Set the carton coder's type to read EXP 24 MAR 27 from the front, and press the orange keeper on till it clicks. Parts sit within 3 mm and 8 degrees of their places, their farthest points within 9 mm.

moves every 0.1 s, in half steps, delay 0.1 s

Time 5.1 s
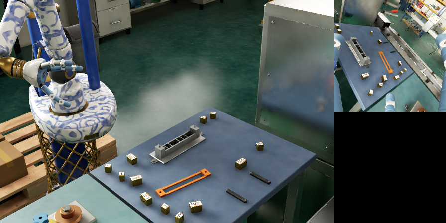C530 R417640552598520490491498400142t500418647i571541647m429541647e382582620

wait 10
B502505500
B506517500
B512532500
B516541500
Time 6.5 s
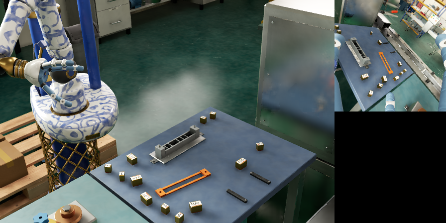C530 R419640552598519490491498400142t500418647i571541647m429541647e385582620

B516541500
B512532500
B506518500
hold
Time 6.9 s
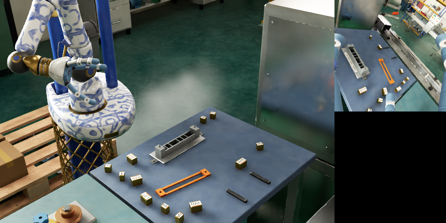C530 R439640554598520490491498400142t500418647i571541647m429541647e403582622

hold
hold
hold
hold
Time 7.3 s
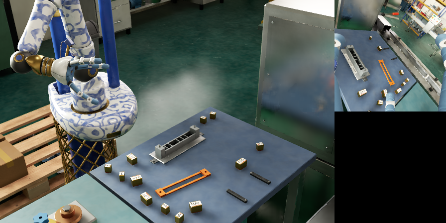C530 R439640554598520490491498400142t500418647i571541647m429541647e404582622

hold
hold
R503506497502502501500
R510518491508504503500
R517534483517506506500
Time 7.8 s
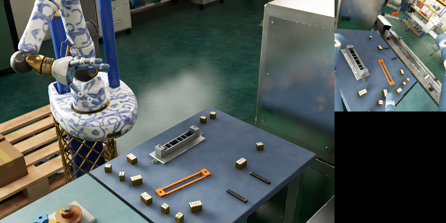C530 R439640554597520490490498401142t500418647i571541647m429541647e404582622

R526554475524508510500
R534570469530512512500
R542584470535518514500e478508471
R547596474540520518500e474510470
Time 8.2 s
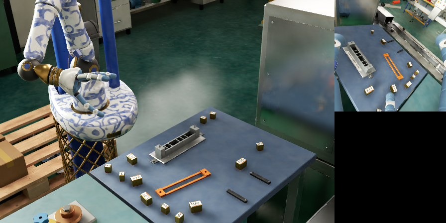C530 R445652549595528488484514402142t500418647i571541647m429541647e402583617

R551602480543524521500e474512466
R556606486545526524500e475514464
R554604496544528526500e473516463
R551596505542532525500e472518465
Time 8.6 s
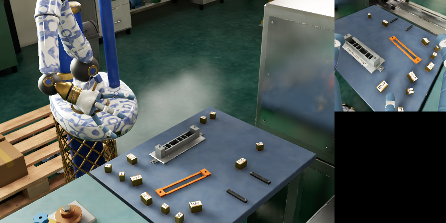C530 R456674544588545485465540415142t500418647i571541647m429541647e395586609

R549586513540538525500e468520465
R540572514538544524500e465522467
R526556511538552519500e462524470
R510540508540562514500e458526475
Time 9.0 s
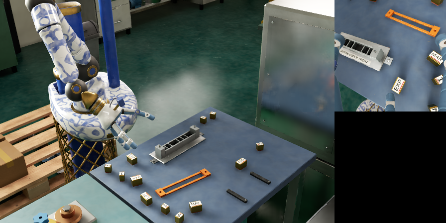C530 R466694546573565480437553443142t500418647i571541647m429541647e387591600

R494526506541570510500e454528480
R480514504540578506500e453528484
R468508508540578501500e451530489
R461502508534576499500e454530492
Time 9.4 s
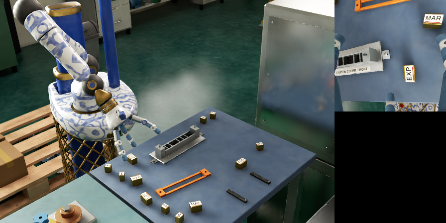C530 R465701547554578469418557500142t500418647i571541647m429541647e377597595

R459500513530570500500e459526496
R461498514525560500500e467524497
R466496513519550500500e473520499
R473496512515538501500e479514499
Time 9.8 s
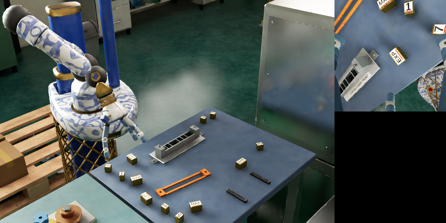C530 R456701549537585464433552553142t500418647i571541647m429541647e368603594

R482498509508524501500e487510500
R490500503504512501500e494504500
hold
hold
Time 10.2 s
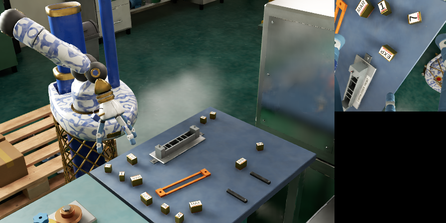C530 R451700551529588463446547569142t500418647i571541647m429541647e364606594

Rt500504500i497498499m503498499
Rt500507501i491495502m509495502
Rt500525506i478487506m522487506
Rt500526505i478487504m522487504
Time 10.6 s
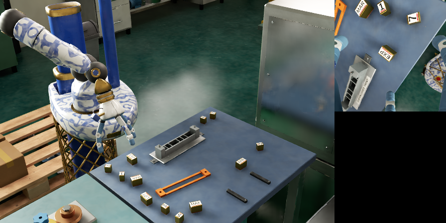C530 R451700551529588463445547569134t500424648i565537648m435537648e364606594

Rt500521503i479488502m521488502
Rt500512500i485492500m515492500
Rt500510499i488493498m512493498
Rt500509498i491495498m509495498
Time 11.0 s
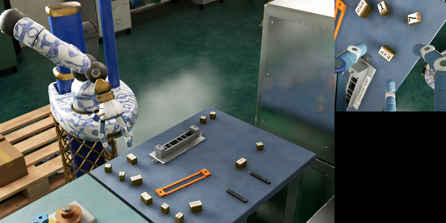C530 R451700551529588463445547569082t500450652i542524651m458524651e364606594

Rt500511496i493496497m507496497
Rt500510496i494497497m506497497
Rt500507497
hold
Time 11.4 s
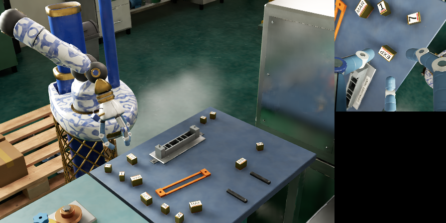C530 R451700551529588463445547569055t500464648i531518647m469518647e364606594

hold
R505504498
R512510496
R522516493
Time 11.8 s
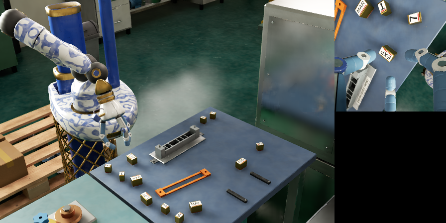C530 R452701550529588463445547569052t500466647i529517647m471517647e365606593

R527520490500498500500
R525528488
R520532486
R515528488
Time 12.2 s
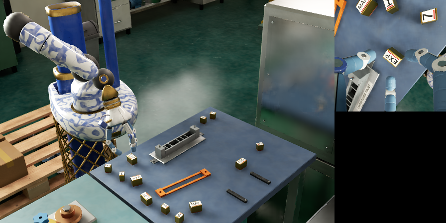C530 R457706548529588463445547569052t500466647i529517647m471517647e371607586

R510524491
R505516493
R502510494
hold
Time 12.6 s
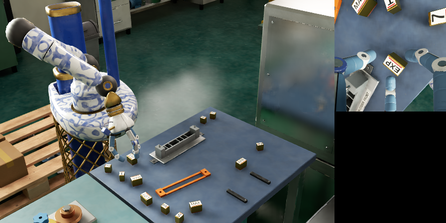C530 R459711546530588463445547569052t500466647i529517647m471517647e374610580

hold
R500500500
hold
Rt500489500i492495500m508495500
Rt500485499i491494502m509494502
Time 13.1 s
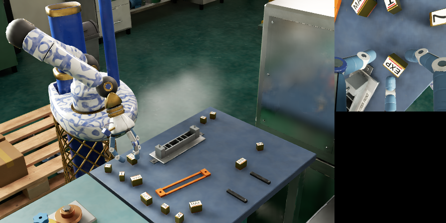C530 R460711546529588463445547569052t500466647i529517647m471517647e375610580

Rt500488500i491494502m509494502
Ri489493500m511493500
Ri488493498m512493498
Rm510495498
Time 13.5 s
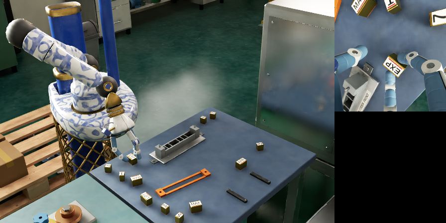C530 R460711546529588463445547569043t500452647i518510649m482510649e375610580

Ri487494496m515493495
Ri486495495m516494494
hold
Ri485497495m514497495
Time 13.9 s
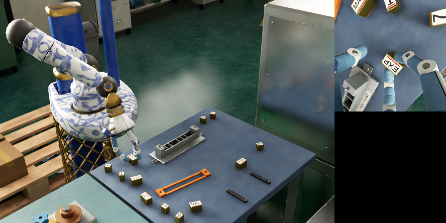C530 R460711546529588463445547569040t500452647i517506649m484506649e375610579

Ri485498495
hold
hold
R502488501500502500500
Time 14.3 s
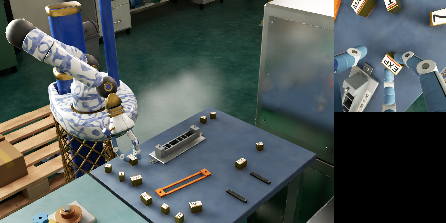C530 R460711546529588463445547569040t500452647i517506650m484506650e375610579

R507472505500506500500
R523452514500518500500e528468518
R540438525500532500500e552456520
R562432536501548503500e593446520
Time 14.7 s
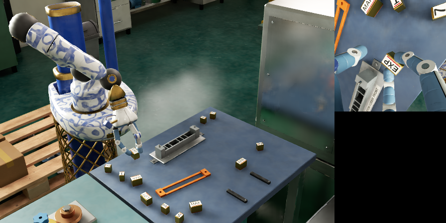C530 R463704547526588460452547574040t500452647i517506650m484506650e377606582

R579436547501562503500e627448519
R592456553500572500500e651464510
R595474556500578500500e660490496
R597486555500578500500e658518485
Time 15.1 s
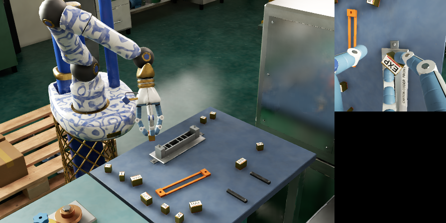C530 R479693558503588453492547588040t500452647i517506650m484506650e403596586

R597494555500576500500e655540482
R595500556499574502500e644552487
R589502554499570502500
R575512545500558500500
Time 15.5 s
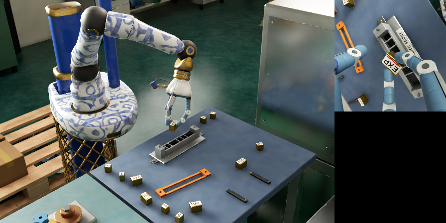C530 R499692570476588459542547578040t500452647i517506650m484506650e436603583

R557520532500544500500
R534520518501528498500
R518518510501512498500
R505510504
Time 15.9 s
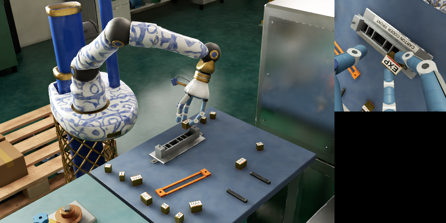C530 R509696576465588468562547562040t500452647i517506650m484506650e454613584

R502502501498500499500
hold
hold
hold
R500504500
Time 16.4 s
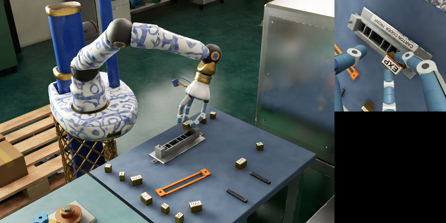C530 R510697576465588468563548562040t500452647i517506650m484506650e456614584

R501508503
R503508503498498499500
R503508503
R501510503500498500500
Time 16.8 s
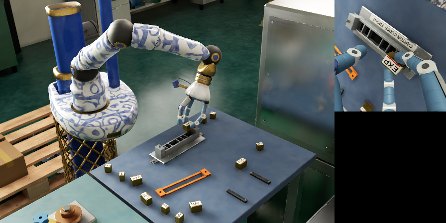C530 R510698576465588467563548562040t500452647i517506650m484506650e456615584

R502510501
R502508501
R500508500
R500508500
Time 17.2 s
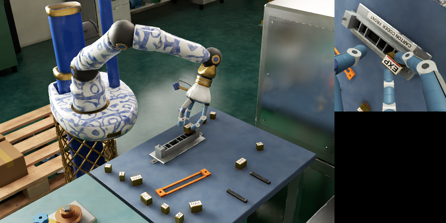C530 R510701577465588467562548562040t500452647i517506650m484506650e457616584

R500508500
R500510500
R500510500
R501508503
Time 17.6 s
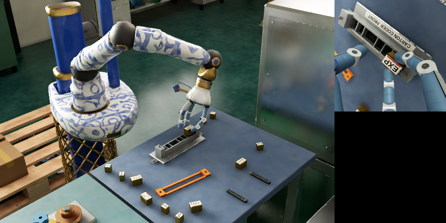C530 R510703577465588467562548562040t500452647i517506650m484506650e458617583

R501508503
R500510500
R500510500
R500506500
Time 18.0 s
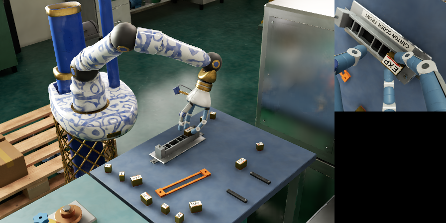C530 R511705577465588467562548562040t500452647i517506650m484506650e459618583

hold
hold
Ri512507500m488507500
Ri509505499m491505499
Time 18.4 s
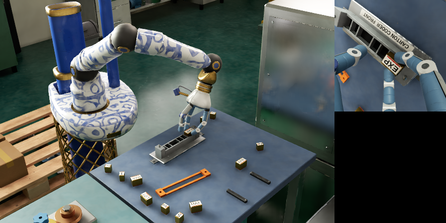C530 R511706577466588467562548562040t500452647i517506650m484506650e459619583

Ri509505498m491505498
Ri511507499m489507499
Ri506506499m494506499
Ri503504499
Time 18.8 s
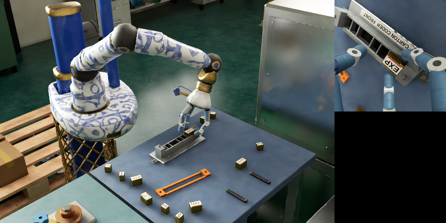C530 R511706577466588467562548562059t500451647i529514648m472514648e459618583

Rm500502499
Ri499501499
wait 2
R499490502500498500500e497500497
R501478504500492500500
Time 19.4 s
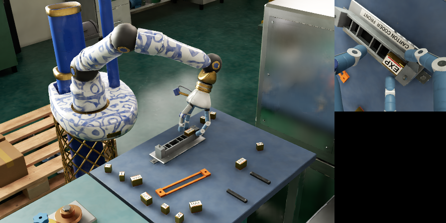C530 R511706577466588467562548562061t500451647i529517647m471517647e459618583

R504468508500478500500
R508464513498462499500
R512476521498442499500
R512490527500426500500e473472505
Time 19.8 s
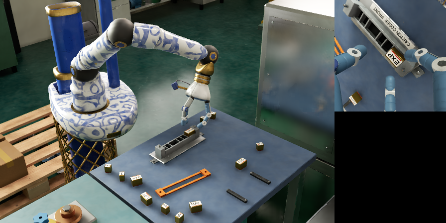C530 R512699579474588460547548574061t500451647i529517647m471517647e456614584

R515498531500416500500e466474499
R515498531498410499500e461474497
R515498531498408499500e455476491
R515500531500410500500e450482485
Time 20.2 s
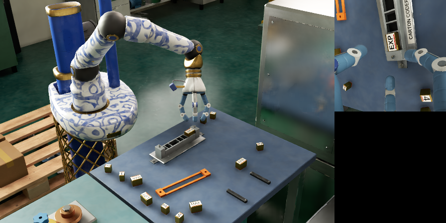C530 R516699586504587451492549587061t500451647i529517647m471517647e449608585

R515500529500410500500e447488477
R518500527501408498500e443496470
R518500527501408498500e442508461
R519500526503410499500e444522453
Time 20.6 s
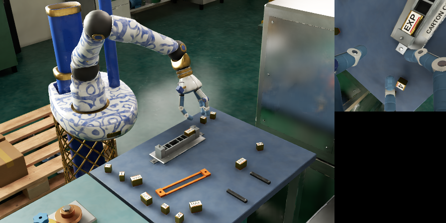C530 R521699592534587465438549561061t500451647i529517647m471517647e438606580

R519498526503410499500e449534446
R519500524501408498500e458550439
R521500524501408498500e467570431
R522500522503410499500e483590433
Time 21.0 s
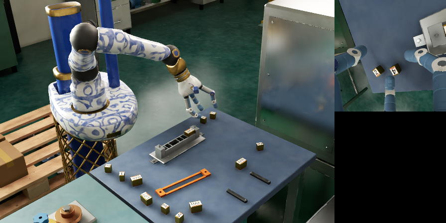C530 R525699599549587494413549507061t500451647i529517647m471517647e428613570

R524500523503410499500e501604437
R523500525503408499500e522612448
R523502525503410499500
R523504525501414498500
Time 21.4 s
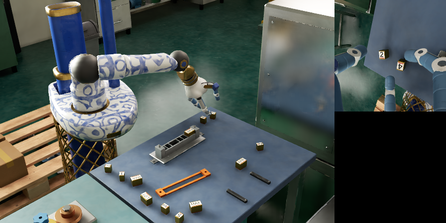C530 R530699606541587528428549451061t500451647i529517647m471517647e429634557

R519510524501430498500
R515520518501446498500
R509522511501466498500
R504520506500484500500
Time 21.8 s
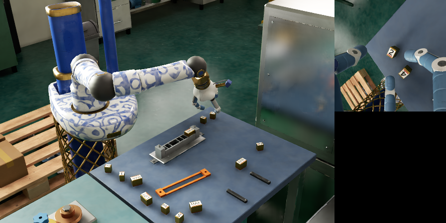C530 R533702611524586545459551424061t500451647i529517647m471517647e441649556

hold
R500504500
hold
hold
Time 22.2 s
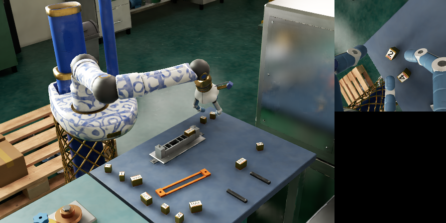C530 R534704611522586545462550422061t500451647i529517647m471517647e443652556

R504506508498498499500
R507514515498496499500
R510522520500496500500
R510526520
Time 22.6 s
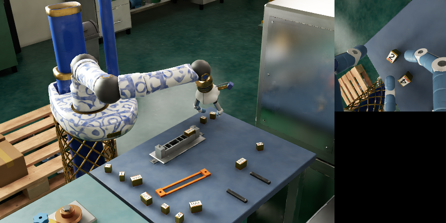C530 R535706613521587545464550421061t500451647i529517647m471517647e444652557

R509524518
R504520512
hold
R499502502
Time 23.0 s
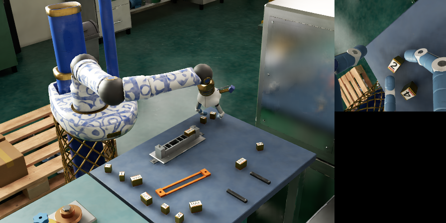C530 R536711617521587546464550421061t500451647i529517647m471517647e447655558

R500500500
hold
Ri491495500m508496500
Ri491495502m509495502
Ri491495502m510495502
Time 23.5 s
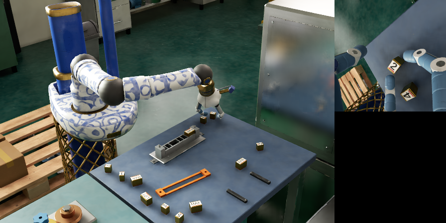C530 R536711617521587546464550421056t500451647i525515647m474515647e447655558

Ri489494500m511494500
Ri489493498m512493498
hold
Ri486493496m514493495
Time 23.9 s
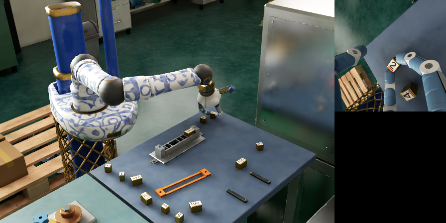C530 R536711617521587546464550421042t500451647i517508649m483508649e447655558

Ri484494495m514494495
Rm514496495
Ri485497494m514498495
Ri486498495
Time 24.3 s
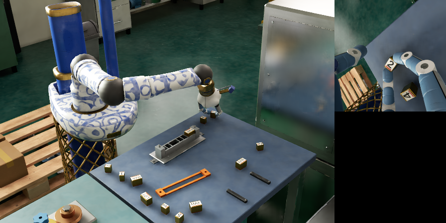C530 R536711617521587546464550421039t500451647i516505649m483505649e447655558

hold
hold
R498488499
R494472494
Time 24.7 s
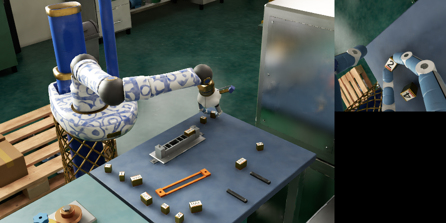C530 R536711617521587546464550421039t500452647i516505649m483505649e447655558

R486452480500504500500
R476438466500508500500
R463432449500514500500e443470482
R452436432500518500500e427474479
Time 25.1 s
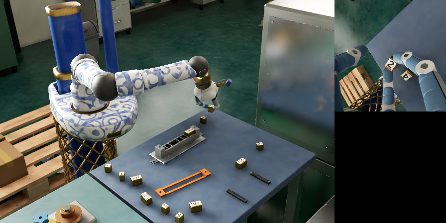C530 R532700611523587544461550423039t500452647i516505649m483505649e443650557

R444454423500518500500
R443474421500520500500
R442490418501522503500
R441498420501520503500
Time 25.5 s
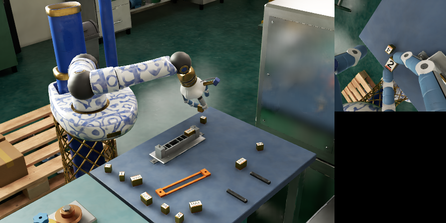C530 R521691594530586540450550430039t500452647i516505649m483505649e425645552

R443500421500520500500
R445502426500520500500
R454514437499516502500
R468526453499512502500e458520498
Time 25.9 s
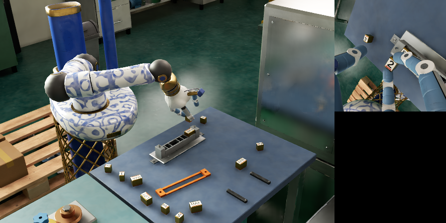C530 R509692577536586536440551438039t500452647i516505649m483505649e407646551

R481526470
R488520485500504500500
R496512494
hold
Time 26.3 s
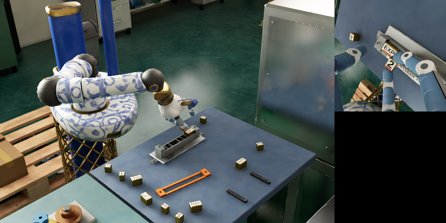C530 R505697572537586534437550441039t500452647i516505649m483505649e400649550

hold
hold
R500500500
R502504501
R502508501498500499500
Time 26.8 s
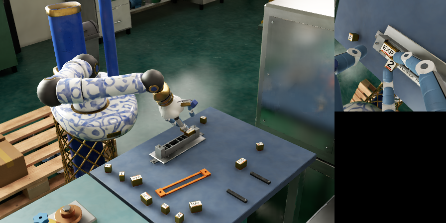C530 R505697571537586534436550441039t500452647i516505649m483505649e400649550

R500510500
R498510499
R498510499
R500510500
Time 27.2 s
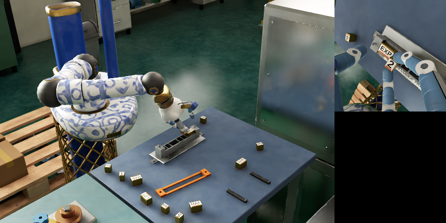C530 R505700571538587533437550441039t500452647i516505649m483505649e400650550

R500510500
R500510500
R500510500
R500510500
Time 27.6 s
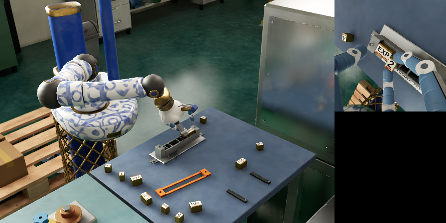C530 R505702571537587533437550441039t500452647i516505649m483505649e400651550

R500510500
R500510500
R498510499
R498510499
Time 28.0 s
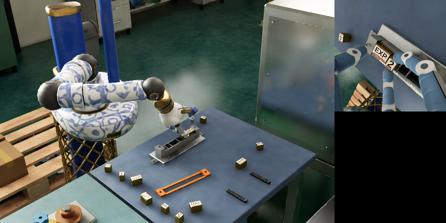C530 R505705571538587533437550441039t500452647i516505649m483505649e400652550

R498510499
R500508500
hold
hold
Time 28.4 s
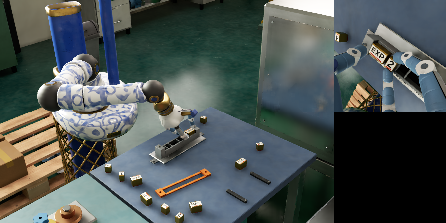C530 R505706571538587533437550441039t500452647i516505649m483505649e400653550

Ri506504500m493504500
Ri510506499m490506499
hold
Ri511506499m489507499
R500500500i508507500m492507500
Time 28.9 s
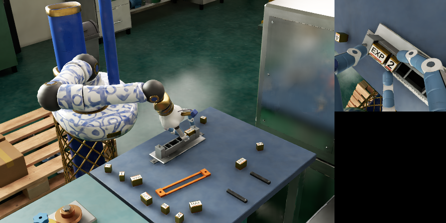C530 R505707571537587533437550441050t500452647i523509649m476509648e400653550

Ri504506499m497505499
Rm500503499
hold
Ri500501499
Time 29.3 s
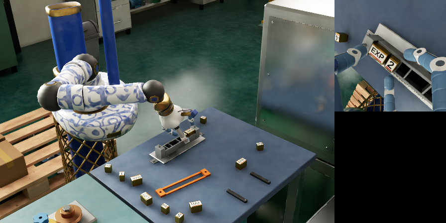C530 R505707571538587533437550441061t500451647i529516647m470516647e400653550

Rm500501500
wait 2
R506488508500498500500
R510476520500496500500
R521460537500494500500
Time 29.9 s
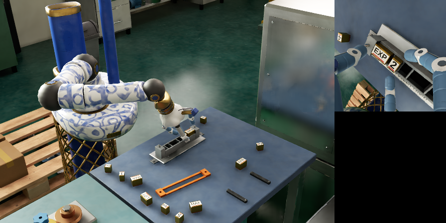C530 R506705573537587534437550440061t500451647i529517647m471517647e400653550

R530450553500492500500
R540460569502490501500
R545478579502488501500
R546494582500488500500e568494505
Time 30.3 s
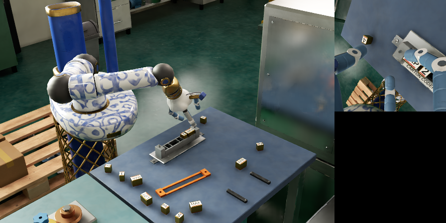C530 R513696585535587536441550437061t500451647i529517647m471517647e409647550

R544508581500488500500
R536526568500490500500
R527540550500492500500
R517538531
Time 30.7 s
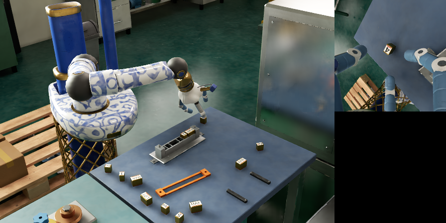C530 R521700601531587538446549432061t500451647i529517647m471517647e423646552

R509526516501498498500
R502514505
hold
hold
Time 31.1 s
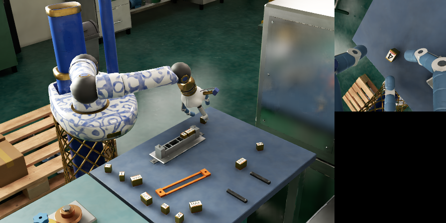C530 R523705604531587539448550431061t500451647i529517647m471517647e427649552

hold
R504504506500498500500
R509512511500496500500
R511520517502496501500
R511522517502496501500
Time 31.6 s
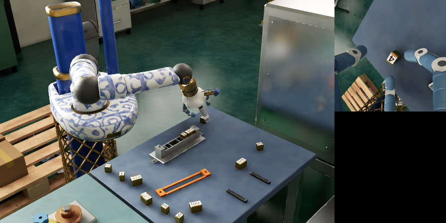C530 R524707606530587540449550430061t500451647i529517647m471517647e429650552

R511520512
R507516509
R502508505
hold
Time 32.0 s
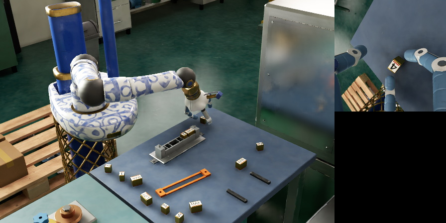C530 R526711609529586541450550430061t500451647i529517647m471517647e432652552

hold
hold
Ri491495503m510494502
Ri491495502m509495502
Ri489494501m511494501
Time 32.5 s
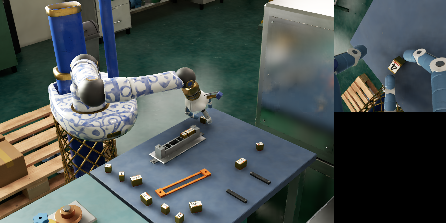C530 R526711609529586541450550430056t500451647i526515649m474514648e432652552

Ri486492498m513493498
hold
Ri489494497m510495497
Ri486494495m514494495
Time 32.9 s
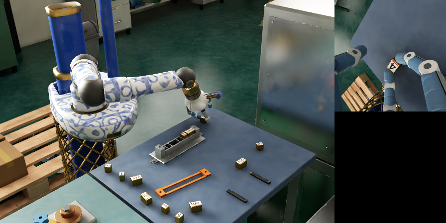C530 R526711609529586541450550430041t500451647i517508649m483508649e432652552

hold
Ri487497495m514497495
hold
hold
R499488497500502500500
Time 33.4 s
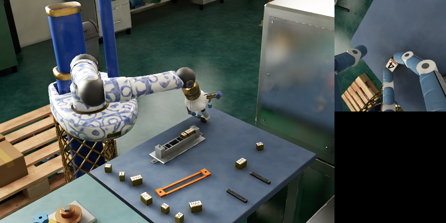C530 R526711609529586541450550430039t500452647i516505649m483506649e432652552

R497474497500508500500
R494452494500520500500
R488436485500536500500e465444505
R482430479500556500500e449422512
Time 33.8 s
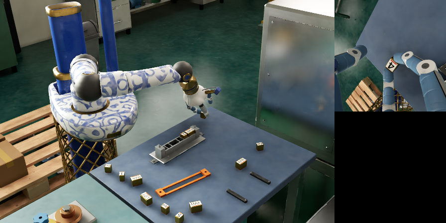C530 R525704607533587537442550436039t500452647i516505649m483506649e430647553

R478436473500572500500e442400526
R476454471500582500500e448388541
R477474469500586500500e463386557
R477488469502588501500e482390570
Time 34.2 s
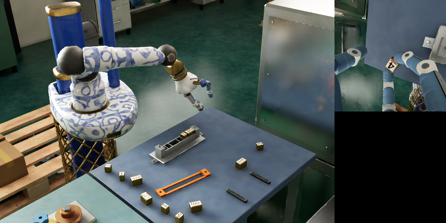C530 R521692601548586513417550476039t500452647i516505649m483506649e418627558

R477496469502588501500e500400578
R477500469499590502500e519414581
R479500469499590502500e533432577
R480498467500588500500e542450568
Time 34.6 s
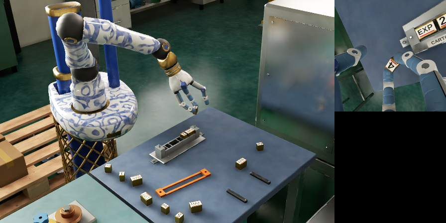C530 R516692593546587481420550533039t500452647i516505649m483506649e418605574

R480498466500588500500e549466555
R480498466500590500500e557482543
R482498466501590503500e560496529
R482500466501590503500e560508517
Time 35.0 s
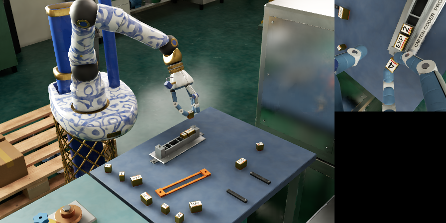C530 R511691584525586456458550575039t500452647i516505649m483506649e427597587

R482500466499590502500e559518506
R482500466499590502500e556524498
R480502466501588503500e552530491
R481504464501586503500e545532486
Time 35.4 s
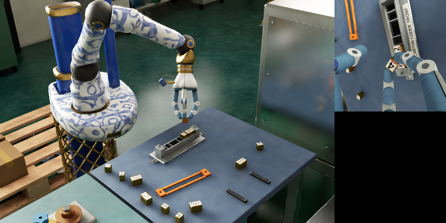C530 R506691576492587450514550585039t500452647i516505649m483506649e439600589

R482506466500582500500e539534484
R486518472500566500500
R489530477499550502500
R492532487499532502500
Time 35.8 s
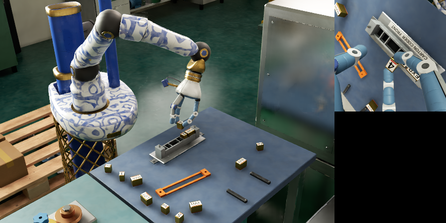C530 R502694570467587462557550565039t500452647i516505649m483506649e447607585

R498524495500516500500
R499512497
hold
hold
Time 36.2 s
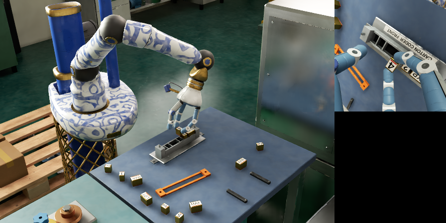C530 R501698568463587466564550558039t500452647i516505649m483506649e450611583

hold
R500502500
R502506501
R501508503
R499510502
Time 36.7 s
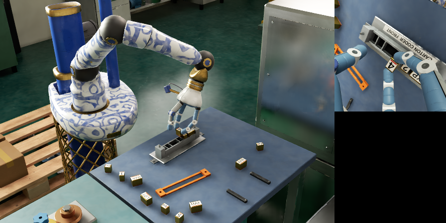C530 R501699568463587466564550559039t500452647i516505649m483506649e451611583

R500510500
R500510500
R500510500
R500510500
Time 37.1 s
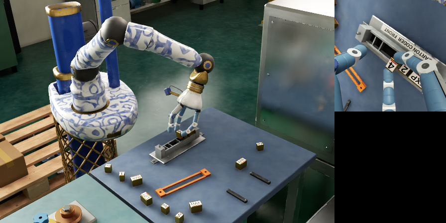C530 R501702568463587466564550559039t500452647i516505649m483506649e451612583

R500510500
R498510499
R498510499
R500510500
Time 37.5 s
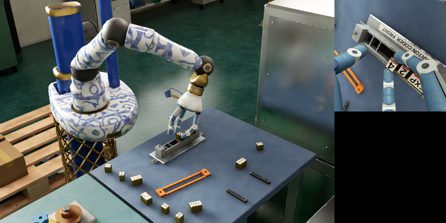C530 R501704568463587466564550559039t500452647i516505649m483506649e452613582

R500510500
R500510500
R499506502
hold
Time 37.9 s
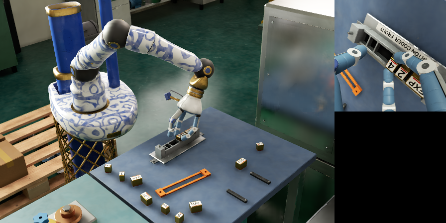C530 R501707568463587466564550559039t500452647i516505649m483505649e453614582

R500500500
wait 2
Ri511506500m489506500
Ri509505499m491505499
Ri509505498m491505498
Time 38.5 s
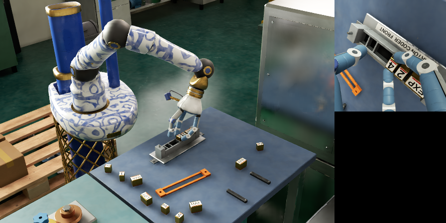C530 R501707569463587466564550559041t500452647i517506649m483506649e453614582

Ri511507499m490507499
Ri507507500m493507500
Ri503505500m496505500
Ri500503500m500503500
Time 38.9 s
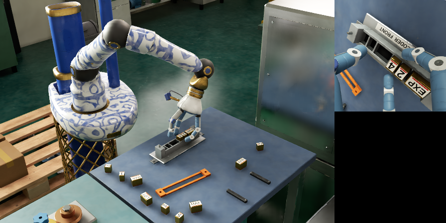C530 R501707569463587466564550559060t500451647i530514647m471514647e453614582

Ri499501499
Ri500501499
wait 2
R493490489500502500500m500500499
R483476477500504500500
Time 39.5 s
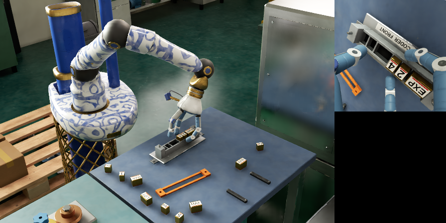C530 R501706568463587466564550559062t500451647i530517646m471517647e453614582

R470460458500508500500
R458450439500514500500e454480486
R446460418500518500500
R438478404500520500500
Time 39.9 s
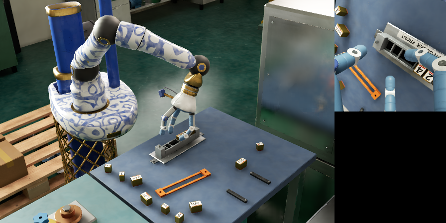C530 R494698557461587470568550553061t500451647i530517646m471517646e446610580

R435490401500522500500
R433498400498522499500
R435504401497520501500
R439510407499518502500e473524467
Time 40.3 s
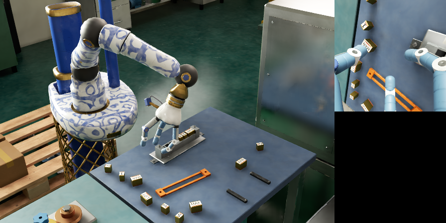C530 R480696536456587476576549541062t500451647i530517646m471517646e436610575

R449526423498516499500e478530467
R459540441498512499500
R476538464497508501500
R489526482
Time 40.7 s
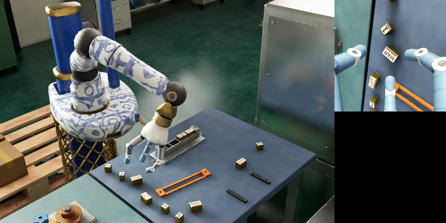C530 R469702520454587482580550533062t500451647i530517646m471517646e432616568

R496514494
R498504499500500500500
hold
hold
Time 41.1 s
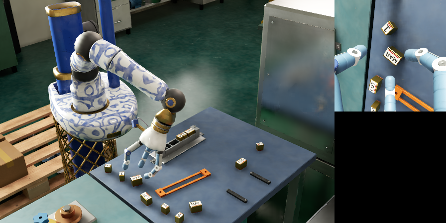C530 R468705519453587482581550532062t500451647i530517646m471517646e432618566

R494504498
R489512496
R485520495
R483524494500498500500
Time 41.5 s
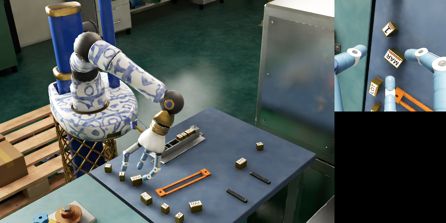C530 R467707518453587481581550532062t500451647i530517646m471517646e431619566

R485520495
R489516494
hold
hold
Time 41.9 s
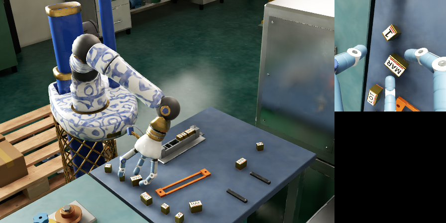C530 R464711517453586481580550532062t500451647i530517646m471517646e430620565

hold
R499500502
Ri492496500m509495500
Ri491495503m509495503
Ri491495502m509495502
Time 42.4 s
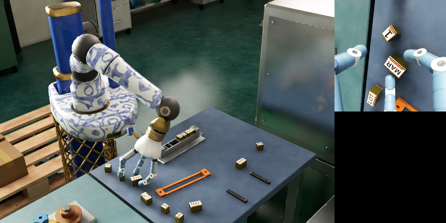C530 R464711517454586481580550532056t500451647i526515647m474515647e430620565

Ri489494500m511494500
Ri488493498m512493498
Rm511494498
Ri486493496m515492495
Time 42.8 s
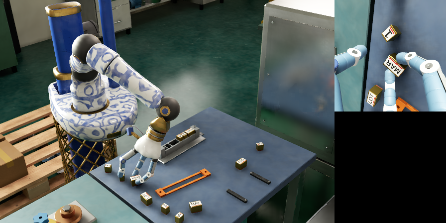C530 R464711517454587481580550532042t500451647i517509649m483508649e430620565

Ri483494494m516493494
Rm515495494
R500498500m515498495
hold
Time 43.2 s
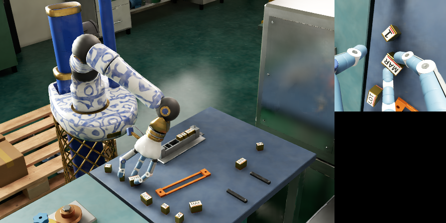C530 R464711517454587481580550532039t500451647i516506649m484505649e430620565

Ri485497494m516498494
hold
R500496500
R501488503
R504474508500498500500
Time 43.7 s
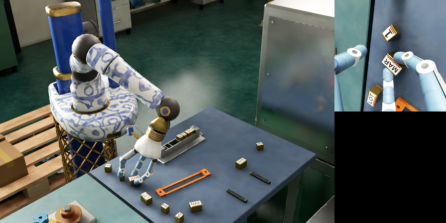C530 R464711517454587481580550532039t500452647i516506649m483505650e430620565

R514452520500494500500
R525436536500492500500
R538430556500486500500
R548436570500482500500e506460536
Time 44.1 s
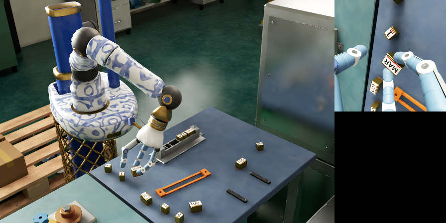C530 R467702521455587479579550535039t500452647i516506649m483505650e430614569

R555454580502480501500
R558476584502480501500
R560488584500480500500
R560496584500478500500
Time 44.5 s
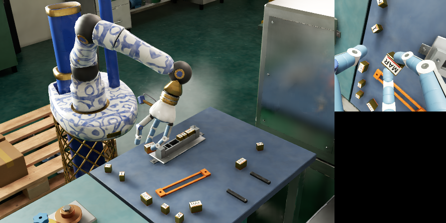C530 R478692538458587473573550547039t500452647i516505649m483505650e433607577

R558502584502478501500
R553506580502480501500e531504513
R545518566503484499500
R534532548503488499500
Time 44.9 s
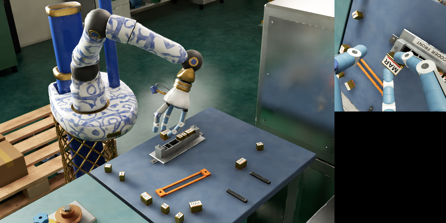C530 R490692554462586467565551557039t500452647i516506649m483505650e440605582

R522532529500494500500
R509524516500496500500
R502512507
hold
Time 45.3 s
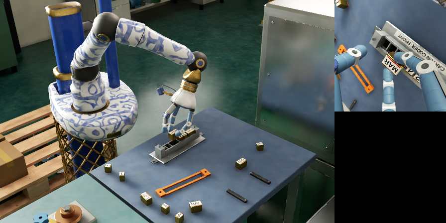C530 R496698563465586464560550562039t500452647i516506649m483505650e445608582

hold
hold
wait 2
R500500500498502499500
R501504498
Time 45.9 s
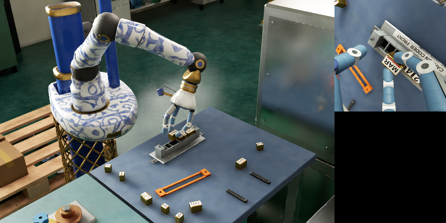C530 R496699564465587464560550562039t500452647i516505649m483505650e445608582

R500508500
R500508500
R500508500
R500510500
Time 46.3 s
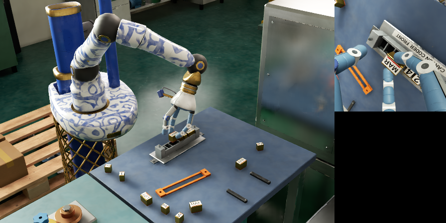C530 R496701563465586464561550561039t500452647i516505649m483505650e446609582

R500510500
R499508502
R499508502
R500508500
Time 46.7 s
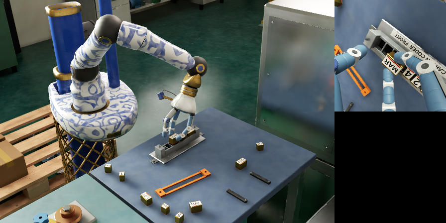C530 R496703563465586464561550561039t500452647i516505649m483505650e447610581

R500508500
R500510500
R500510500
R500508500
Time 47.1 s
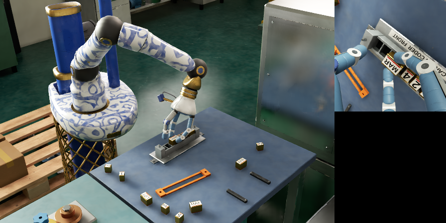C530 R496705563465586464561550561039t500452647i516505649m483505650e447611581

hold
hold
hold
R500500500i511506500m488507501
Ri509505499m491505499
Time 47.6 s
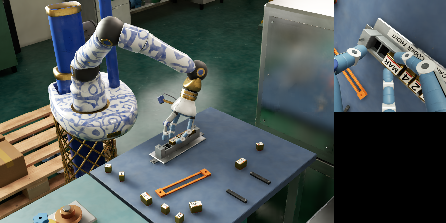C530 R496706563465586464561550561039t500452647i516505649m483505650e448612580

Ri509505499m491505499
Ri510507499m490506500
Ri508507499m494506499
Ri504505499m497505498
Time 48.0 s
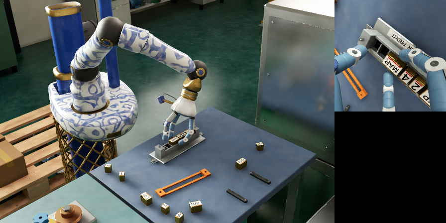C530 R497706563465586464561550561054t500451647i526511648m473511649e448612580

Rm500503498
Ri499501500
Ri499501500
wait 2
R502488501
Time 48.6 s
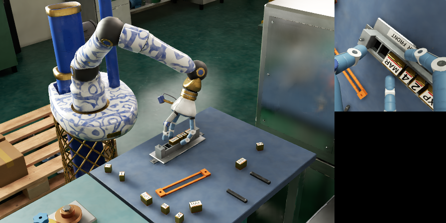C530 R496706563465586464561550561061t500451647i529517647m471516647e448612580

R508476501500498500500
R527460501500490500500
R549450500498482499500
R571460502497472501500e529512508
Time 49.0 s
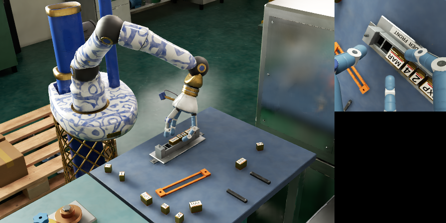C530 R499701564466586463559550563061t500451647i529517647m471516647e448610582

R592476502497464501500
R606492501497460501500
R610498500496458501500
R612500501496456501500
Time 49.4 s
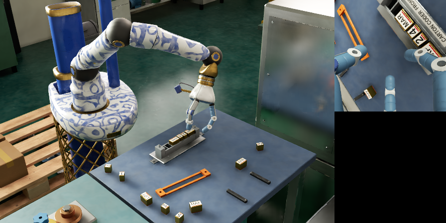C530 R518695564475586455541552575061t500451647i529517647m471516647e457615584

R614500501496456501500
R614500500496456499500
R614502500496456499500
R610504500494456498500
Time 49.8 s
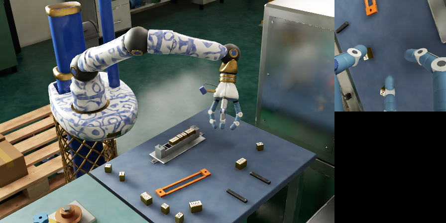C530 R543695564490585448515553583061t500451647i529517647m471516647e470625590

R606510501494458498500
R587526499495464496500
R568540498497472497500
R544538501497482497500
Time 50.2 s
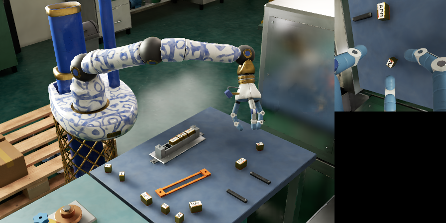C530 R566698564506584445490555583061t500451647i529517647m471516647e481638597

R523528500
R509514499499496497500
hold
hold
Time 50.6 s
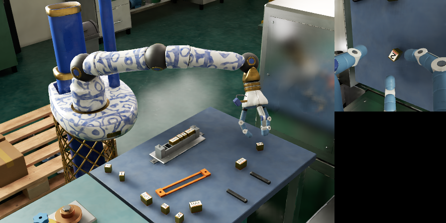C530 R572704564511583445484556581061t500451647i529517647m471516647e484644600

hold
R500508494
R500516487499498502500
R500524481
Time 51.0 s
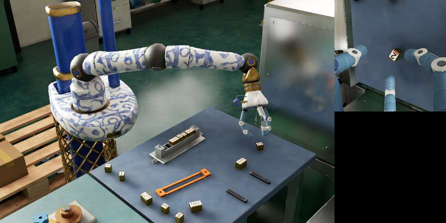C530 R572705563511583445484556581061t500451647i529517647m471516647e484644599

R501526479500498500500
R502522482
R502518488
hold
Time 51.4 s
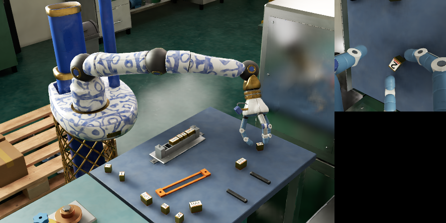C530 R572710559511583445482556581061t500451647i529517647m471516647e485648598

hold
R500500500
hold
Ri492495500m509495500
Ri490494502m510495502
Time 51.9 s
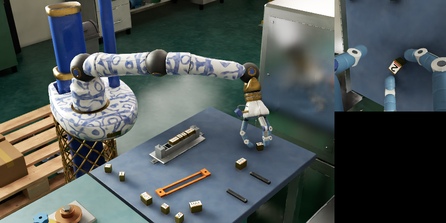C530 R573711558512583445482556581061t500451647i529517647m471516647e485649598

Ri490494501m510495501
Ri488493499m512493499
Ri489494498m511494498
Ri491495498m510494498
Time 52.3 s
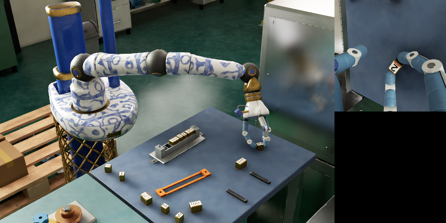C530 R573711558512583445482556581044t500451647i518510648m482510648e485649598

Ri485493495m515493495
Ri483494494m516494494
Ri484496494m516496494
Rm516498494
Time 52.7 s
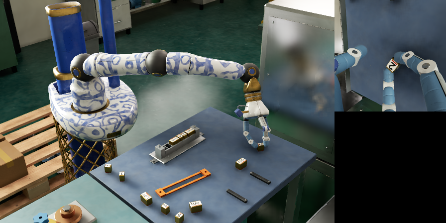C530 R573711558512583445482556581039t500451647i517505649m484505649e485649598

hold
hold
R496486501
R489472500500504500500
R470452500500510500500
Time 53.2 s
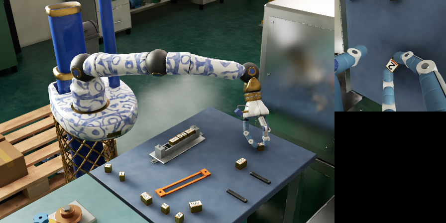C530 R573711558512583445482556581039t500452647i516505649m484505649e484648598

R449438501500518500500
R422436500500528500500
R398448501502536501500
R384468500501542503500
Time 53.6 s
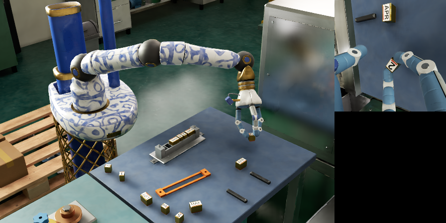C530 R562699559505582444493557582039t500452647i516505649m484505649e478635593

R377486500501546503500e445448468
R377496500501546503500
R375498499501546503500
R375498499503546503500
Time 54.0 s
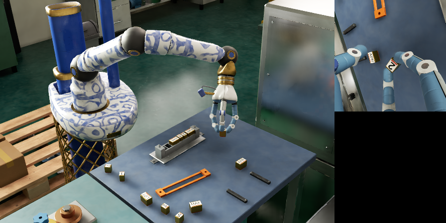C530 R536695559488582445520557580039t500452647i516505649m484505649e465622587

R375498499503546503500
R379500500503546503500
R386502500501544503500
R405508499501536503500e455478489
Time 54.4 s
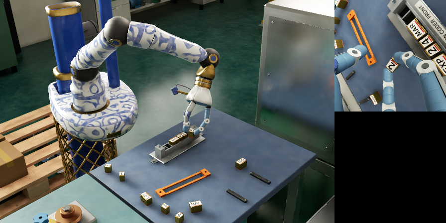C530 R509695559470583453544556570039t500452647i516505649m484505649e452612584

R426514500501528503500e467490486
R454518499501518503500e482498490
R477518500502510501500
R491512501
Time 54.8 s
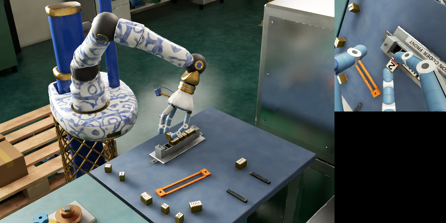C530 R492697559461583460557556559039t500452647i516505649m484505649e444608582

hold
hold
hold
R501500498
R501504498501500503500
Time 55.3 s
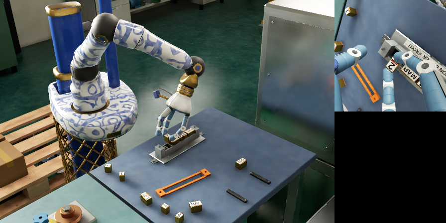C530 R491699559460583461559556559039t500452647i516505649m484505649e444608581

R500506500
R500508500
R498510499
R500510500
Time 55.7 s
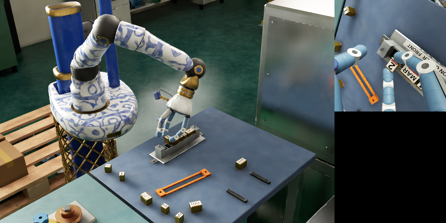C530 R491701558459583462558556559039t500452647i516505649m484505649e445610580

R500508500
R500508500
R500510500
R500510500
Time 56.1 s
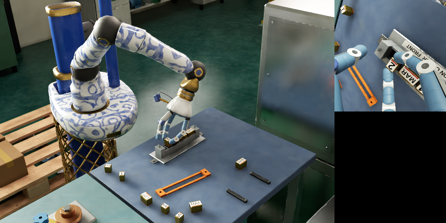C530 R491703558459583462558556559039t500452647i516505649m484505649e446611580

R500508500
R500508500
R500510500
R498510499
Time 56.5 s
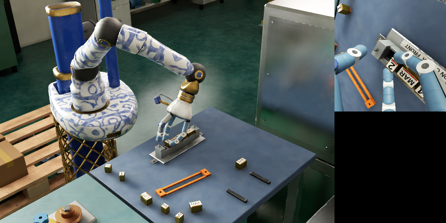C530 R491705558459583462558556559039t500452647i516505649m484505649e447612579

R498506499
R500502500
hold
hold
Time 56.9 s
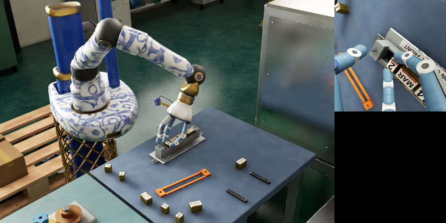C530 R491706558459583462558556559039t500452647i516505649m484505649e447612579

Ri505504500m495504500
Ri509505499m490506499
Ri509505499
Ri510506499m491505499
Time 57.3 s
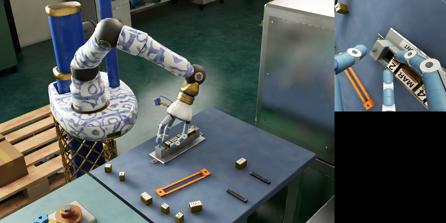C530 R491706558459583462558556559047t500452647i521508648m479508648e447612579

Ri509507499m491507499
Ri505506499m495506499
Ri501504499m498505499
hold
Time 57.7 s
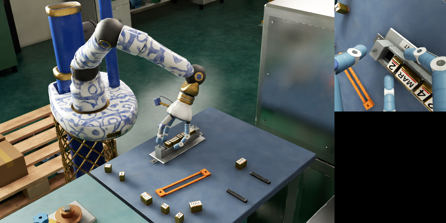C530 R491706558459583462558556559061t500451647i530516647m470515647e447612579

hold
R496490499500498500500
R491476497501496498500
R471460492501490498500
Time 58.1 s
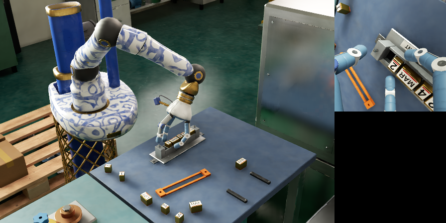C530 R491705558459583461557556560061t500451647i529517647m470517647e447612579

R451450483501482498500
R423458471503474497500e409440525
R402476464504468495500e391438534
R389490459504462495500e389440552
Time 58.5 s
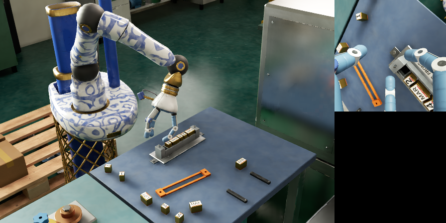C530 R478696553468584457549554569061t500451647i529517647m470517647e432601584

R385496460505460498500e395444569
R383500459505460498500e413454580
R387508459505462498500
R406524465505468498500
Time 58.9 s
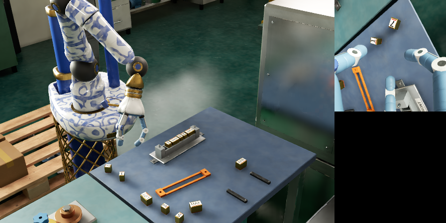C530 R453696544484587453527550583061t500451647i529517647m470517647e410589598

R430538471503476499500
R455538482502486501500
R477528492502494501500
R492512497
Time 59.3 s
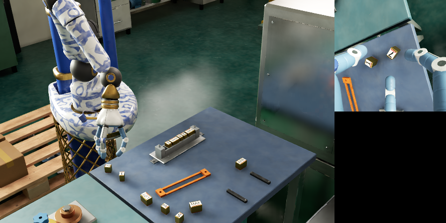C530 R440704539492588453513547587061t500451647i529517647m470517647e402587602

hold
hold
R500506494
R499514485500498500500
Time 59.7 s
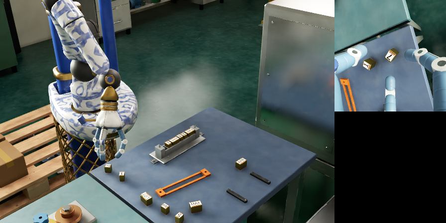C530 R440705539493588453513547587061t500451647i529517647m470517647e402588600

R498522480
R498524480
R499522485
R500518489
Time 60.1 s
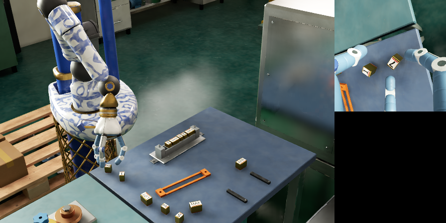C530 R439710535493588454512547587061t500451647i529517647m470517647e400591593

hold
hold
hold
hold
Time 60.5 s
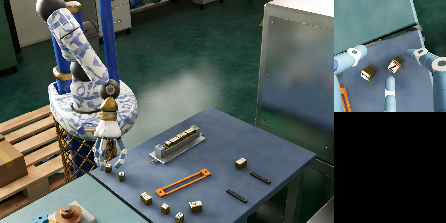C530 R440711534493588453512547587061t500451647i529517647m470517647e400593590

R500500500i491495500m508496500
Ri491495502m509495502
Ri490495502m509495502
Ri489494500m511494500
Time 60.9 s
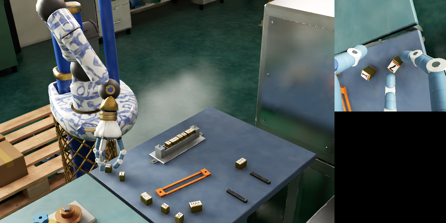C530 R440711534493588453512547587052t500451647i523513648m477513648e400593590

Ri489494498m512493498
Ri492495498
Ri487493496m515493496
Ri486494495m516494495
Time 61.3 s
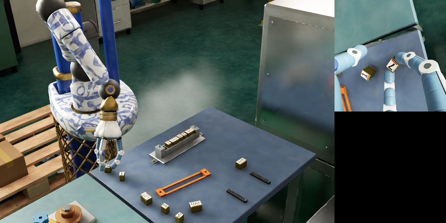C530 R440711534493588453512547587041t500451647i517507649m483508649e400593590

Ri486496495
Ri486499495m514497495
hold
hold
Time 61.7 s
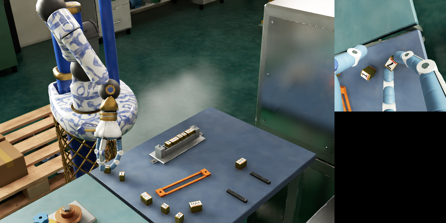C530 R440711534493588453512547587039t500452647i517505649m484505650e400593590

R502488501e497496509
R509472503500504500500e501488522
R526452511498512499500e515480535
R548438521500518500500e527478539
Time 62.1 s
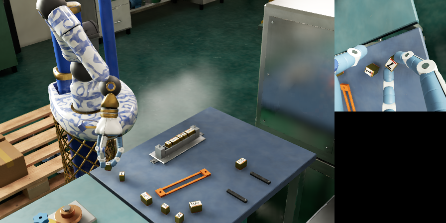C530 R441707534492588453515547587039t500452647i517505649m484506650e400592593

R572432531501526498500e536486523
R592438539501534498500
R607456546502540501500
R613476548502542501500
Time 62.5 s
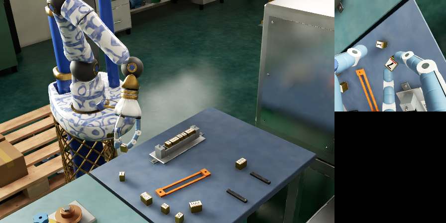C530 R457693542483588456533547581039t500452647i517505649m484505650e407589597

R611492547500542500500
R603504544500540500500
R587520537500534500500e582552452
R567534527501524498500
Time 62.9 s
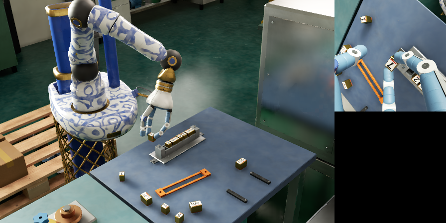C530 R480692552470588463557547567039t500452647i517506649m484506650e426597586

R541534516501514498500
R520526509500508500500
R507512505
hold
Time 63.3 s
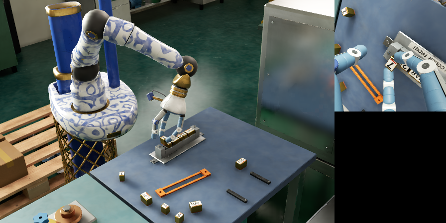C530 R488699555466588467563548561039t500452647i517506649m484506650e437605581

hold
hold
hold
R498502499500496500500
R499504497499494502500
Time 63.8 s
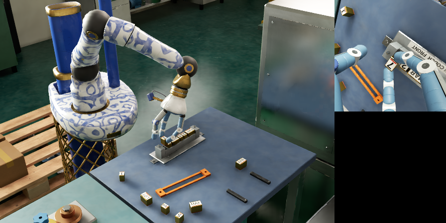C530 R488699555466588467563547561039t500452647i517506649m484506650e437605580

R499506497
R500510500500498500500
R500510500
R500508500
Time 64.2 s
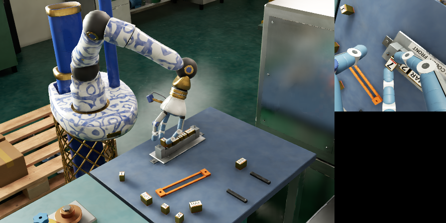C530 R488701555466588466561548563039t500452647i517506649m484506650e438606580

R500508500
R498510499
R498510499
R500508500
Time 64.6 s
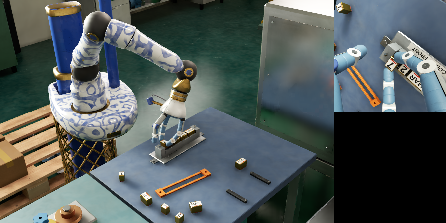C530 R488703555467588466561548563039t500452647i517506649m484506650e438607579

R500508500
R500510500
R500510500
R500508500
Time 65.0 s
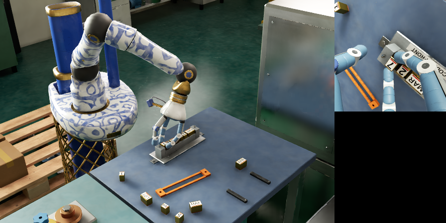C530 R488705555467588466561548563039t500452647i517506649m484505650e439608579

R500504500
hold
R500500500
hold
Ri507504500m494504500
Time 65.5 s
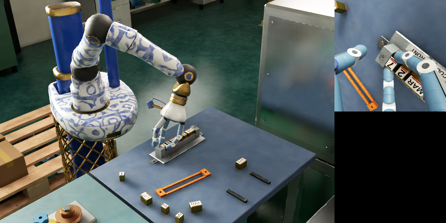C530 R488706555467588466561548563039t500452647i517506649m484505650e439608578

Ri510506500m491505499
Ri509505499m491505499
Ri510506499m488507500
Ri508506499m492506500
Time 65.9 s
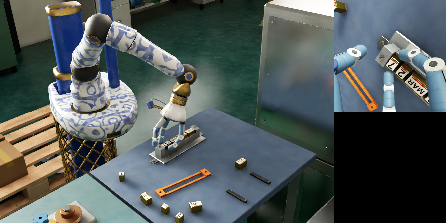C530 R488706555467588466561548563052t500452647i525510649m476510649e439608578

R500500500i504505499m496505499
Ri501503499m499503498
Ri499502499
Rm500501499
hold
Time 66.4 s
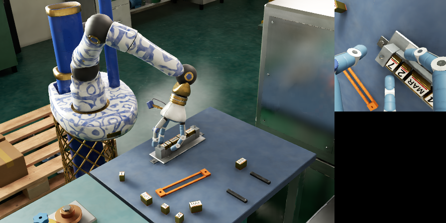C530 R488706555467588466561548563061t500451647i529516647m470516647e439608578

hold
R501488498500498500500t500506498i504503493m496503493
R502474494501494498500t500511493i499500487m501500487
R503460484504484495500t500512490
R506452470509472493500i500500494m500500494e455480501
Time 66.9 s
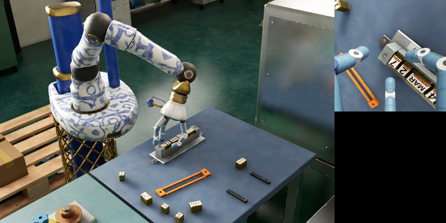C530 R488704554468588465560547564058t500458644i530517640m470517640e438607579

R511462455513456492500t500503495i500500498m499500498e447490488
R516478442518442489500t500501498e443502476
R519490433520434490500t500501498e443518463
R521496429522432491500t500502501i497498499m503499499e449538451
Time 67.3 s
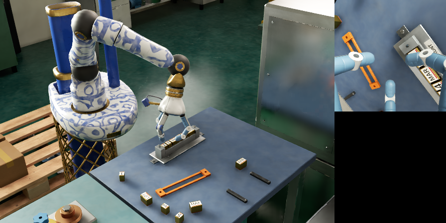C530 R491696545484593467539536585051t500465636i529517634m471516634e427605577

R521502427525430494500t500504501i492496497m508496497
R521510427526428498500t500500499i501500500m500501500
R523526428523430502500t500500498i503502501
R521544433522434503500
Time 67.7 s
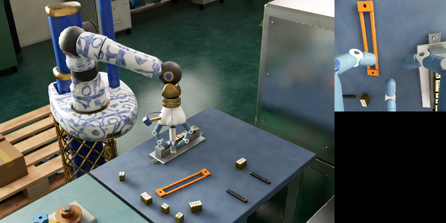C530 R496696530501598483491517598043t500468636i524514632m475514632e420616565

R517562445517446506500m498501501
R514568458513458506500
R510554476507474505500
R506534489502486501500
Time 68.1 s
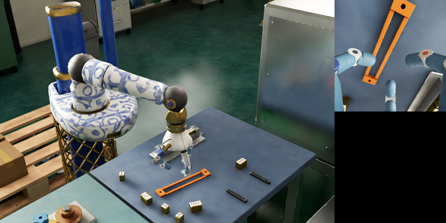C530 R500708518501600499451502587050t500467634i528517634m472517634e428635556

R501516496
hold
hold
hold
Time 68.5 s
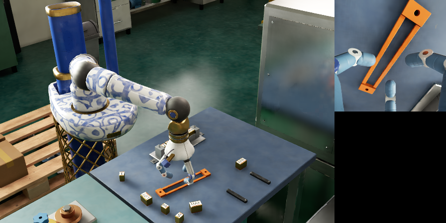C530 R501713517501600500446501584050t500467634i528517634m471517634e429639555

R499506502
R499514502499500502500
R499520502
R499522502
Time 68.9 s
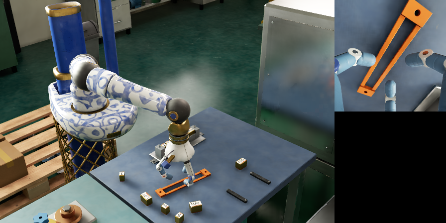C530 R501715517500600499446501584050t500467634i528517634m471517634e430639555

R499520502
R499516502
R500510500
R500506500
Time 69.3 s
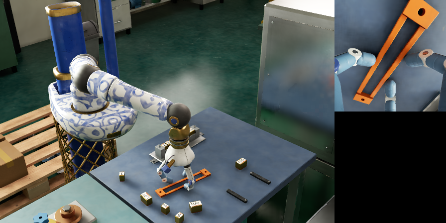C530 R501719517500600499446500584050t500467634i528517634m471517634e430641554

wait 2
Rt500503498i498499499m502499499
Rt500505498i496497499m504497499
Rt500504499
Rt500498501i496497500m504498500
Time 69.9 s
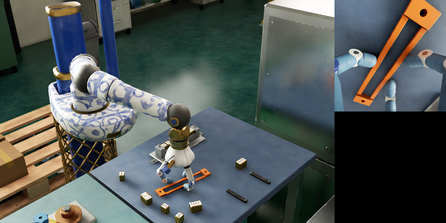C530 R501720517500600499446501584046t500469633i527516633m473516633e430641554

Ri499499499m501499499
Rt500501500i496498498m504498498
Rt500503498i496497497m504497497
Rt500504498i495497498m504497498
hold
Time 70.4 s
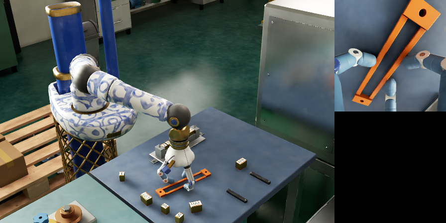C530 R501720517500600499446501584041t500468633i523514632m477514631e430641554

Rt500504498
Ri499497499
R500498500
R499490502
R499474510
R497454527500498500500
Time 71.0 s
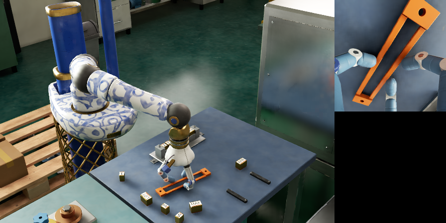C530 R501718518500600499446501584040t500469633i522514632m478514631e430641554

R496438547500494500500i498498499
R496432573500492500500e469446515
R492438595502490501500
R490458607502488501500
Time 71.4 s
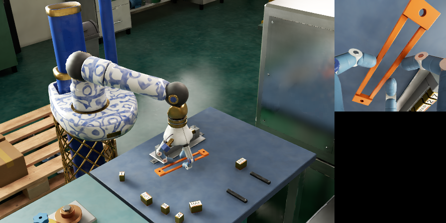C530 R500705530500600498442502582040t500469632i522514632m478514631e425631557

R490476613502486501500
R493490612502486501500
R492498607502488501500
R494506591502490501500e494482513
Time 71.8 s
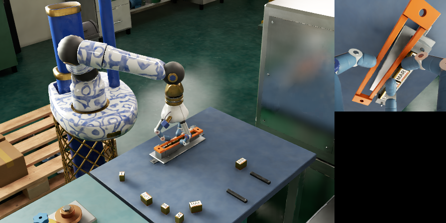C530 R498701554500600498434502575040t500469632i522514632m478514631e419620562

R493510568502492501500e496494505
R496514541503494499500
R499514521
R499508508
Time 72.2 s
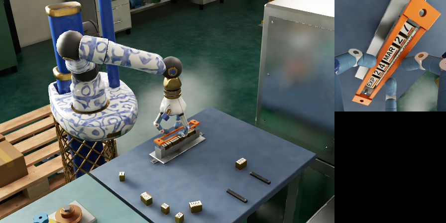C530 R497703567501600498430502572040t500469632i522514632m478514631e418617564

hold
hold
R500500500
hold
R502502501501500503500
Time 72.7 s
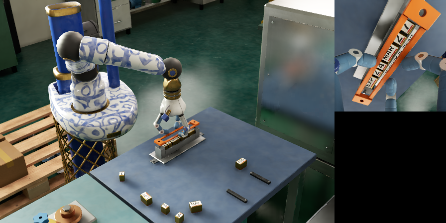C530 R497704567501600499430502572040t500469632i522514632m478514631e418617564

R503506499503498503500
R501506498
R501504498502500501500
R500506500
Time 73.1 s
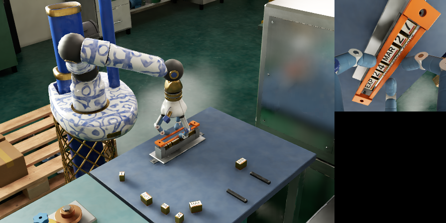C530 R497705567500600500430499571040t500469632i522514632m478514631e419618563

R500508500i498496499m503497499
R500510500
R500508500
R500506500
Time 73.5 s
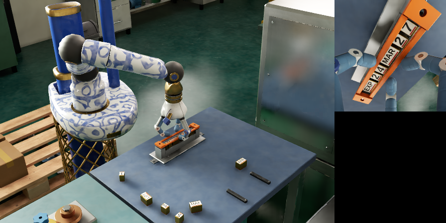C530 R497707567499600501430499571039t500469632i521514632m479514632e420619563

R500502500
hold
hold
R500504500t500506498i496495497m503495497
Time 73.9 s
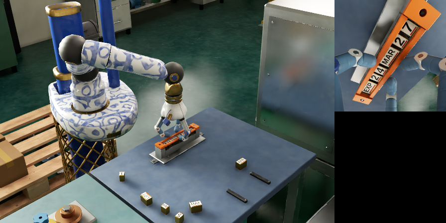C530 R497707567499600501430499571039t500469632i521514632m479514632e420619563

R500508500t500507497i494493496m505494496
R501508498
R501508498t500508497m505494497
R501508498m505493497
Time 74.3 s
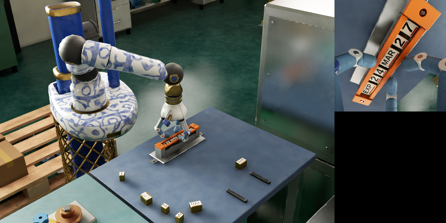C530 R497708567500600501430499571037t500469632i520515631m480515631e420620562

Rt500507498
hold
hold
R501504498
R501500498
R501498498i496491497m503492497
R501496498
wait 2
R501500498t500506498i497495497m503495498
R501502498t500502499i499498499m501498499
Rt500499501i501500500m499500500
Rt500498502i501501500m499501500
Ri502501500m498501500
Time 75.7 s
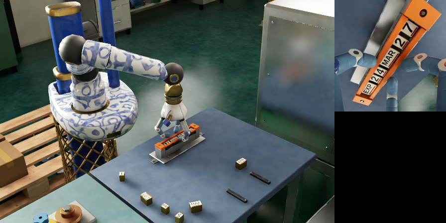C530 R497708567500600501430499571038t500468633i520515632m480515631e420620563

R500498500t500497504i503501500m497501500
R500486500t500496506i508503503m493503503
R500472500t500490511i515506512m487506512
R499452502498500499500t500492509m488505511
R499436502495500496500t500496503i508503507
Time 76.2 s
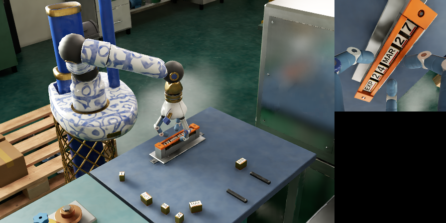C530 R497705567499600501430499571053t500462641i528518637m473518636e419618563

R496426505486500485500t500501499i502500502m497500502e457456532
R492426506476500472500t500501498e434444545
R487440508469500462500e417440556
R486458510468500457500e415446562
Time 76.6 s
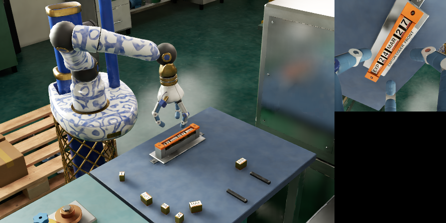C530 R497690567511599490431515571066t500459644i536521644m465521643e410609571

R489478509478498467500
R494492506486498478500
hold
R500500500499500497500
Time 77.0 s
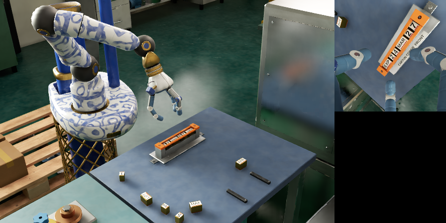C530 R495684569535590473438544565066t500459643i536521644m465521643e397600581

hold
hold
hold
hold
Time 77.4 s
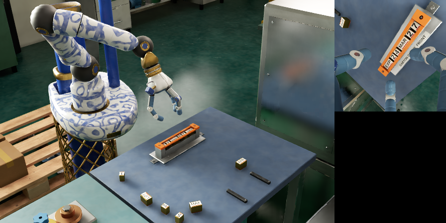C530 R495684569536589472438545565066t500459643i536521644m465521643e396600581

hold
hold
hold
hold
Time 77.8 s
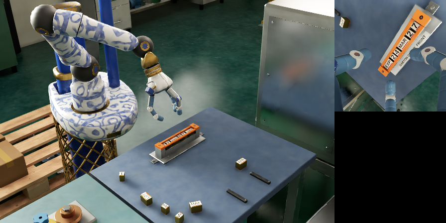C530 R495684569536589472438545565066t500459643i536521644m465521643e396600581

R500500500
done
